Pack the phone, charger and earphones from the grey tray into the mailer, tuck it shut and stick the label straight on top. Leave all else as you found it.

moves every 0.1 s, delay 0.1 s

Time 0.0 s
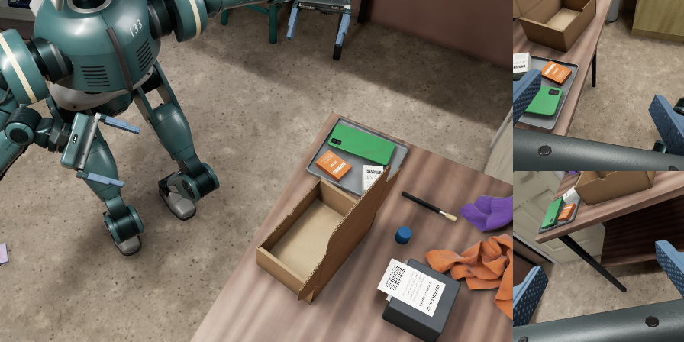C556 R431731414592538490477534409110e327761410 L532715488474548416409517538110e515744575

hold
B504500503
B514499510
B527497519
B540496528
B550496535
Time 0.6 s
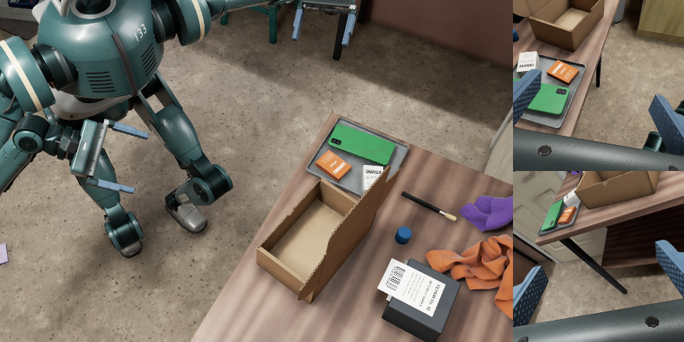C556 R441731407592538495481534408110e338761396 L538715486479548415407518533110e516744572

B557496540
B561496543
B561496543
B557497540
B550497536
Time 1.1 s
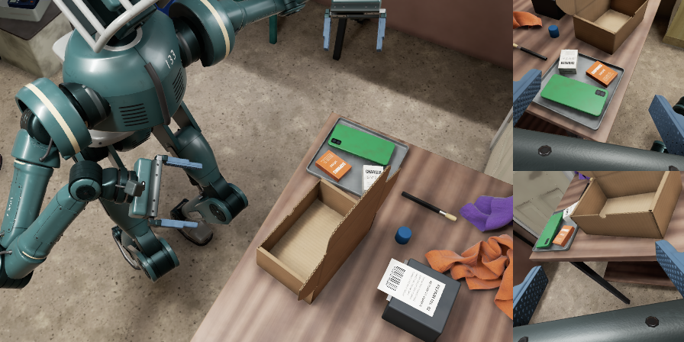C556 R471731389592538509495534406110e367761367 L556715481491548413403517520110e521744564

B540497529
B529497521
B516499512
hold
hold
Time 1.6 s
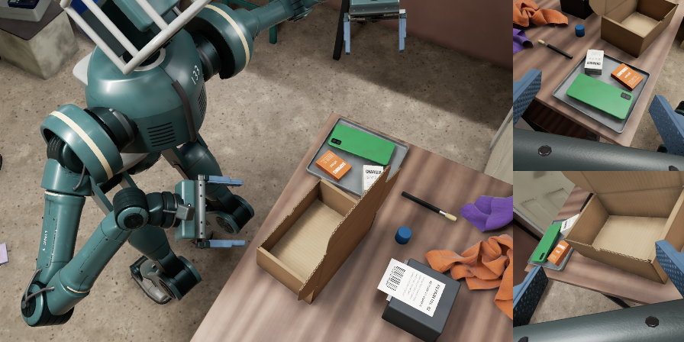C556 R490731381591538517503534406110e392761347 L567715480498548412402517511110e526744559

hold
hold
hold
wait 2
L502500499500500499500
L505500498499499497500
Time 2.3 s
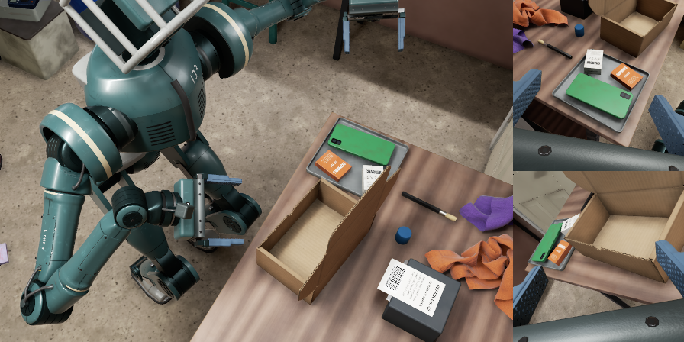C556 R490731381591538516503534406110e391761348 L566715480498548412402518512110e525744559

L509499496499498494500
L512499494499497491500
L516498493499496489500
L519497493498495486500
L522496492498494483500e503504496
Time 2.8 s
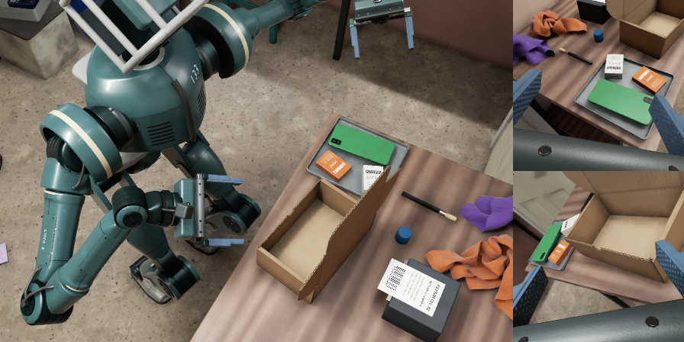C556 R490731381591538516503534406110e392761348 L573714477510545411406533506110e526743559

L525494491498494480500e504505495
L527491491499494477500e503503496
L528488491500493474500e503503496
L528483492500493470500e503503496
L527479492501493467500e503505496
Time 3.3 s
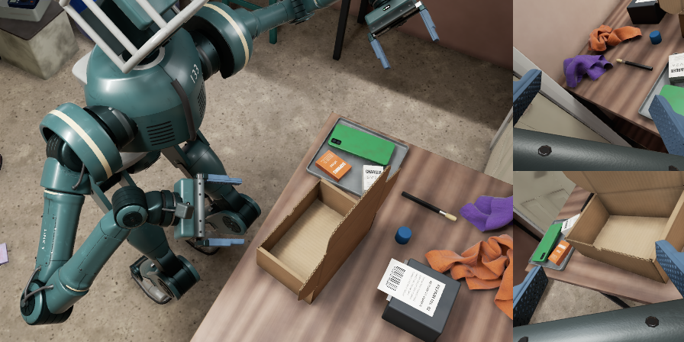C556 R490731381591538516503534406110e391761348 L587709472538532413429570494110e528745557

L524475492502492464500e504504495
L520469492503492460500e504504495
L513464491504493457500e504504495
L506461490505493455500e505503494
L499461488507492455500e507501492
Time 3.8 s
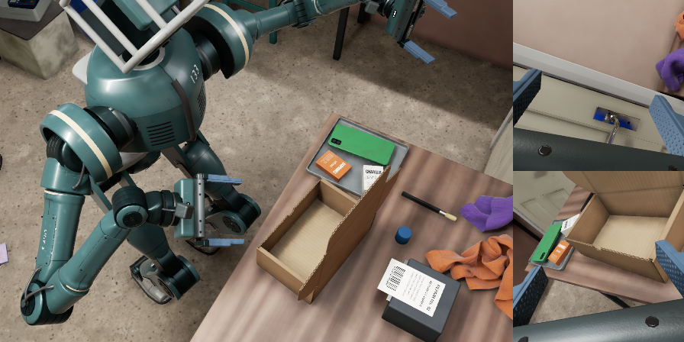C556 R490731381591538516503534406110e392761348 L598693467562496421498600493110e530746554

L495466484509492457500
L492473479511493459500
L488480475513494460500
L482486472515495460500e507486498
L475493469516497459500e505484500
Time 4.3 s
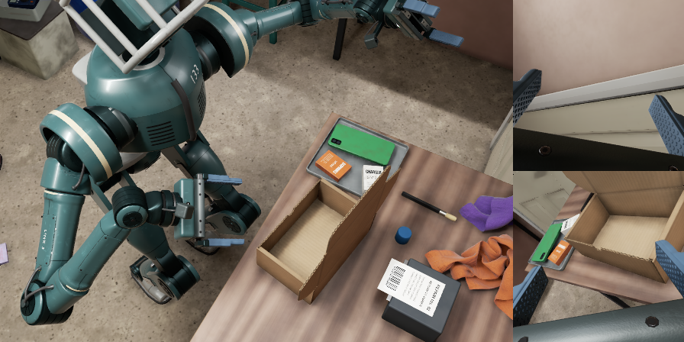C556 R490731381591538516503534406110e392761348 L593677456554462425571569516110e534743551

L469501468518499458500e504484500
L465511468519501457500e502484502
L463523469521503457500e501483503
L460534471522506458500e500482504
L454538474521510459500e501487501
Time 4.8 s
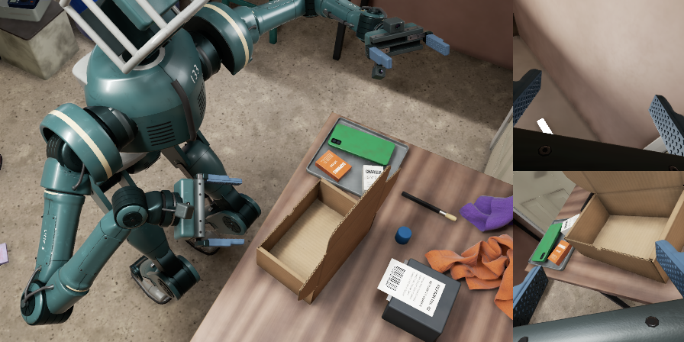C556 R490731381591538516503534406110e392761348 L574683438519461410596488525110e536734551

L447535478518514462500
L442536481516516465500
L443539486516517466500
L449545491518517467500
L458549496519516468500
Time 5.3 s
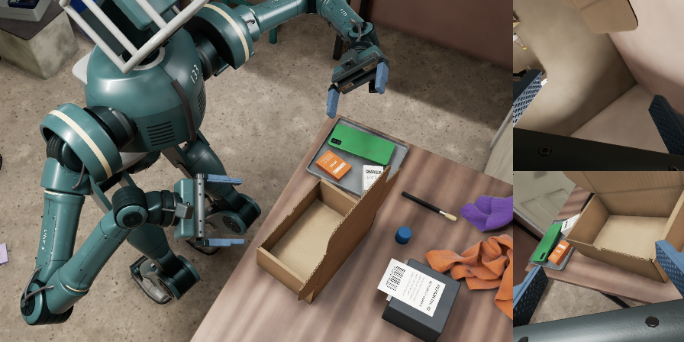C556 R490731381591538516503534406110e392761348 L544704428474494404564425487110e537731550

L468552501519514469500e506496493
L478553505519512469500e505493494
L487551509520510470500e505494495
L497549512520508471500e505495494
L505545515519507471500e505494493
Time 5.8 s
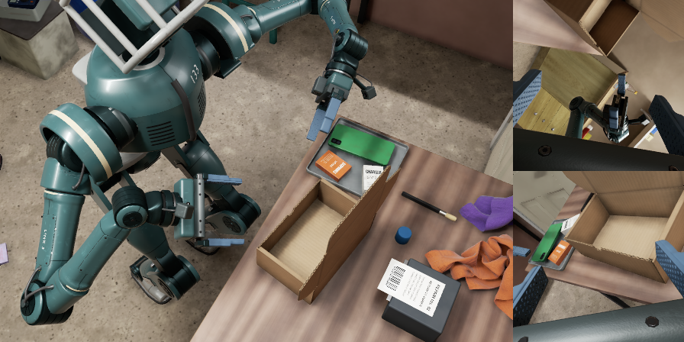C556 R490731381591538516503534406110e392761348 L531733430465547419507415448110e540728547

L512539517519505472500e504494495
L518532518518503474500e504495495
L522525518517502475500e505494494
L524519517516500476500e505493495
L526513517514499477500e503494496
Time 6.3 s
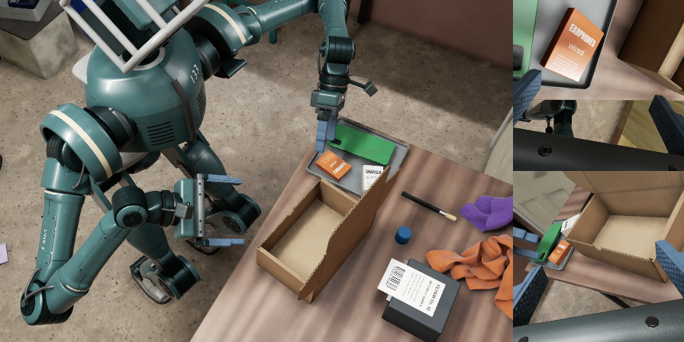C556 R490731381591538516503534406110e392762347 L542752441499584445463449422110e543725544

L526508517512499479500e502495497
L525504516511498481500e503496497
Re501500500 L523501514510497482500e502494497
L521498513509497484500e502495497
L519495512507497486500e501496497
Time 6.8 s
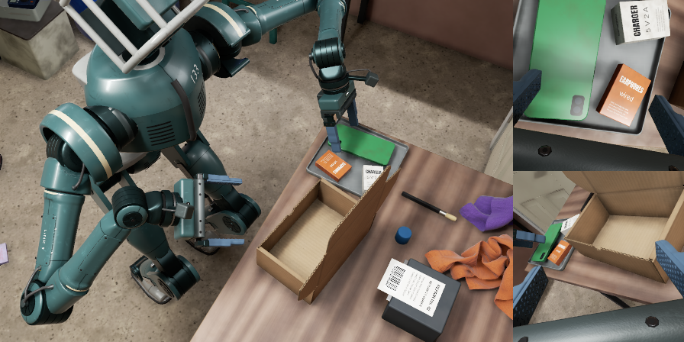C556 R490731381591538516503534406110e391761348 L554754448530588462453479414110e543722542

L516494510506497488500e501496498
L513495508505497489500e501495499
L510495507504498491500
L507496505503498494500
L505497503502499496500
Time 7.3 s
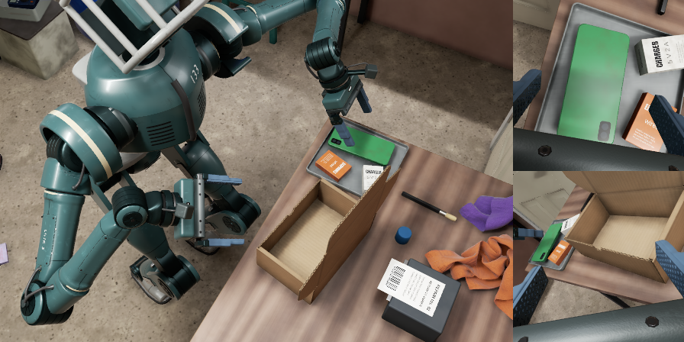C556 R490731381591538516503534406110e392761348 L562752453549583472455497411110e544720542

L503498502
hold
L500500500
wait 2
L499508496500500500478
L498516493
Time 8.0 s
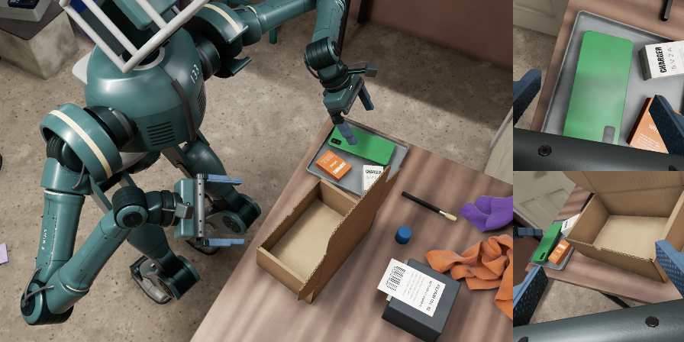C556 R490731381591538516503534406110e392762348 L563751454551582474456499410110e544720541

L501517494
L503515497
L504514498
L504515498
L504516498
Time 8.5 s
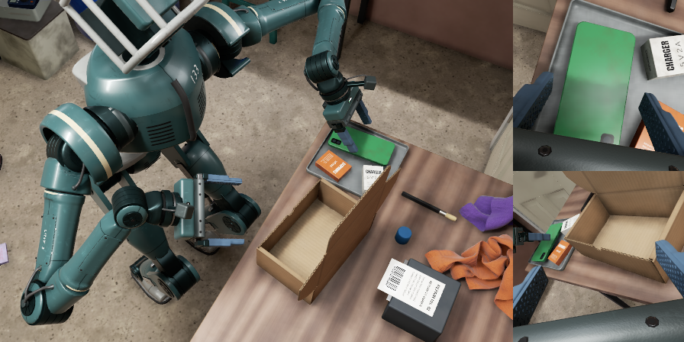C556 R490731381591538516503534406110e392762348 L563759451551582474456499410088e545722540

L503515499
L501509499
hold
L500500500
hold
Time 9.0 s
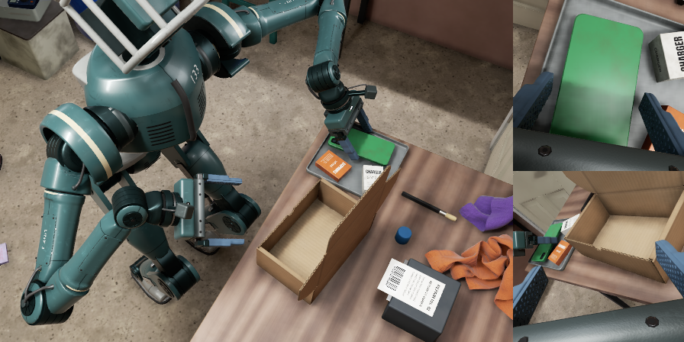C556 R490731381591538516503534406110e392762348 L565765450551582474456499410088e545724539

L500500501500499500483
hold
hold
hold
L500498499500501500500
L498487500500503500497
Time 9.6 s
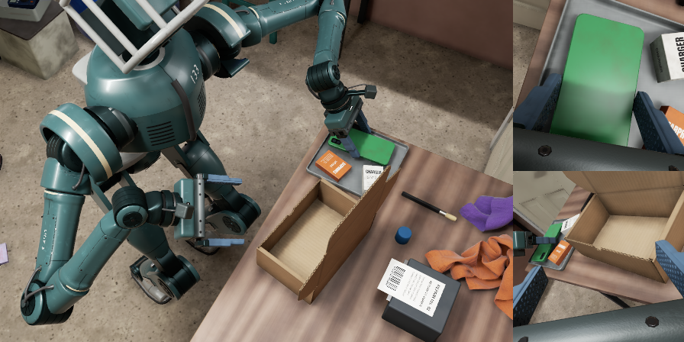C556 R490731381591538516503534406110e392762348 L565765451552582474457499410073e545724539

L497474500500505500500
L497469498500510499500
L498470496500516499500
L497474493500518500500
L494477490500518500500
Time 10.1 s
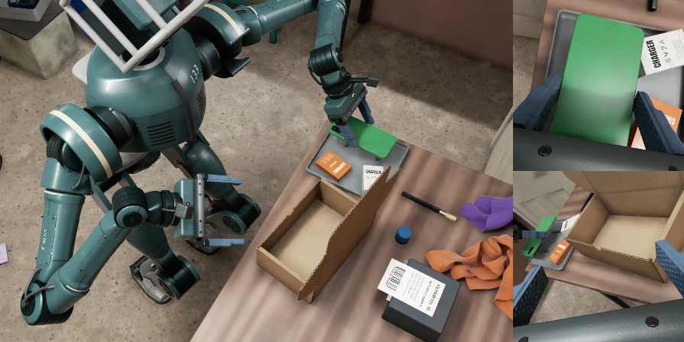C556 R490731381591538516503534406110e392762348 L563753450547582467443500418073e544721542

L492482484500519500500e501493498
L489486480500519500500
L486490476500518500500
L484494473499518500500
L482497471499518500500
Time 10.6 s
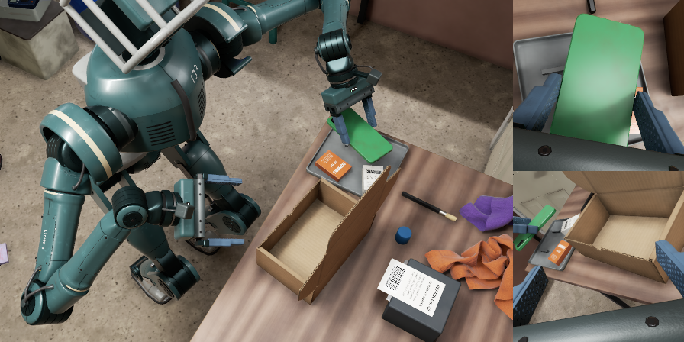C556 R490731381591538516503534406110e392761348 L557744439531582451416500446073e546718537

L481499469500518499500
L481499468500518499500
L481500468500518500500
L482500469500518500500e509497474
L483500468499518500500
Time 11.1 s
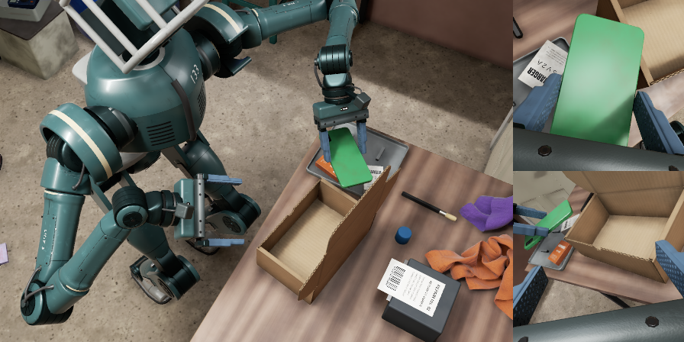C556 R490731381591538516503534406110e392761348 L547743423514582444403500475073e551718526

L484499469499518500500
L485499470500519500500
L485500470500519500500
L486500470499518500500
L486499471499518500500
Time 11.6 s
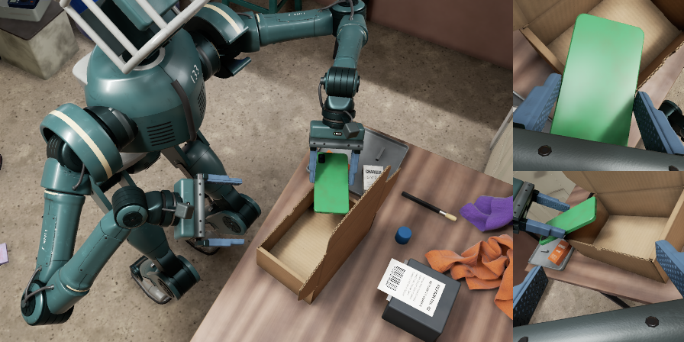C556 R490731381591538516503534406110e392762347 L538744406494582443401500511073e555718509

L487499472500518500500
L487499472500518500500
L488500472500518500500
L488500472499518500500
L488499474499517500500
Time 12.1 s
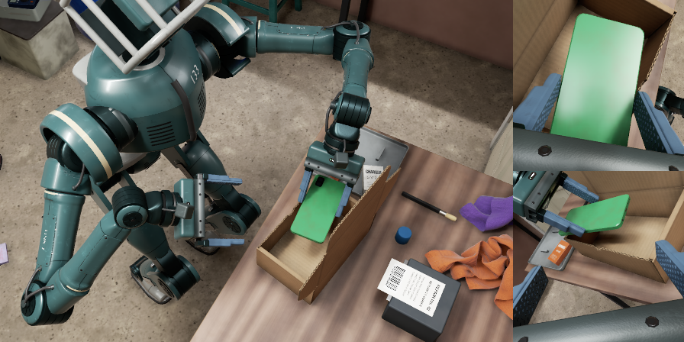C556 R490731381591538516503534406110e392762347 L530744389472582449412500548073e554720486

L491499479500513499500
L494499486500509499500
L497499493499505500500
hold
L500500500
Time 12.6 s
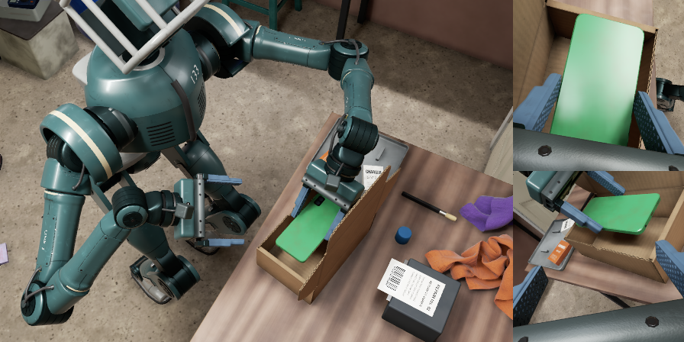C556 R490731381591538516503534406110e392762347 L526743380464582455423501564073e551720477

hold
hold
hold
L502510499
L504522497
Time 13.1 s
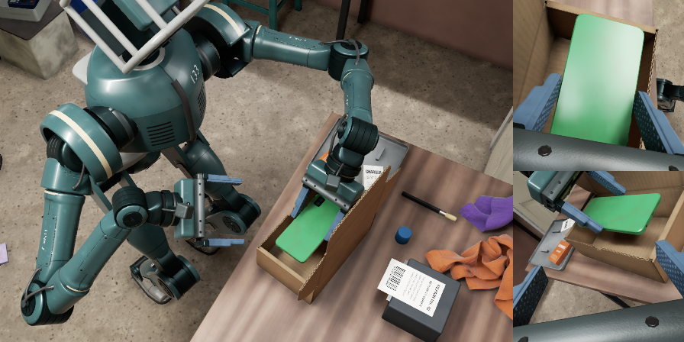C556 R490731381591538516503534406110e392762348 L526744380464581455423501564073e551721477

L504534497e501512501
L503539497500500500500e500516501
L502535499e500516502
L501527500
L500520501
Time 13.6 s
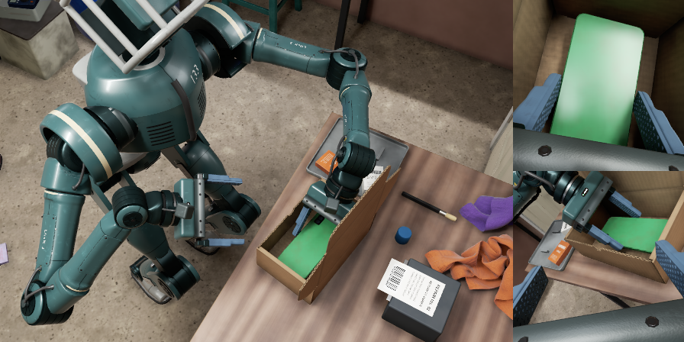C556 R490731381591538516503534406110e392761348 L528762379464582455423501564073e552728478

L500514500
L500507500
hold
hold
L500500500500500500511
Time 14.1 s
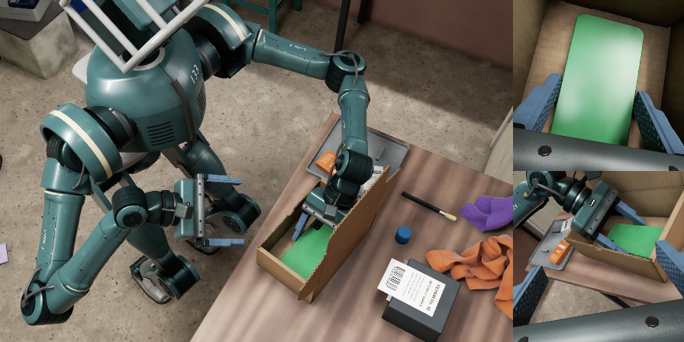C556 R490731381591538516503534406110e392762348 L528767379464582455423501564073e551731478

hold
hold
hold
L500493500
L500480500
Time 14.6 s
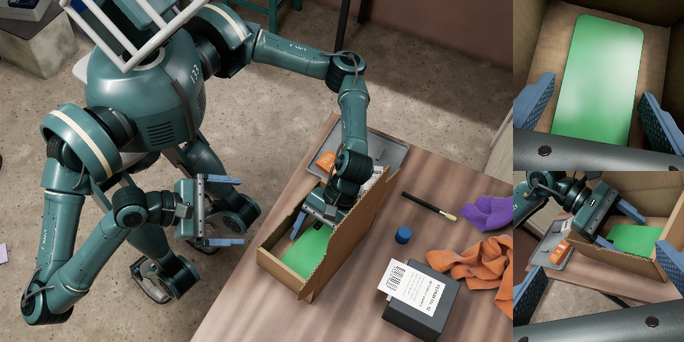C556 R490731381591538516503534406110e392762348 L528767379464582455423501564084e551731478

L502468503500498500500
L507461510501493500500
L513461517500487500500
L518466524500484500500
L524474530500483500500
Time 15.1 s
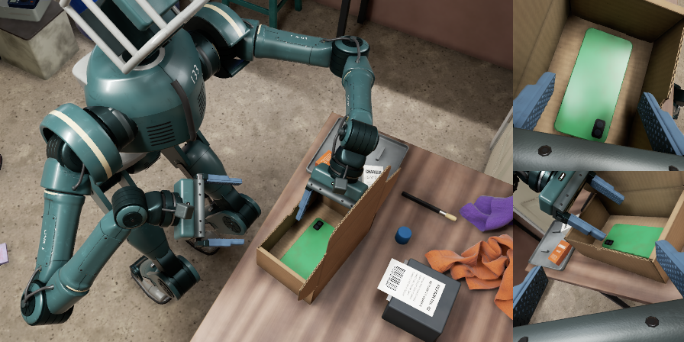C556 R490731381591538516503534406110e392762348 L532749384470582450415501552084e553723483

L529483534500484500500
L532492538500486500500
L534499539501488500500
L535505539501489500500
L534510538500490500500
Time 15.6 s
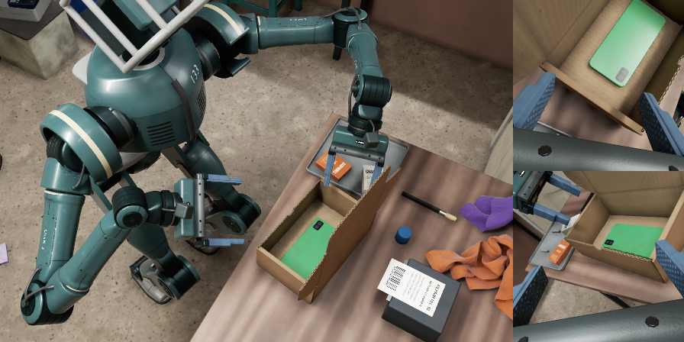C556 R490731381591538516503534406110e392762348 L549743404485582444404501527084e555720504

L532515538500491500500
L531519537500492500500e491505536
L526518531500494500500
L519514523500495500500
L512509513
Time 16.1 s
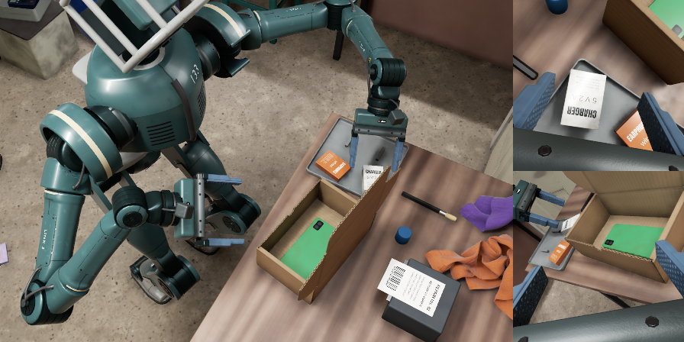C556 R490731381591538516503534406110e392762348 L567752424494581442401500511084e551724527

L505504505501499500500
L501501501
hold
hold
L500505499500500500477
L500509497
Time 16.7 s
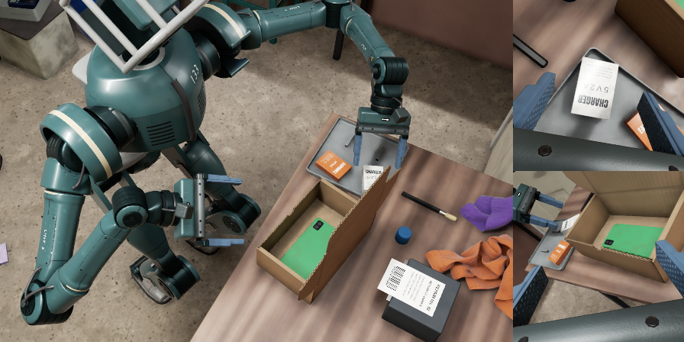C556 R490731381591538516503534406110e392762348 L568753425495582443400500510084e551724528

L500511497
L500511497
L500512497499500501500
L500514497
L500515497
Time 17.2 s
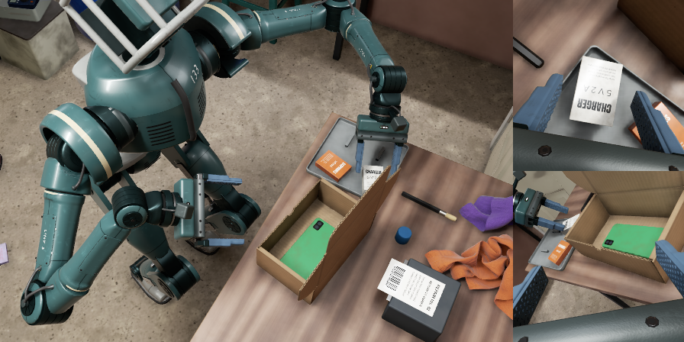C556 R490731381591538516503534406110e392761348 L568759424494582442400500510066e551726527

L499514497
L499509498
hold
L500500500
hold
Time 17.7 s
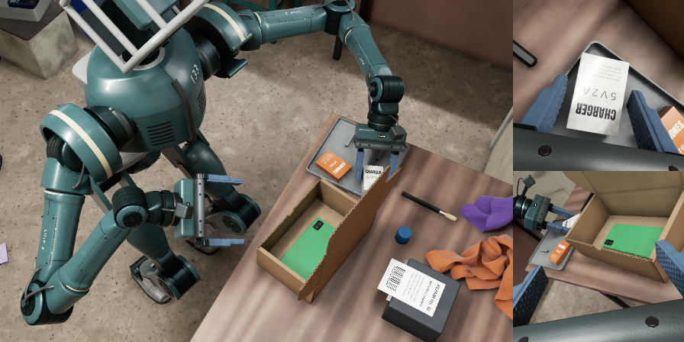C556 R490731381591538516503534406110e392761348 L568764423494581442400500510061e551728527

L500500500500500500497
L500500500500500500496
hold
L500500500500500500497
hold
L500500500500500500497
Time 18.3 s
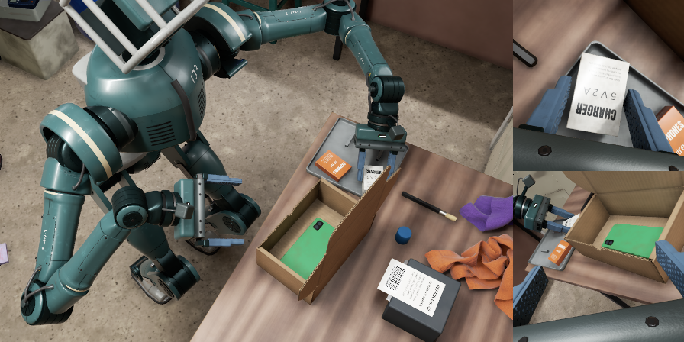C556 R490731381591538516503534406110e392762348 L568764423494581442400500510054e551728527

hold
L500500500500500500497
hold
L500500500500500500497
hold
hold
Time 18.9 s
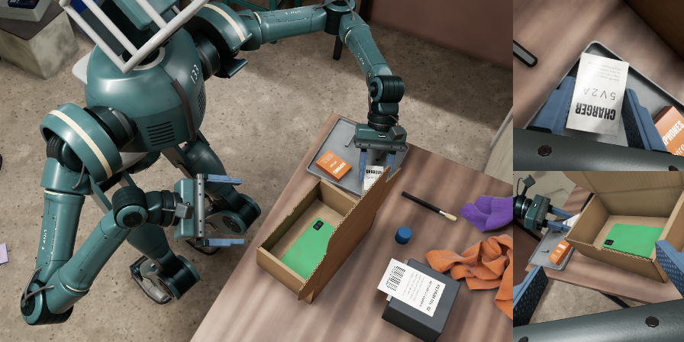C556 R490731381591538516503534406110e392762348 L568764423494581442400500510047e551728527

L500498500
L498487500500501500500
L495473499500504500500
L487464494500510500500
L479461487500515500500
Re500500500 L473463480500517500500e507486474
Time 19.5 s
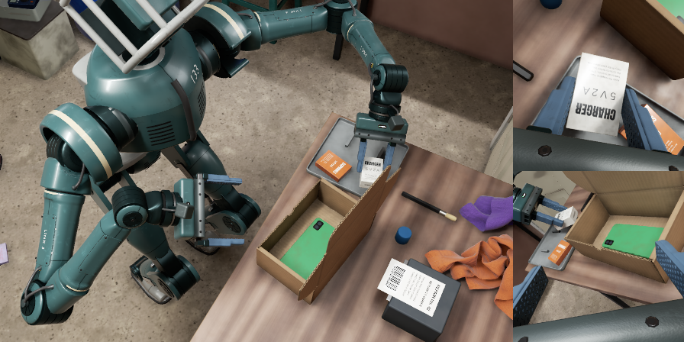C556 R490731381591538516503534406110e392761348 L564752421488581443402500520047e552725524

L468467475500517500500
L465475470500516500500
L464484466500514500500
L464491463500512500500
L463495462499510500500
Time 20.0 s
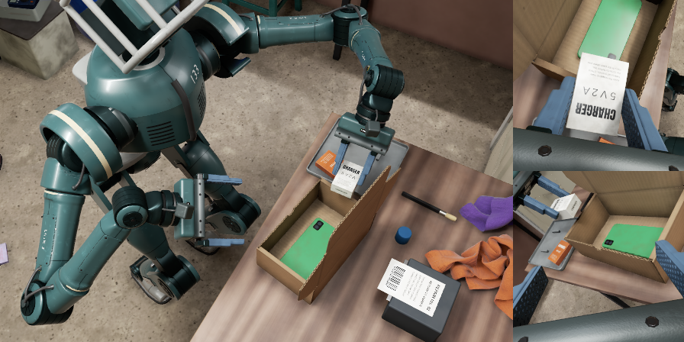C556 R490731381591538516503534406110e392761348 L545738405472582450413500548047e555719506

L464499461499509500500
L466503460500508500500e495495458
L469509459500506500500
L472512461499505500500
L478511469499504500500
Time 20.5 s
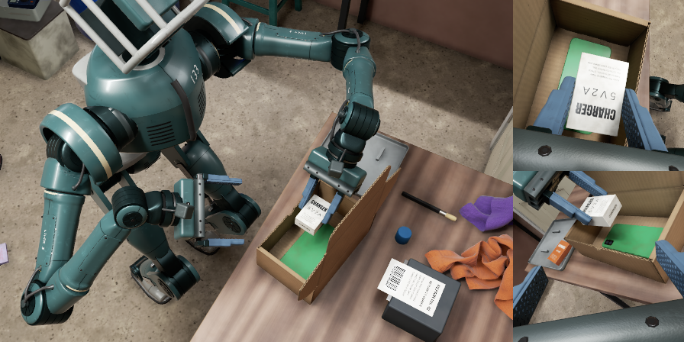C556 R490731381591538516503534406110e392761348 L526740384465582455421500561047e553717482

L486508479
L493504490500501500500
L498502497
hold
hold
L504508498
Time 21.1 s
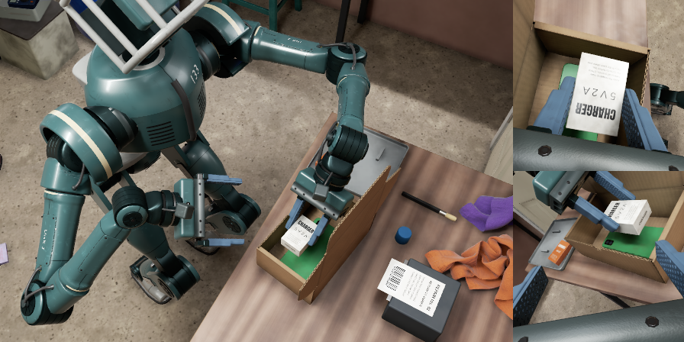C556 R490731381591538516503534406110e392762348 L520744376463582456423500564047e550719472

L506517496
L505527496
L502532498
L501529500
L500521500
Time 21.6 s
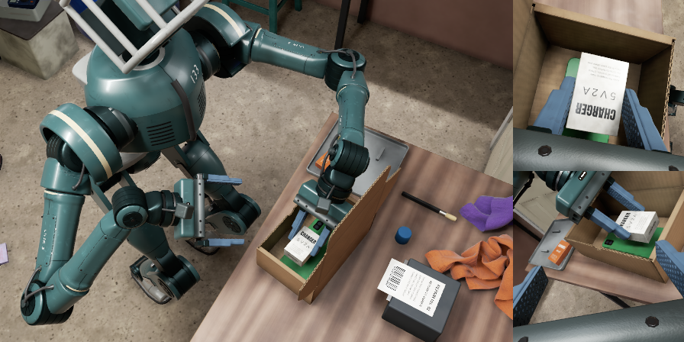C556 R490731381591538516503534406110e392762348 L522756374463582456423500564047e550726472

L500515500
L500512500
L501506501
hold
L500501500
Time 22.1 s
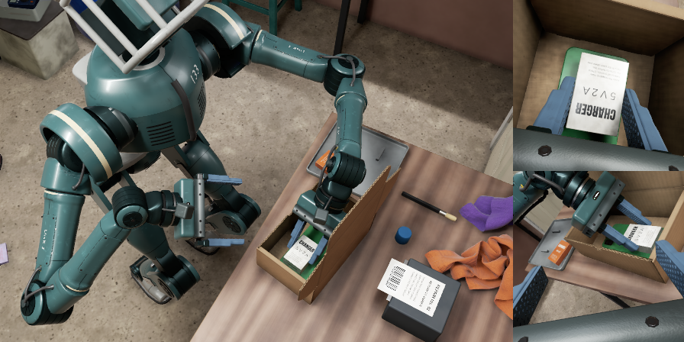C556 R490731381591538516503534406110e392762348 L522762374463582456423500564047e550728473

hold
L500501500500500500539
hold
hold
hold
hold
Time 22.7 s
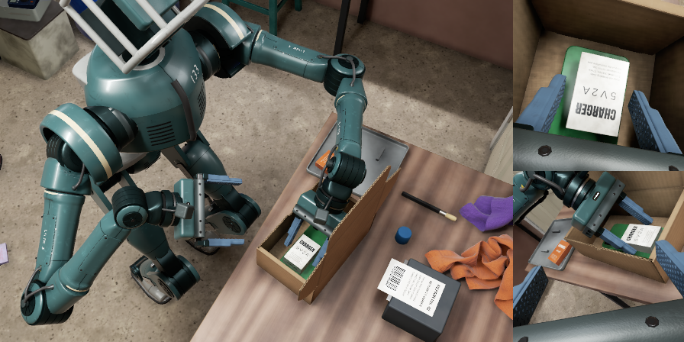C556 R490731381591538516503534406110e392762348 L522763374463582456423500564069e550728473

hold
hold
hold
L500497500
L500486500
L501472501
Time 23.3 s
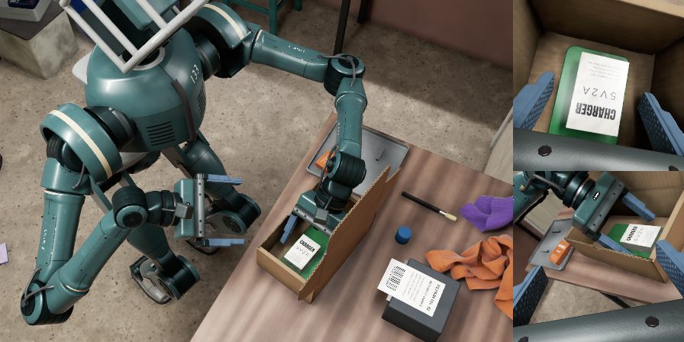C556 R490731381591538516503534406110e392762348 L522762374463582456423500564086e550728473

L505461508
L510458518501501499500
L516465530502501498500
L520477540503501498500
L521491546503502498500
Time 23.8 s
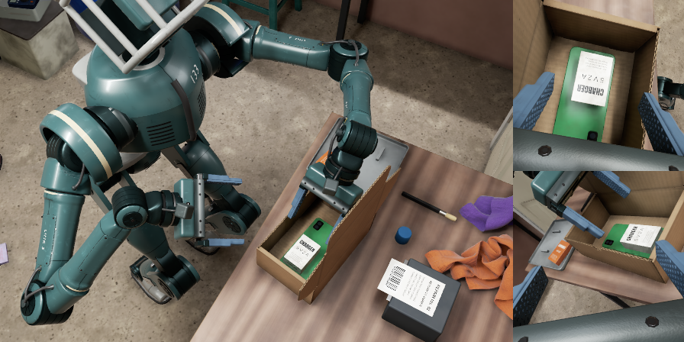C556 R490731381591538516503534406110e392762348 L527744382464583457423500564086e552719478

L521501549503502497500e507498542
L520508550504502497500e505501543
L519512550504502497500e502503544
L518514550504502497500
L516515550504502498500
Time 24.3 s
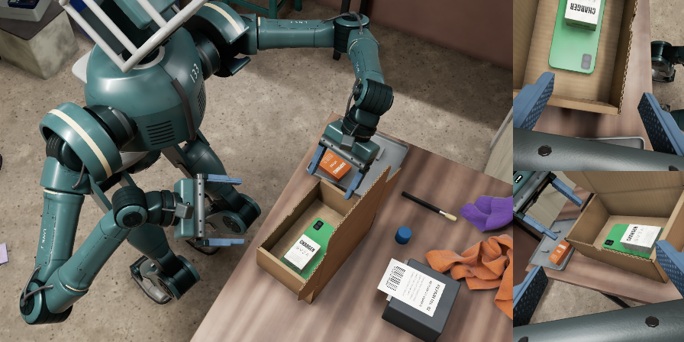C556 R490731381591538516503534406110e391761348 L538744409468587463426501567086e555719501

L514516549503502498500
L513518547503502498500
L510515537502501498500
L507511526502501499500
L504505513
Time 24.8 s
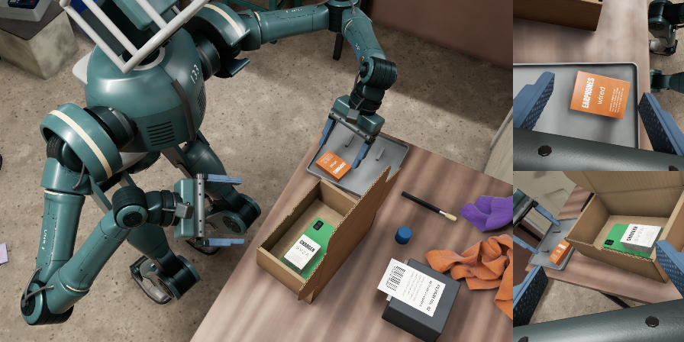C556 R490731381591538516503534406110e392762348 L546753434471590468427501569086e552723523

hold
hold
hold
L498508498
L496516497
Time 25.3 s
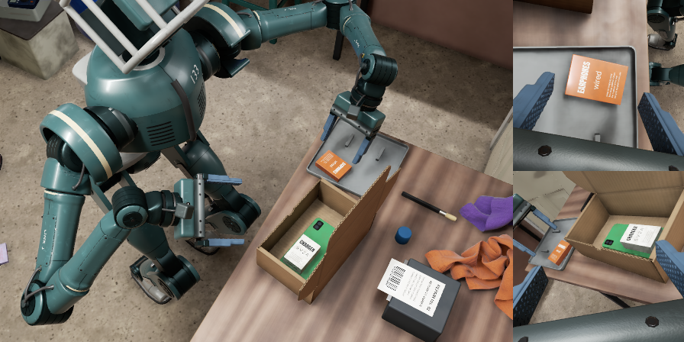C556 R490731381591538516503534406110e392762348 L547754437470590469428500569086e551723526

L496520496
L497521497
L497518498
L498514499
L499507499
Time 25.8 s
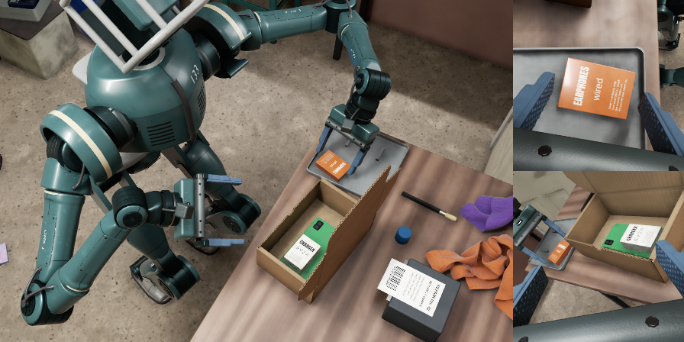C556 R490731381591538516503534406110e392762348 L546764436470590469428500569086e551726526

hold
hold
hold
L500500500500500500497
hold
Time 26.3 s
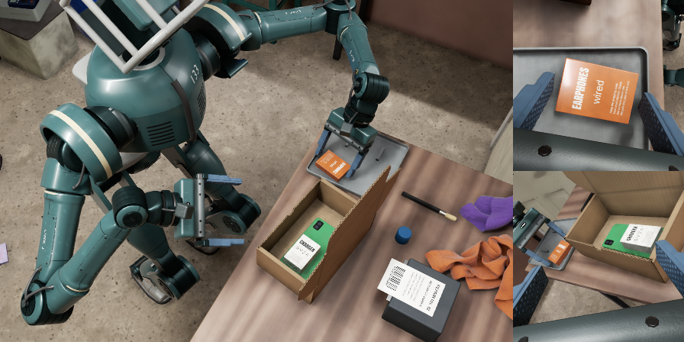C556 R490731381591538516503534406110e392762348 L545766435471591469428500569085e551727526

L500500500500500500497
hold
L500500500500500500497
hold
L500500500500500500497
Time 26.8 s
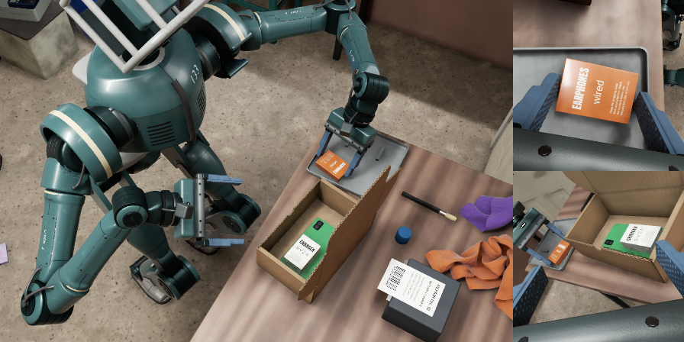C556 R490731381591538516503534406110e392762348 L545766435471591469428500569077e551727526

hold
L500500500500500500497
hold
hold
hold
L501493499
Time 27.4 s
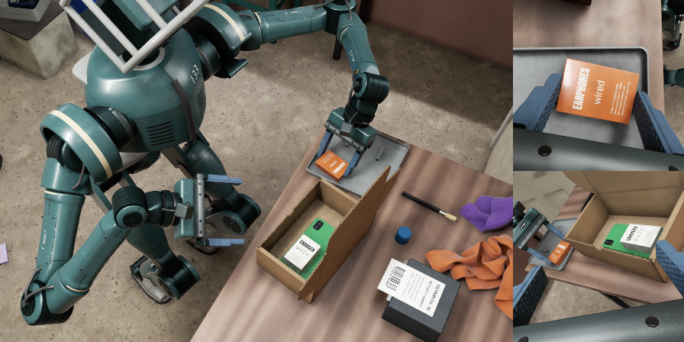C556 R490731381591538516503534406110e392762348 L545766435471591469428500569072e551727526

L502481498
L501469491500499500500
Re499500500 L500461480e507484477
L497460469500498500500
L494465462500497500500
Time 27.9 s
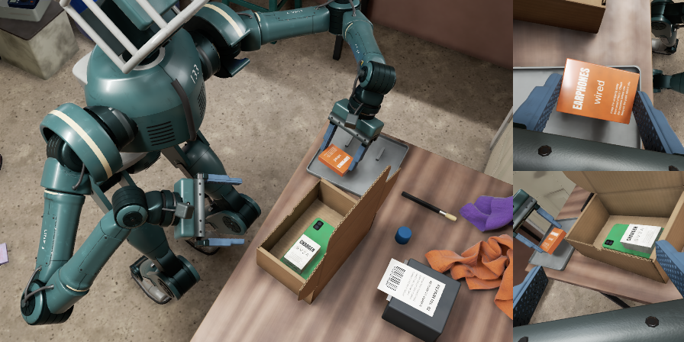C556 R490731381591538516503534406110e392761348 L546751429471590469427500568072e553723520

L491475457500496500500
L489486453500496500500
L486496452
L485503452
L486507458
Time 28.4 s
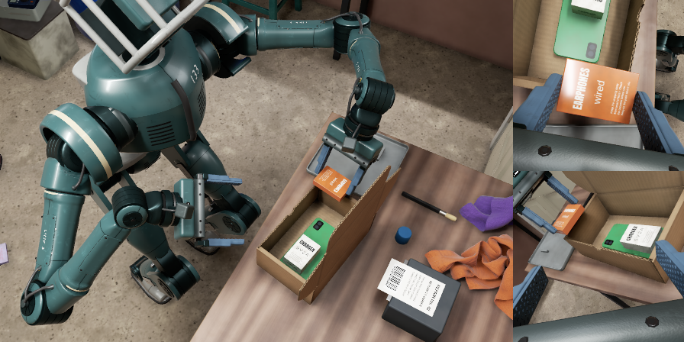C556 R490731381591538516503534406110e392761348 L539742404472591468424499564072e555716496

L489507469
L494505482
L498502493
hold
hold
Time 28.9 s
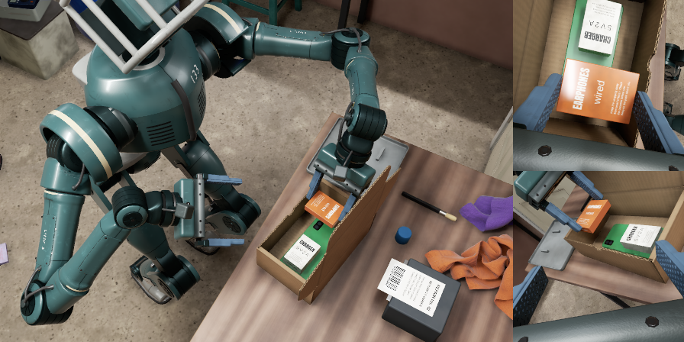C556 R490731381591538516503534406110e392761348 L535745393472591468424500564072e553716482

hold
L500500500500499500500
L500501500
L501508496
L502517493
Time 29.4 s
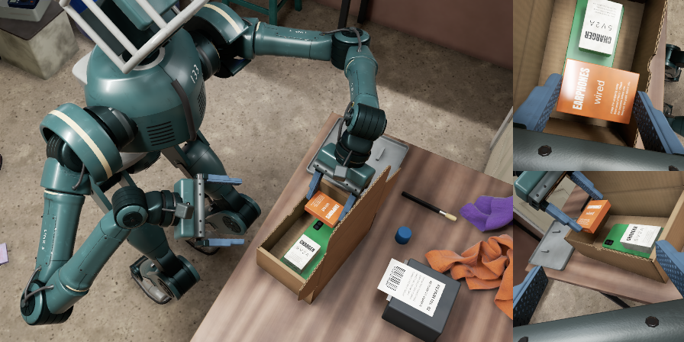C556 R490731381591538516503534406110e392761348 L535746392473590467423500564072e553717482

L502526494e500510498
L501532497499500500500e501510502
Re500500500 L500529499e501512504
L500521500
L500515500
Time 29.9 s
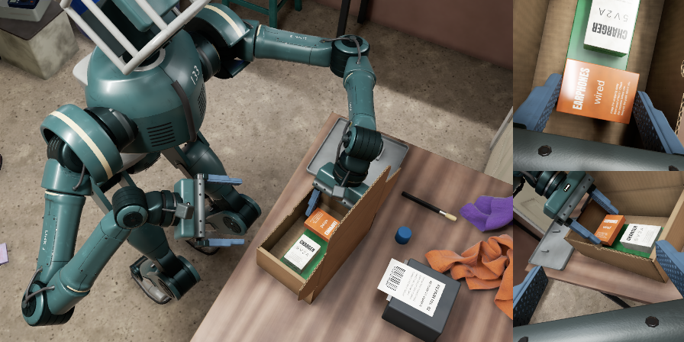C556 R490731381591538516503534406110e392762347 L535759390473590467423500564072e553722482

L500512500
L500506500
L500502500
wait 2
R500500500500500500460 L500500500500500500511
R500500500500500500460
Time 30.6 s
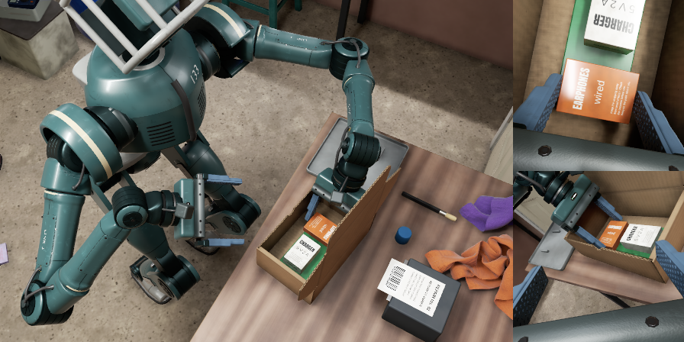C556 R490731381591538516503534406110e392762347 L535764390473590467423500564072e553725483

R500500500500500500460
R500500500500500500460
R500500500500500500466
hold
hold
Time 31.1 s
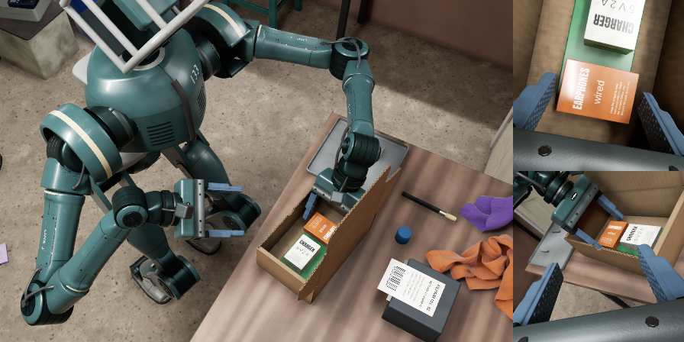C556 R490731381591538516503534406072e392762347 L535764390473590467423500564083e553725483

hold
hold
hold
R502499496499498501500 L500494500
R505498488496494503500 L500483500
R508497479493491504500 L501471502
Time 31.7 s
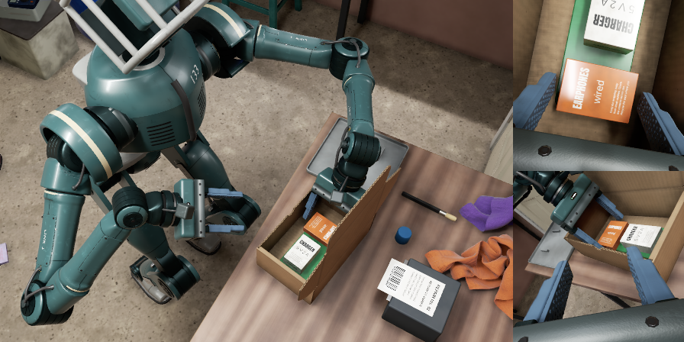C556 R490731381591539517504533406056e392761347 L535763390473590467423500564083e553724483

R510495472492488506500 L503462506
R511494469491486507500 L507458511
R512494468490485506500 L509458517
R512495468490485506500 L510459520
R511494468490485507500 L512459521499500501500
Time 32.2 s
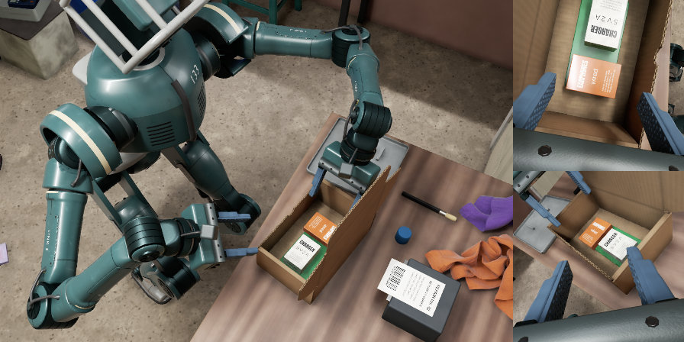C556 R496728363579553532525519405056e403751342 L539740396473590466423500564083e553714487

R511494468490485507500 L513461521
R512495468490486506500 L516462521
R513496469490486506500 L520465520499500501500
R513496471490486507500 L527469518498500502500
R515496475489486507500e528465501 L535480514498500502500
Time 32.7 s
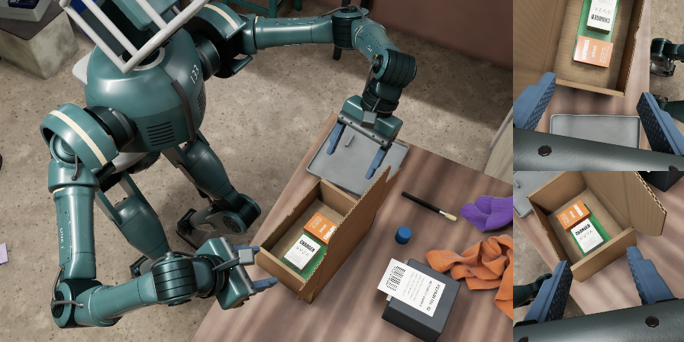C556 R501725347562567540548508413056e416740339 L546721406472589465423500564083e553707492

R517497479489486506500e524460502 L541493508497500502500
R518498483490486506500 L542505500497500502500
R520499486490487507500 L539516492498500502500
R519499489491489506500e528464514 L532519489
R514499493493491504500e520469512 L522516491499500500500
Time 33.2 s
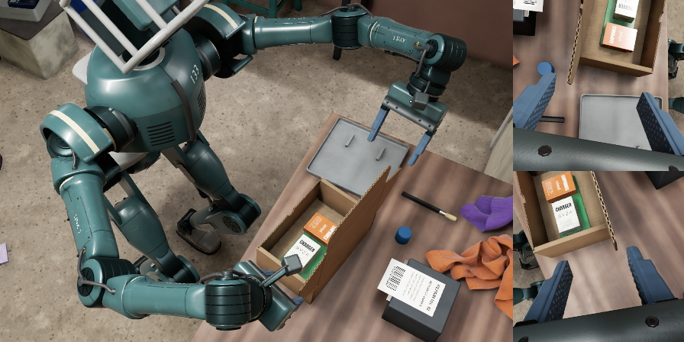C556 R510724336541581541569501428056e434721343 L568718409467586461423500564083e552707488

R507499495496495502500e514484509 L512509494
R503500498498498501500 L505504497
hold
hold
hold
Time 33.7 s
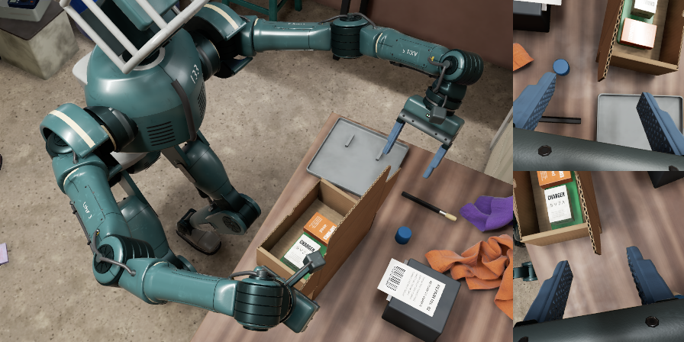C556 R514723334533586539576500435056e440712347 L574723406467585460423500564083e551707483

R502508503500500499466 L497507497500500500460
R503516506501500499500 L493514494500500500460
R505521508 L492519492500500500460
R507521509 L492520492500500500460
R506517508 L493517493500500500460
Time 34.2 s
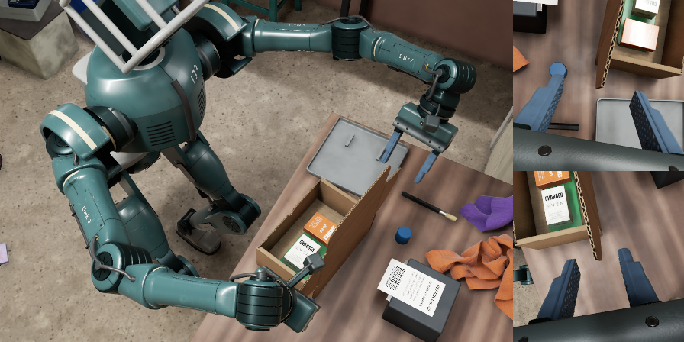C556 R515729336534585539576500435036e439717345 L572728404467586460423501564063e552711484

R504513506 L495512494500500500468
R502507503 L498507497
R501502501
hold
hold
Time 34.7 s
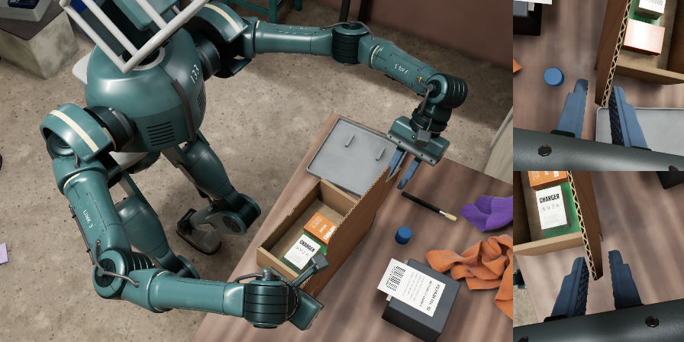C556 R518735339534585539576500435022e438721345 L570734401467586460423500564022e553714484

hold
hold
R500500500500500500478 L500499500500500500478
hold
hold
hold
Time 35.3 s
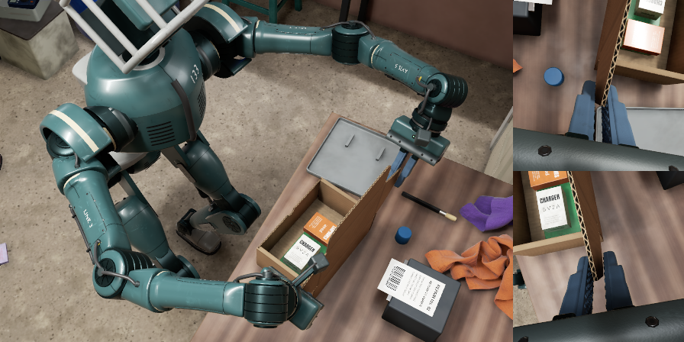C556 R518735339534585540576500435008e438721345 L570734401467586460423500564004e553714484

hold
hold
R499500501500502500500 L499500500500497500500
R498500502500507500500 L497500501500493500500
R496500504500512500500 L494500503500488500500
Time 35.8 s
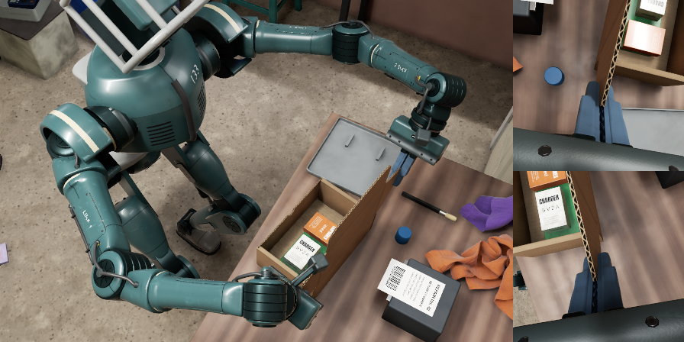C556 R517735339535585539574500433002e438721345 L569734401469586459421501561002e553714485

R495500506500515500500 L493500504500485500500
R495500507500517500500 L491500504500483501500e502499524
R495501508500518500500 L491500503500482501500
R495501508500518500500 L491500503500483501500
R496501508500518500500 L491500502500483501500
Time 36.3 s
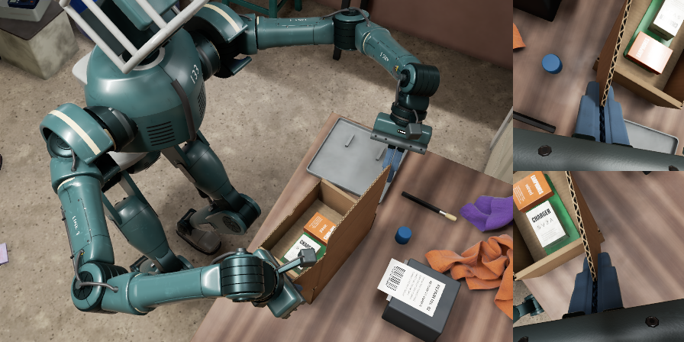C556 R515735343546585526550500413002e428726341 L565734404483585451406501535002e555714497

R497501508500518500500 L491500501500482501500
R498501508500518500500 L491500501500482501500
R498501509500517500500 L491500500500482501500
R499501509500517500500 L491500500500482501500
R499500509501518500500 L491500499500482501500
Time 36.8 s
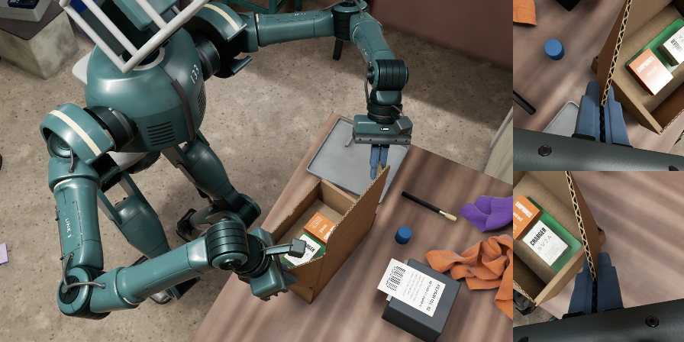C556 R513735347552585509517500402002e422727339 L561734405501585447400501501002e555713504

R499500509501518500500 L491500499501483501500
R500500509500517500500 L491500498501483501500
R501500509500517500500 L491500498500482501500
R501500509500518500500 L491500497500482501500
R502500508500518500500 L492500496501482501500
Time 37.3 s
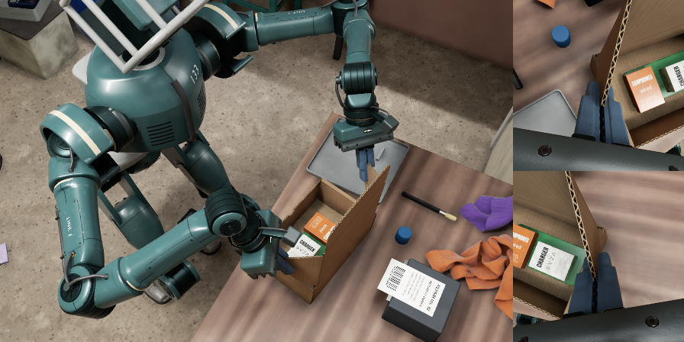C556 R513735352552585492483501401002e423726339 L556734404518585450406501467002e554710503

R502500508500518500500 L492500496501482501500
R503500508500518500500 L493500496500483501500e497488486
R503500508500517500500 L493500495500483501500
R504500508500517500500 L493500495500482501500
R504500508499518499500e514487506 L493500494500482501500
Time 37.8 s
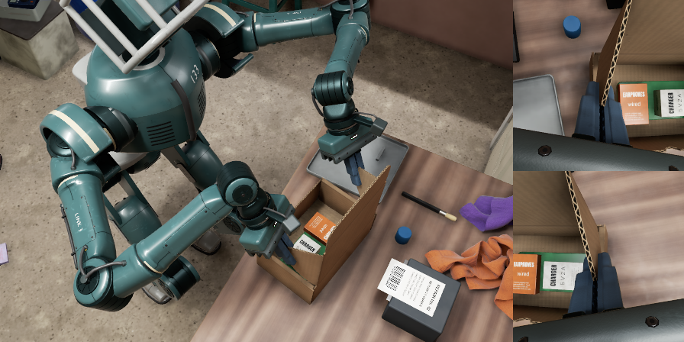C556 R514735357546585475451501413002e430723341 L551734401533585459422500437002e553704496

R504501508498518498500e510482505 L493501495499482500500
R501503507496514495500e504484503 L493503497496486497500
R497507506492507490500e494495498 L492507502493492492500
R494510505489503488500e489502495 L492509505490497489500
R493511504488501486500 L493511506490500487500
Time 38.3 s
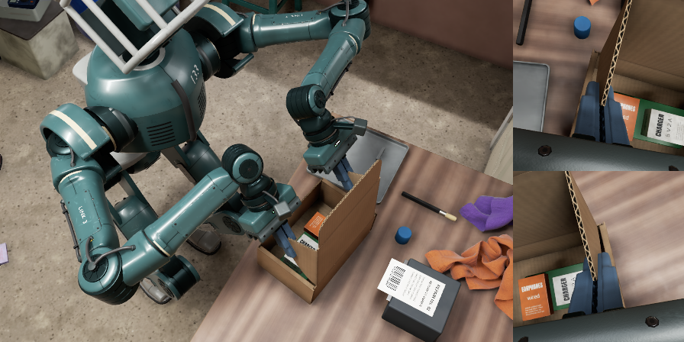C556 R515737361547578458431502427002e433717343 L548736400551577461440499420002e551701489

R494512503488500486500 L494511505490501487500
R494512503488499487500 L495511505490501487500
R494512503488499487500 L495512505490501487500
R495513502488499487500 L496512504490501487500
R496512502490500488500 L497511504492500489500
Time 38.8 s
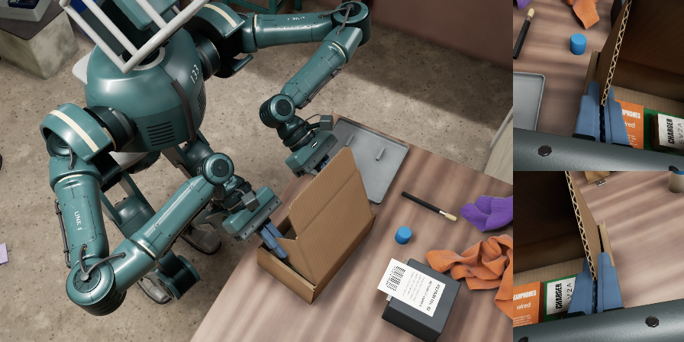C556 R512743363564552444433502426002e427723340 L545742403567551446438498422002e553707492

R497509501493500491500 L498508503494500492500
R498505501495500495500 L499504502497500496500
R499502500 L499501501
L500500500500500501500e499496500
hold
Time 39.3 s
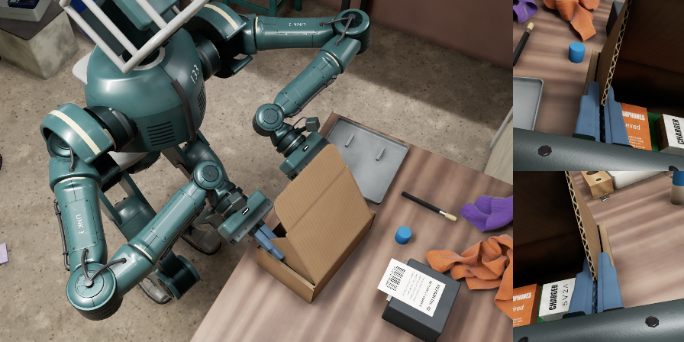C556 R511746364570539440434502425002e425728340 L544745404572538442437499422002e554711491

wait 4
L499499501
hold
hold
R500501499
hold
L500499500500500501540
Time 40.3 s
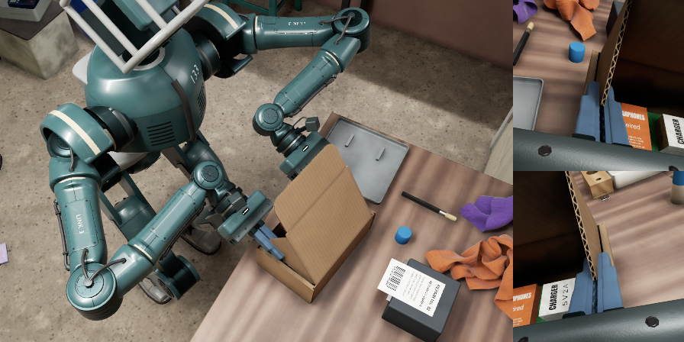C556 R511746364570539440434502425002e425728340 L544745404572538442437499422002e554710491

L500499500500500501540
L500499500500500501540
L499501500500500501540
L500501500500500501535
L500501500
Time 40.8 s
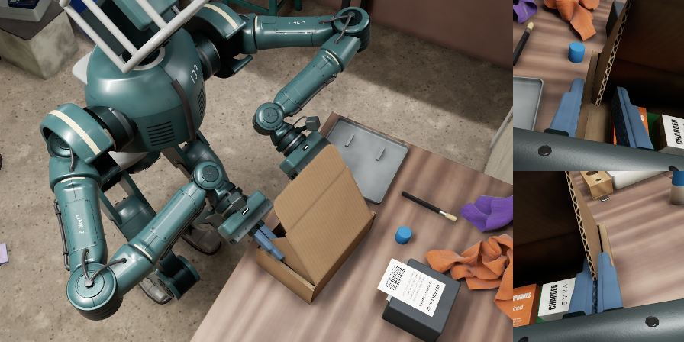C556 R511746364570539440434502425002e425728340 L544745404572538441437498422034e554710491

hold
hold
L499500501
L494498503500504500500
L489494506500509500500
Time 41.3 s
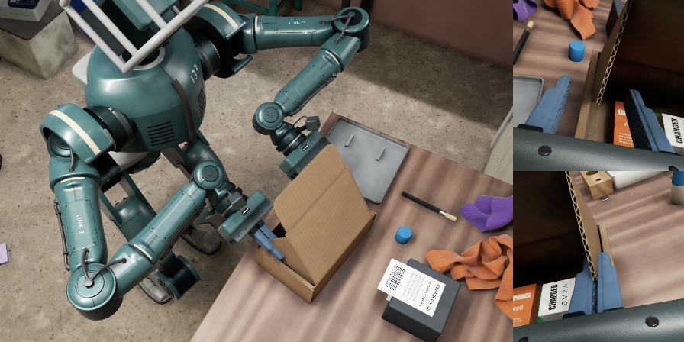C556 R511746364570539440434502425002e425728340 L543745404571539441437498423056e554710491

L488486508502514500500
L489480508504517501500
L492474508505517501500
L495471507505517500500e491484542
L496469507506517500500e490487540
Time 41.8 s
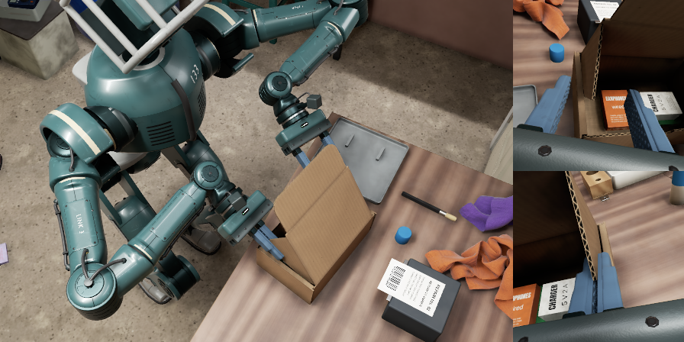C556 R511746364570539440434502425002e425728340 L538735409552543426418502443056e553706508

L496469507506517501500e489491535
L496470505506517501500
L497470502506517501500
L497472498506517501500
L496473494506517501500
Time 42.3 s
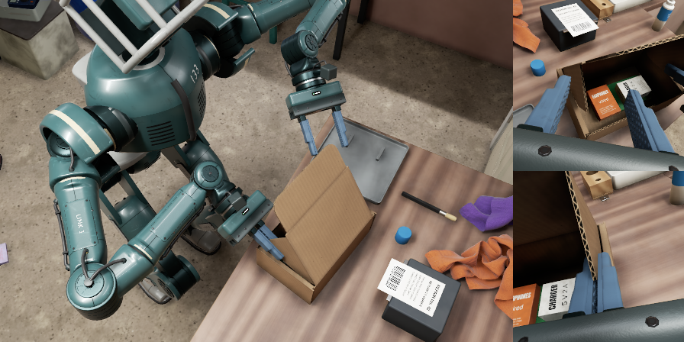C556 R511746364570539440434502425002e425728340 L536717412526552419404505473056e548701525

L495474489507517500500
L496476484507517500500
L496478476506517501500
L496481470506517501500
L495486468506517501500
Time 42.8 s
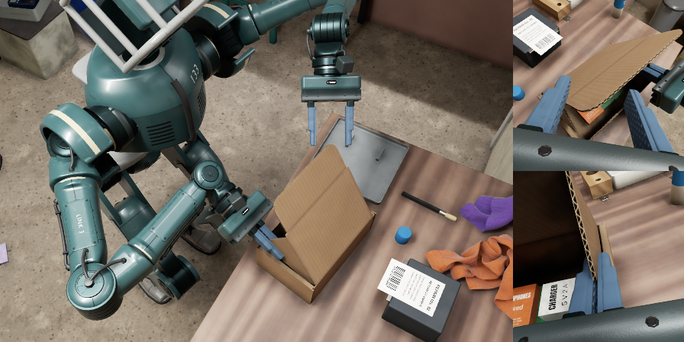C556 R511746364570539440434502425002e425728340 L533704402499562422400505506056e549696517

L494491468506517501500
L493496468505517500500
L492502469505517500500
L492508470506516500500
L491511471506516501500
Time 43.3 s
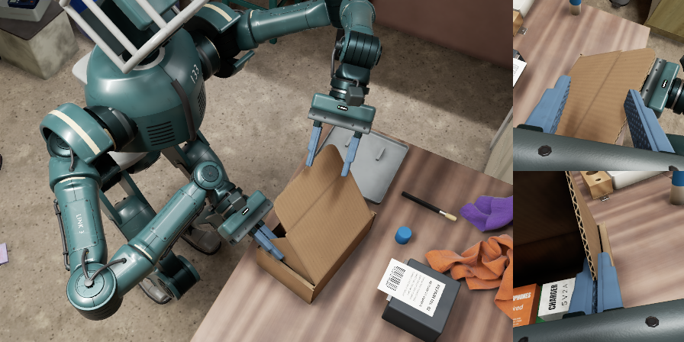C556 R511746364570539440434502425002e425728340 L529701385474570434408502538056e549694492

L490513472505516501500
L491514474505516500500
L492511480504513500500
L495508486503508500500
L498504493501504500500
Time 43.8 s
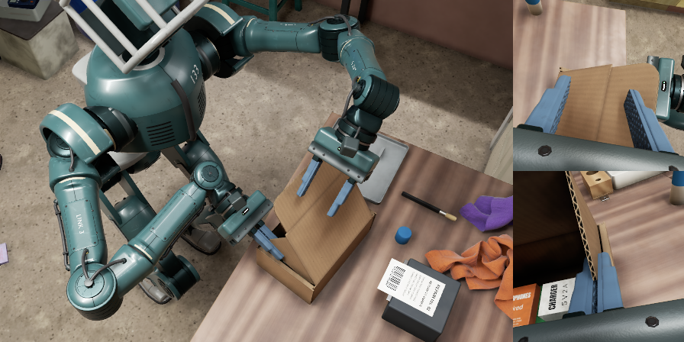C556 R511746364570539440434502425002e425728340 L524707372457576451422496562056e543696469

L500501497500501500500
L501500500
hold
L499501501
L494507505e505500509
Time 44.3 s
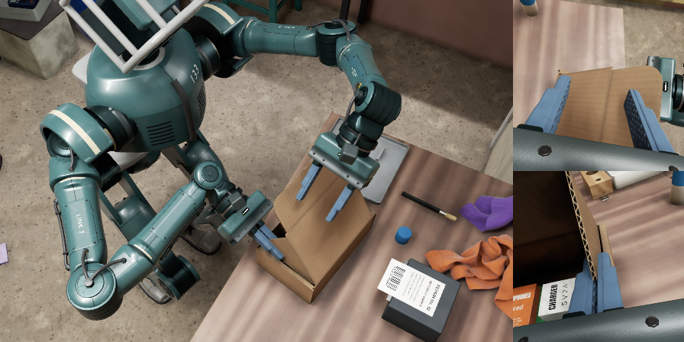C556 R511746364570539440434502425002e425728340 L523708371456576452423496564056e541697465

L488513511
L486518513501500502500
L486522512503500503500
L489526510504501503500
L492529507504501504500
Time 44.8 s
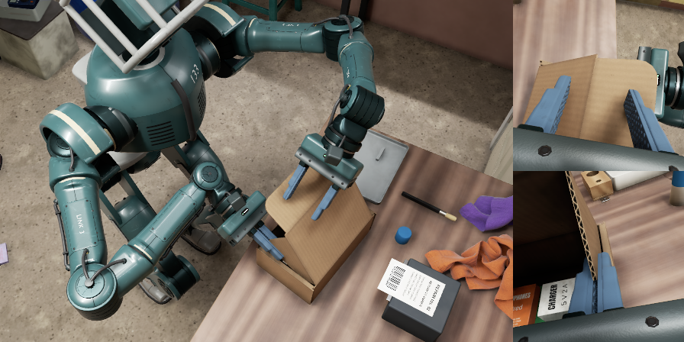C556 R510747364570538439434502425002e425728340 L518717376454576453423492563055e546699472

L499529501504501504500
L506528495504501503500
L511525492
L513523491
L510518493
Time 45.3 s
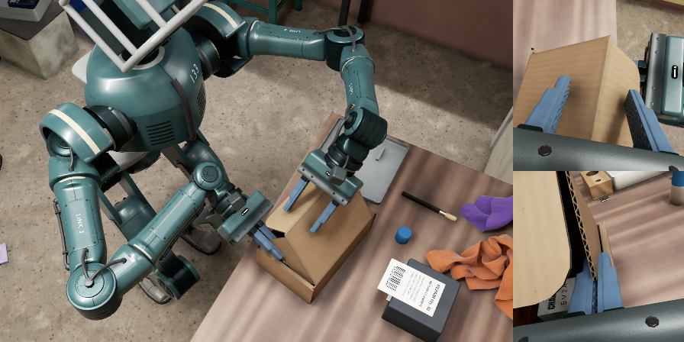C556 R510747364570538439434501425002e425728340 L519727375450575457424486563056e547706471

hold
L501507499
hold
R500499500500500500524
hold
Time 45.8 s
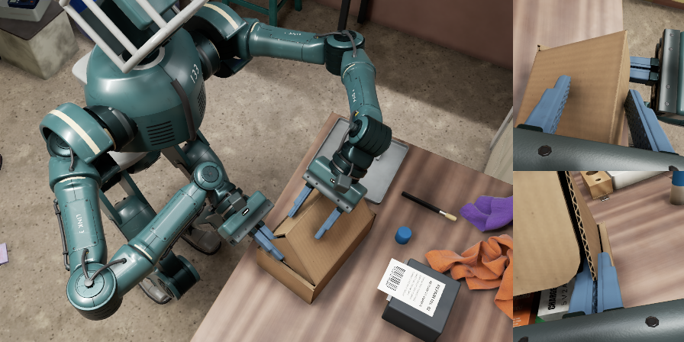C556 R511747364570539439434502425004e425728340 L521730374450575457424485563056e547708470

L501505499501500500500
hold
R499501501
R494498506501496500500
R489495510501491501500
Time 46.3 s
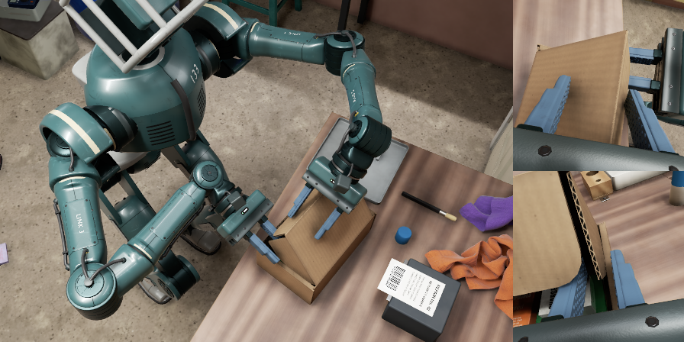C556 R509746365571539441436502423026e424728339 L521730374450575457424485564056e547708470

R486494509501488503500
R485494507501486504500
R485495503502485506500
R485497500502484508500
R486497495499485508500
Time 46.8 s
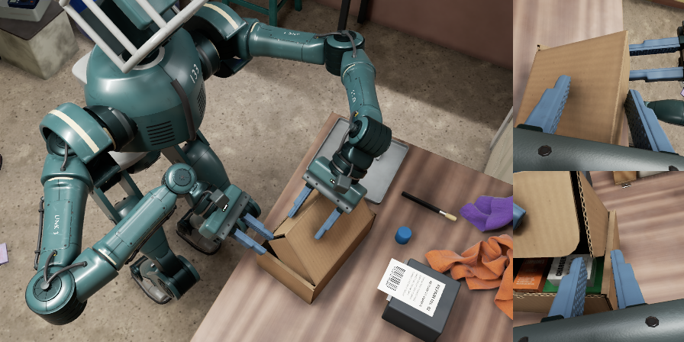C556 R502743368580546460455500411026e410725337 L521730374450575457424485564056e547708470

R487496489496486507500 L500505499
R488496482493487507500 L498507501498500497500
R490495477490489506500 L496511503495500493500
R493494475488490505500 L495515504492500489500
R496494474487490505500 L494517505490500487500
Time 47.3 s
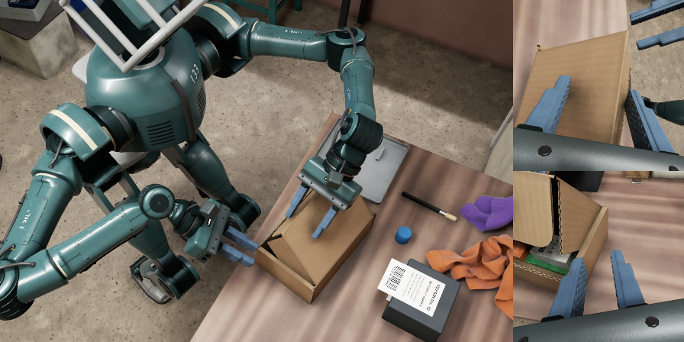C556 R495740360581552474479484403026e388721338 L520732375455576452423495564056e548708473

R499494474487490506500 L494518505490500486500e506498522
R502494475487490506500 L494518505490500486500e504495519
R505493476487490505500e497492502 L495518504490500486500
R507493477488490505500e500494500 L496518504490500487500
R506494481490492504500e503496500 L497514503492500490500
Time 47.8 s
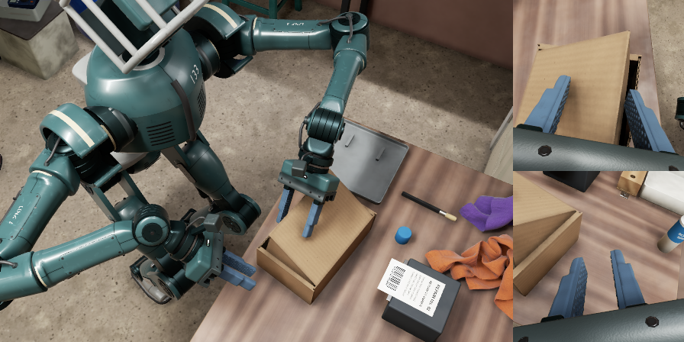C556 R496735345581555477502458409026e381718340 L516741378477572434427532560056e552706485

R504497488493495503500 L498510502495500493500
R502498494 L499506501
hold
hold
hold
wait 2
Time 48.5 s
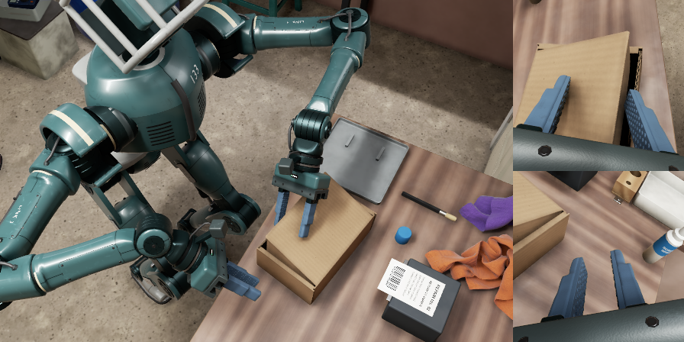C556 R497734342580555477507453412026e381718340 L515744378482570431429539558056e552706487

R500501500
hold
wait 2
L499502501503501503516
L498501502506500507500
L497501503509500510500
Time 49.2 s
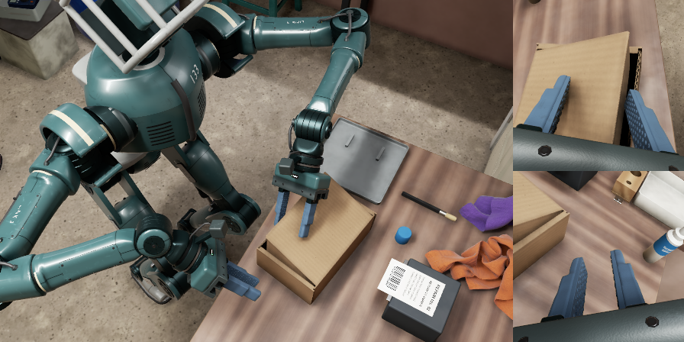C556 R497735342580555477507453412026e381718340 L515744378480570431429538559058e552707487

R500500500 L497499503511500512500
L496499503510500512500
L496502502509500511500
L497503502509500510500
L498504502509501509500
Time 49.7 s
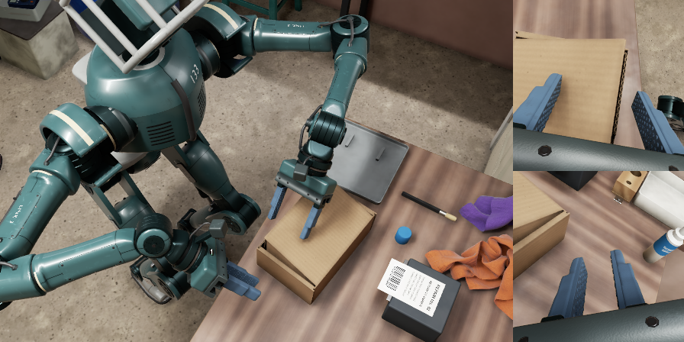C556 R497735342580555477507453412026e381718340 L513743380464575445423510563072e552710482

L498506502509501510500
L497509502509500511500
L497513502508500509500
L498514501505500506500
L499510501503500503500
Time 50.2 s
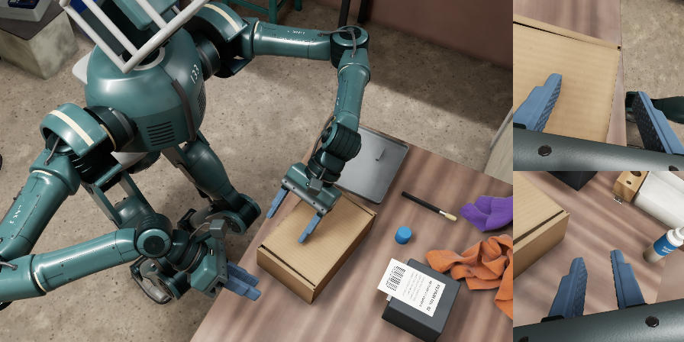C556 R497735342580555477507453412026e381718340 L513746381452576456424489564072e551713479

hold
hold
hold
R511501503496498502506 L498499501
R524502506493496505500 L500491502
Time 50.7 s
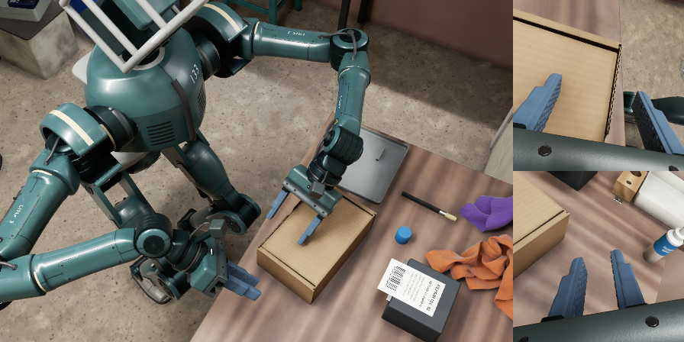C556 R497735342580555477508452412027e381718340 L513747381450575456424487563072e552715479

R535503510490494508500 L505484505500499501500
R542503512487493509500 L513481510498496500500
R546505514486493509500 L526487521495494500500
R546507515486493509500 L538493529493492500500e508503548
R547508516486492509500e556487510 L542496532492490500500e505505553
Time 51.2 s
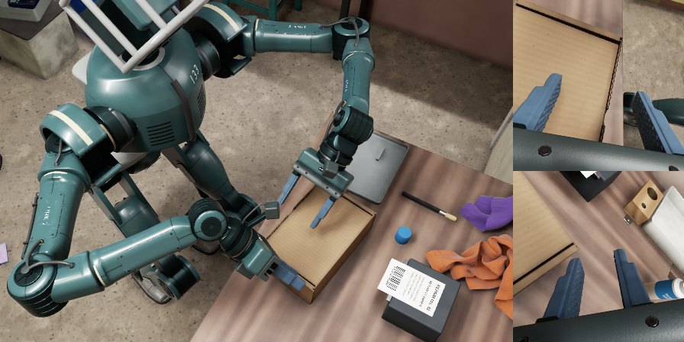C556 R519737347573563474527438427032e406714337 L521740388453573450420489559072e553713486

R546510516486492509500 L541495532492490500500
R545512516486493509500 L541496533492490500500
R545515516487493508500 L542496533492490500500
R543516516487493508500 L542496533492491499500
R540516514487493508500 L539496531492491499500
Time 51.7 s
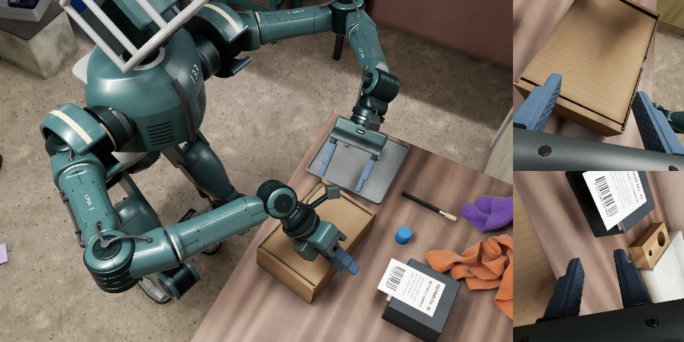C556 R545744356566568467548429449032e437709345 L545738406465563431410497543072e554717514

R532513511490494507500 L531497525494492500500
R522509507493496505500 L522497517496495500500
R510505503 L511498508498498500500
L503500502
hold
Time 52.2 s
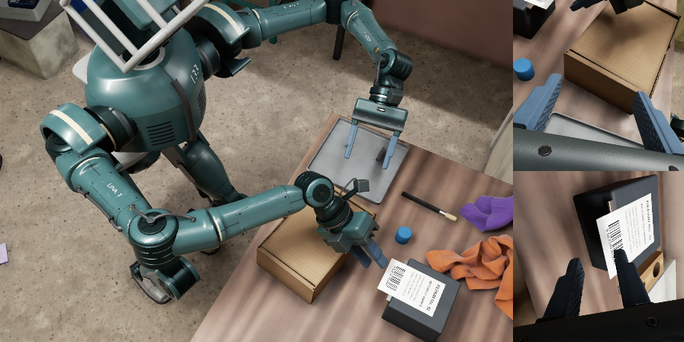C556 R558749360562569463559428463032e453709356 L557736416472557422406501534072e550721528

R500500499
hold
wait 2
L500501499
hold
L500501500
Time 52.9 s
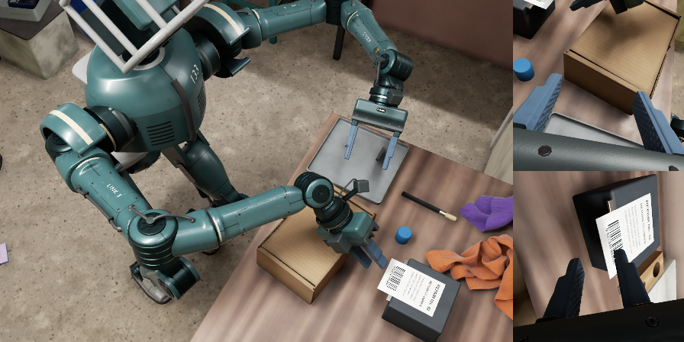C556 R558749360562569463558428463032e453710356 L557736415472557423406501534072e551721528

hold
hold
R507503496 L500500500500500500464
R514506491
R516506490
R515504491
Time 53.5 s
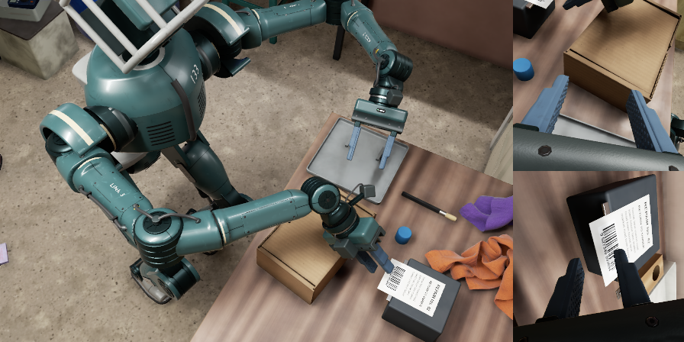C556 R561751357562569463559428463032e455711358 L557737415472557423406501534055e551721528

R514502492
R511499494
R506491497
R502485499
R501488500
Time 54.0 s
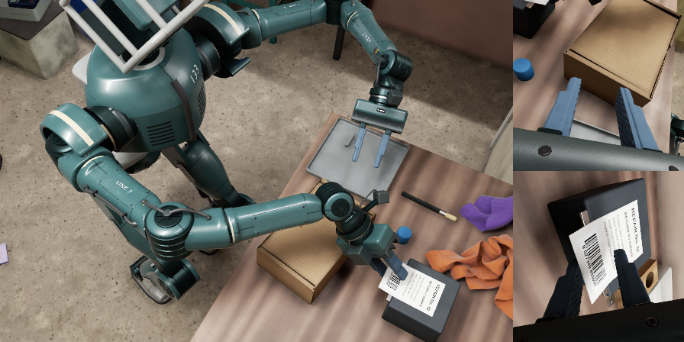C556 R567749354562569463558428463032e459712362 L557737415472557423406501534036e551721528

hold
hold
hold
R500500500500500500468
hold
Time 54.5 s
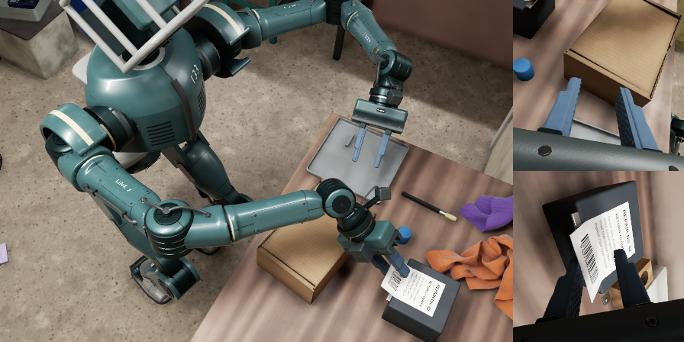C556 R567747354562569463558428463031e460711362 L557737415472557423406501534036e551721528

hold
hold
hold
hold
hold
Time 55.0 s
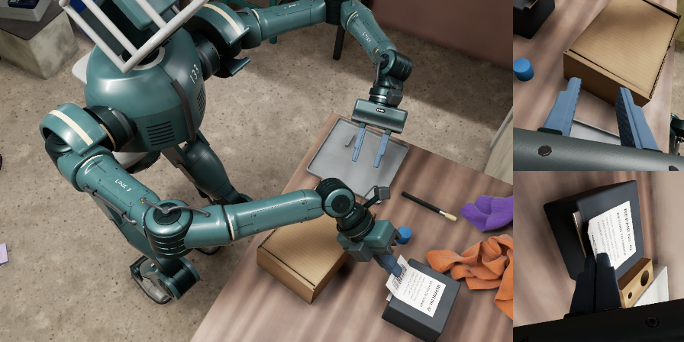C556 R566747354562569463559428463000e460711362 L557736415472557423406501534036e551721528

hold
R500493500500499500500
R499480501500497500500
R495468503500495499500
R489461507500493499500
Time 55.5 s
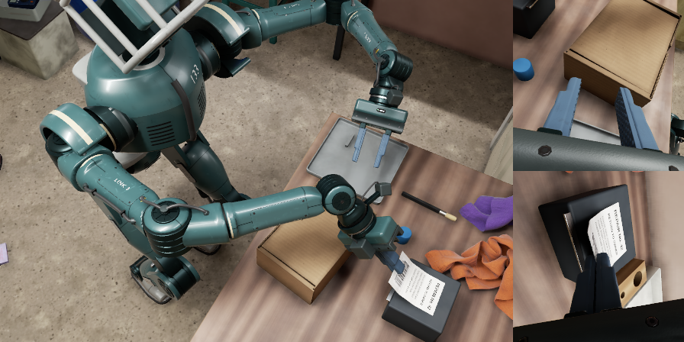C556 R567741354563569465559428465000e459709362 L557737415472557423406501534036e551721528

R486465509500489498500
R485478509500485498500
R485490509501482498500
R485495510501482497500 L500500500
R484498510501482497500
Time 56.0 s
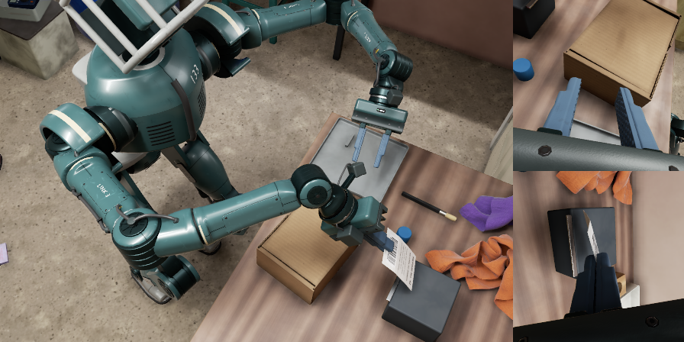C556 R559728359573566483563425481000e449704354 L557737415472557423406501534036e551721528

R482498510501482498500
R481499511501482498500
R480500511501482497500
R479501511501482497500
R478500511501482498500
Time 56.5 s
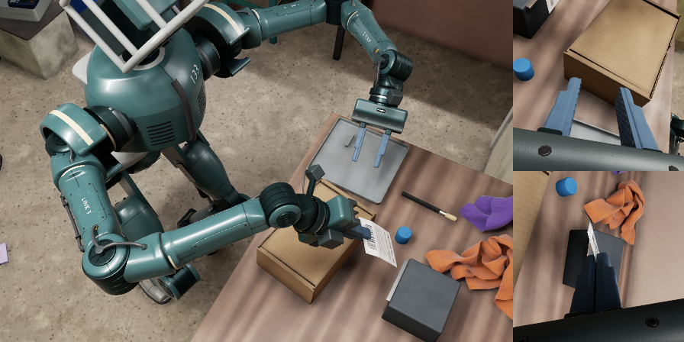C556 R548727365579561509561421502000e436710345 L557737415472557423406501534036e550721528

R478500512500481498500e482511491
R479501511500481497500e485510493
R479502510501482497500e487514494 Le500497500
R480503510501482498500
R481503509501482497500
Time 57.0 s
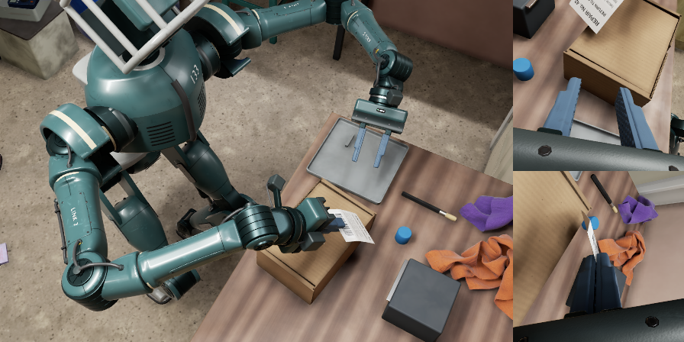C556 R535727372573557539552418523000e426719340 L557736415472557423406501534036e550720528

R483504509501482497500
R484504507500482497500
R485505506500482497500
R488505505501484498500
R491504505500488499500
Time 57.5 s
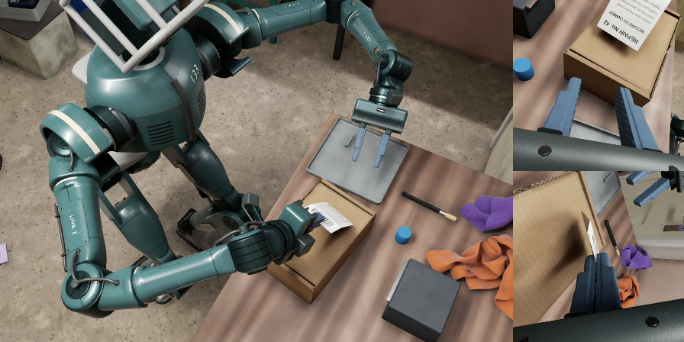C556 R527730376561553559538415536000e425726339 L557737415472557423406501534036e550720528

R494502503500493499500
hold
R500501500500499500500
hold
hold
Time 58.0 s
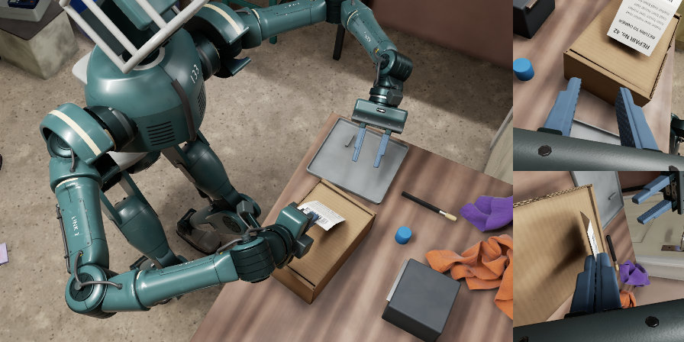C556 R525731377556552565533414540000e426728340 L557737415472557423406501534036e550720528

R501509499499502500500 L494502492500502500500
R502518498 L488505484500505500500
R501522497499502500500 L482509476500509500500
R499521498 L477510470500511500500
R498519497 L475511468500512500500
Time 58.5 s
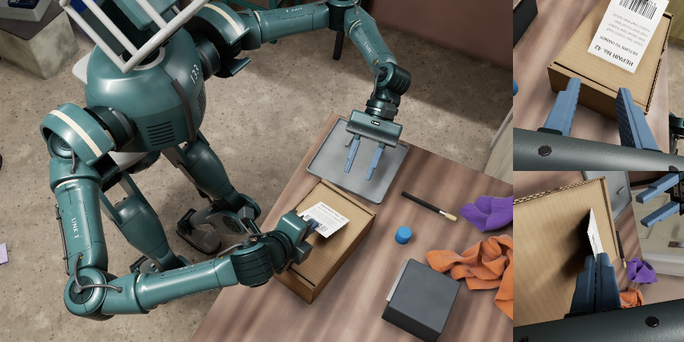C556 R526738376557553563535415540000e424731340 L551739407465557426410501544036e552721522

R497518496 L475511468500512500500
R498516497 L476511469500511500500
R498513498 L478509471500510500500
R499508499 L483507478500508500500e501501473
Re498497499 L488506485500505500500
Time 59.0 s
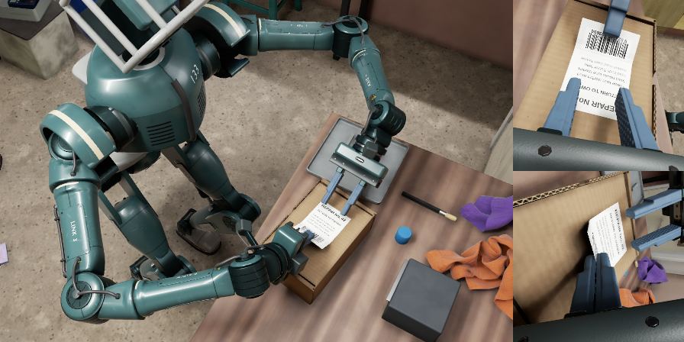C556 R525747375558553562535415540000e421735340 L538745391450557435421500562036e555724502

L494509493499502500500
L499512498
L501509500500500500500
hold
L500507501
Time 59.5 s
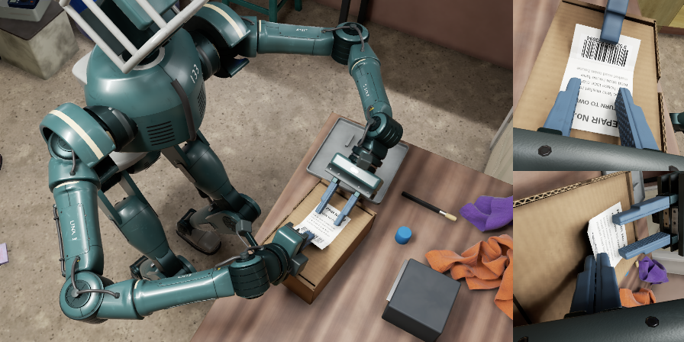C556 R525747375558553562535415540000e421735339 L535748388448556436423502564036e555725497

hold
R499500500500499500513
hold
hold
hold
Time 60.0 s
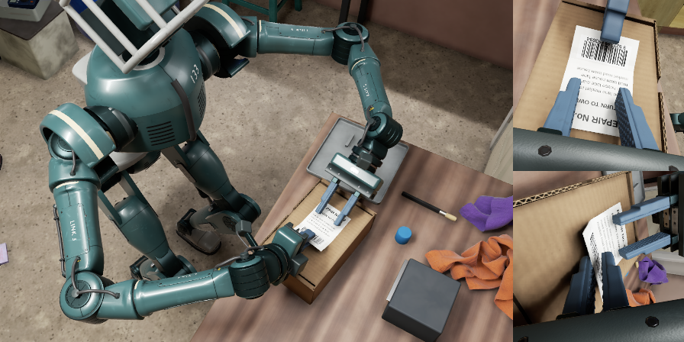C556 R525747375557553562534415540013e421735339 L535748388448556436423502564036e555726497

R499499499
R495496494
R491491488
R486489484
R481488480
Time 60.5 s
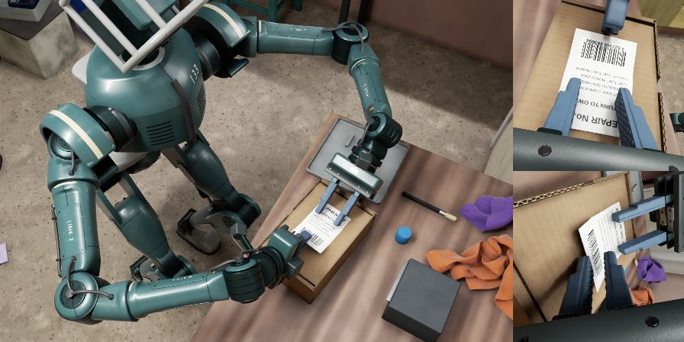C556 R522744372557553563534415540013e419734339 L535748388448556436423502564036e555726497

R473485474
R467484469 L500505501
R464484468 L500499501
R466485469 L500492499
R473488475 L496488494
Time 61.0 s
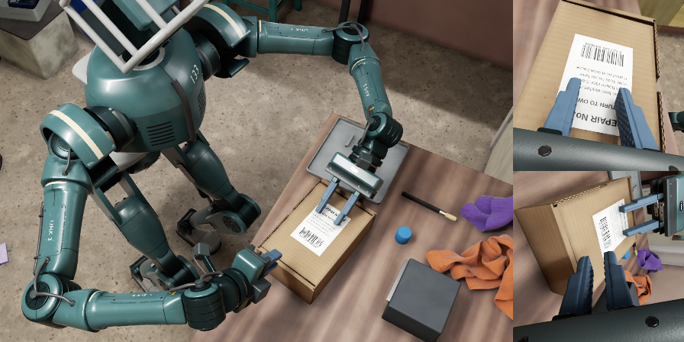C556 R504736357557553562534415541013e406732337 L535747388448557436423501564036e555725497

R481491483 L491491490
R491496492 L490499488
R498499498 L491505489
R500500500 L495510494
L499512499
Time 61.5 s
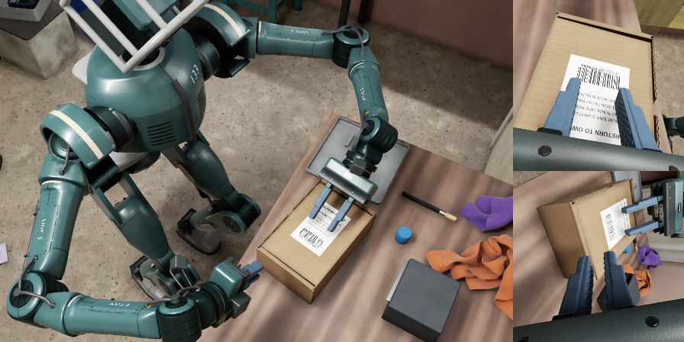C556 R497733350557553563534415541013e400730337 L531746383448557437423501564036e555724492

L501508501
L501502501
L500497501
L499492499
L493489492
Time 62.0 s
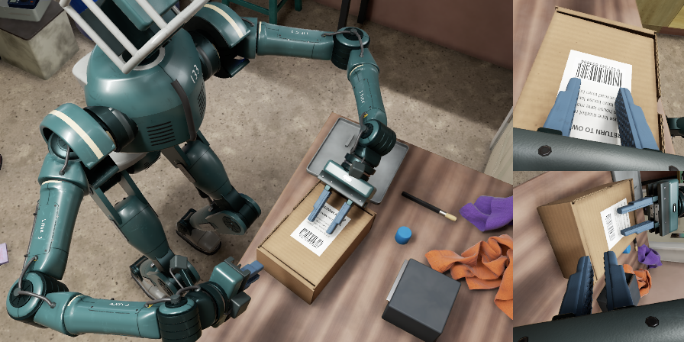C556 R497733350557553563534415541013e400730337 L531747383448557437423501564036e555725492

L487491484
L485499482
L487505484
L494510492
L499512499
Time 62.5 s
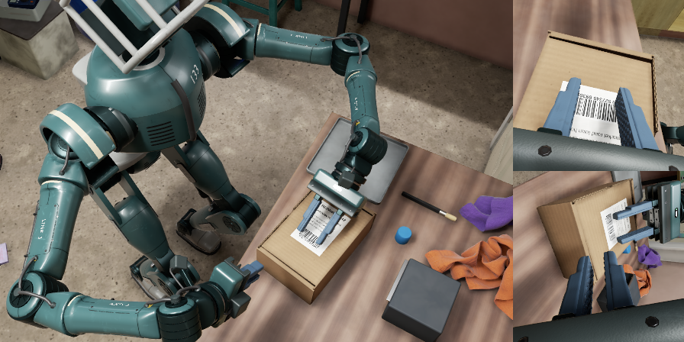C556 R497733351557553563534415541013e400730337 L525746375447557437423501564036e554723485

L501508502
L501503501
hold
hold
R500500500501500500540 L500496500501500500540e500494499
R500500500501500500540 L501489501501500500540e501491500
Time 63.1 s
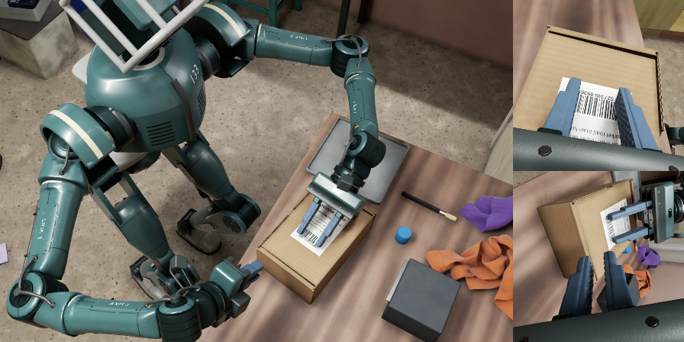C556 R497733351557553563534415541013e400730337 L525748375448556436423501564036e554725485

R500500500500501500540e499499500 L504482505500499500538e501489505
R500500500499500500540e498499500 L509482511500497500500
R500500500500500500540e498499500 L518487523500494500500
R500500500500500500537 L526493534500492500500
L529494538500491500500
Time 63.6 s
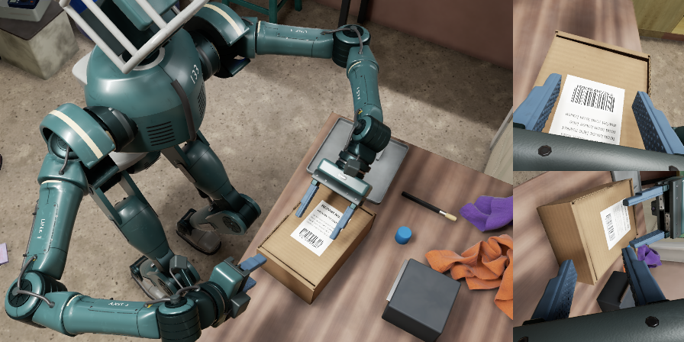C556 R497733350558553563534415540052e399730337 L529741381451557434420501560078e555720492

L530495538500491501500
L530496539500491500500
L530497539501490500500
R500500500 L529496538500491500500e491497540
L528496536500492500500
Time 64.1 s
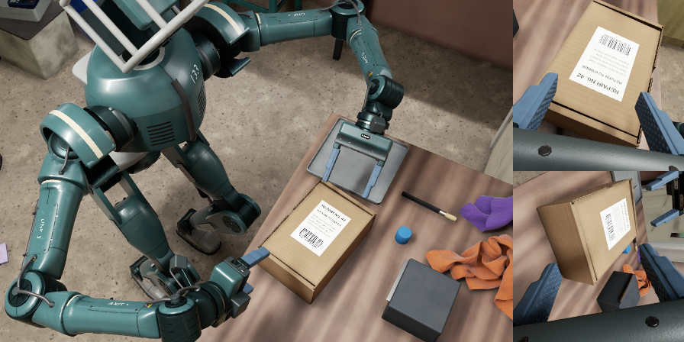C556 R497733351557553563534415540080e399729337 L546738402464557426410500544080e554720516

L522496528500493500500
L515497519500495500500
L508499509
hold
hold
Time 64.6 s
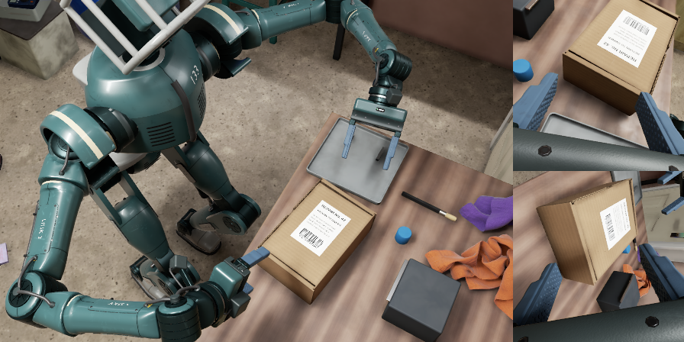C556 R497733351557553563534415540080e400730337 L557736416472556422406501534080e550720529

hold
hold
hold
hold
hold
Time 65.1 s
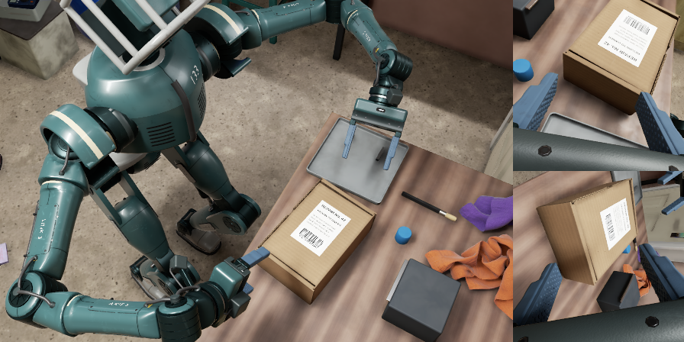C556 R497733351557553563534415540080e400730337 L557736415472557422406501534080e550720528

hold
hold
hold
hold
hold
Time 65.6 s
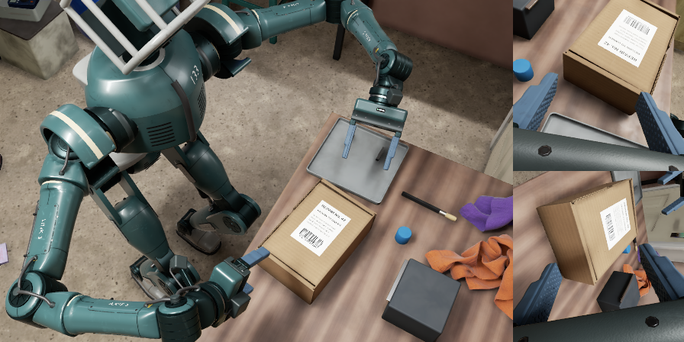C556 R497733351557553563534415540080e400730337 L557736415472557422406501534080e550720528

done
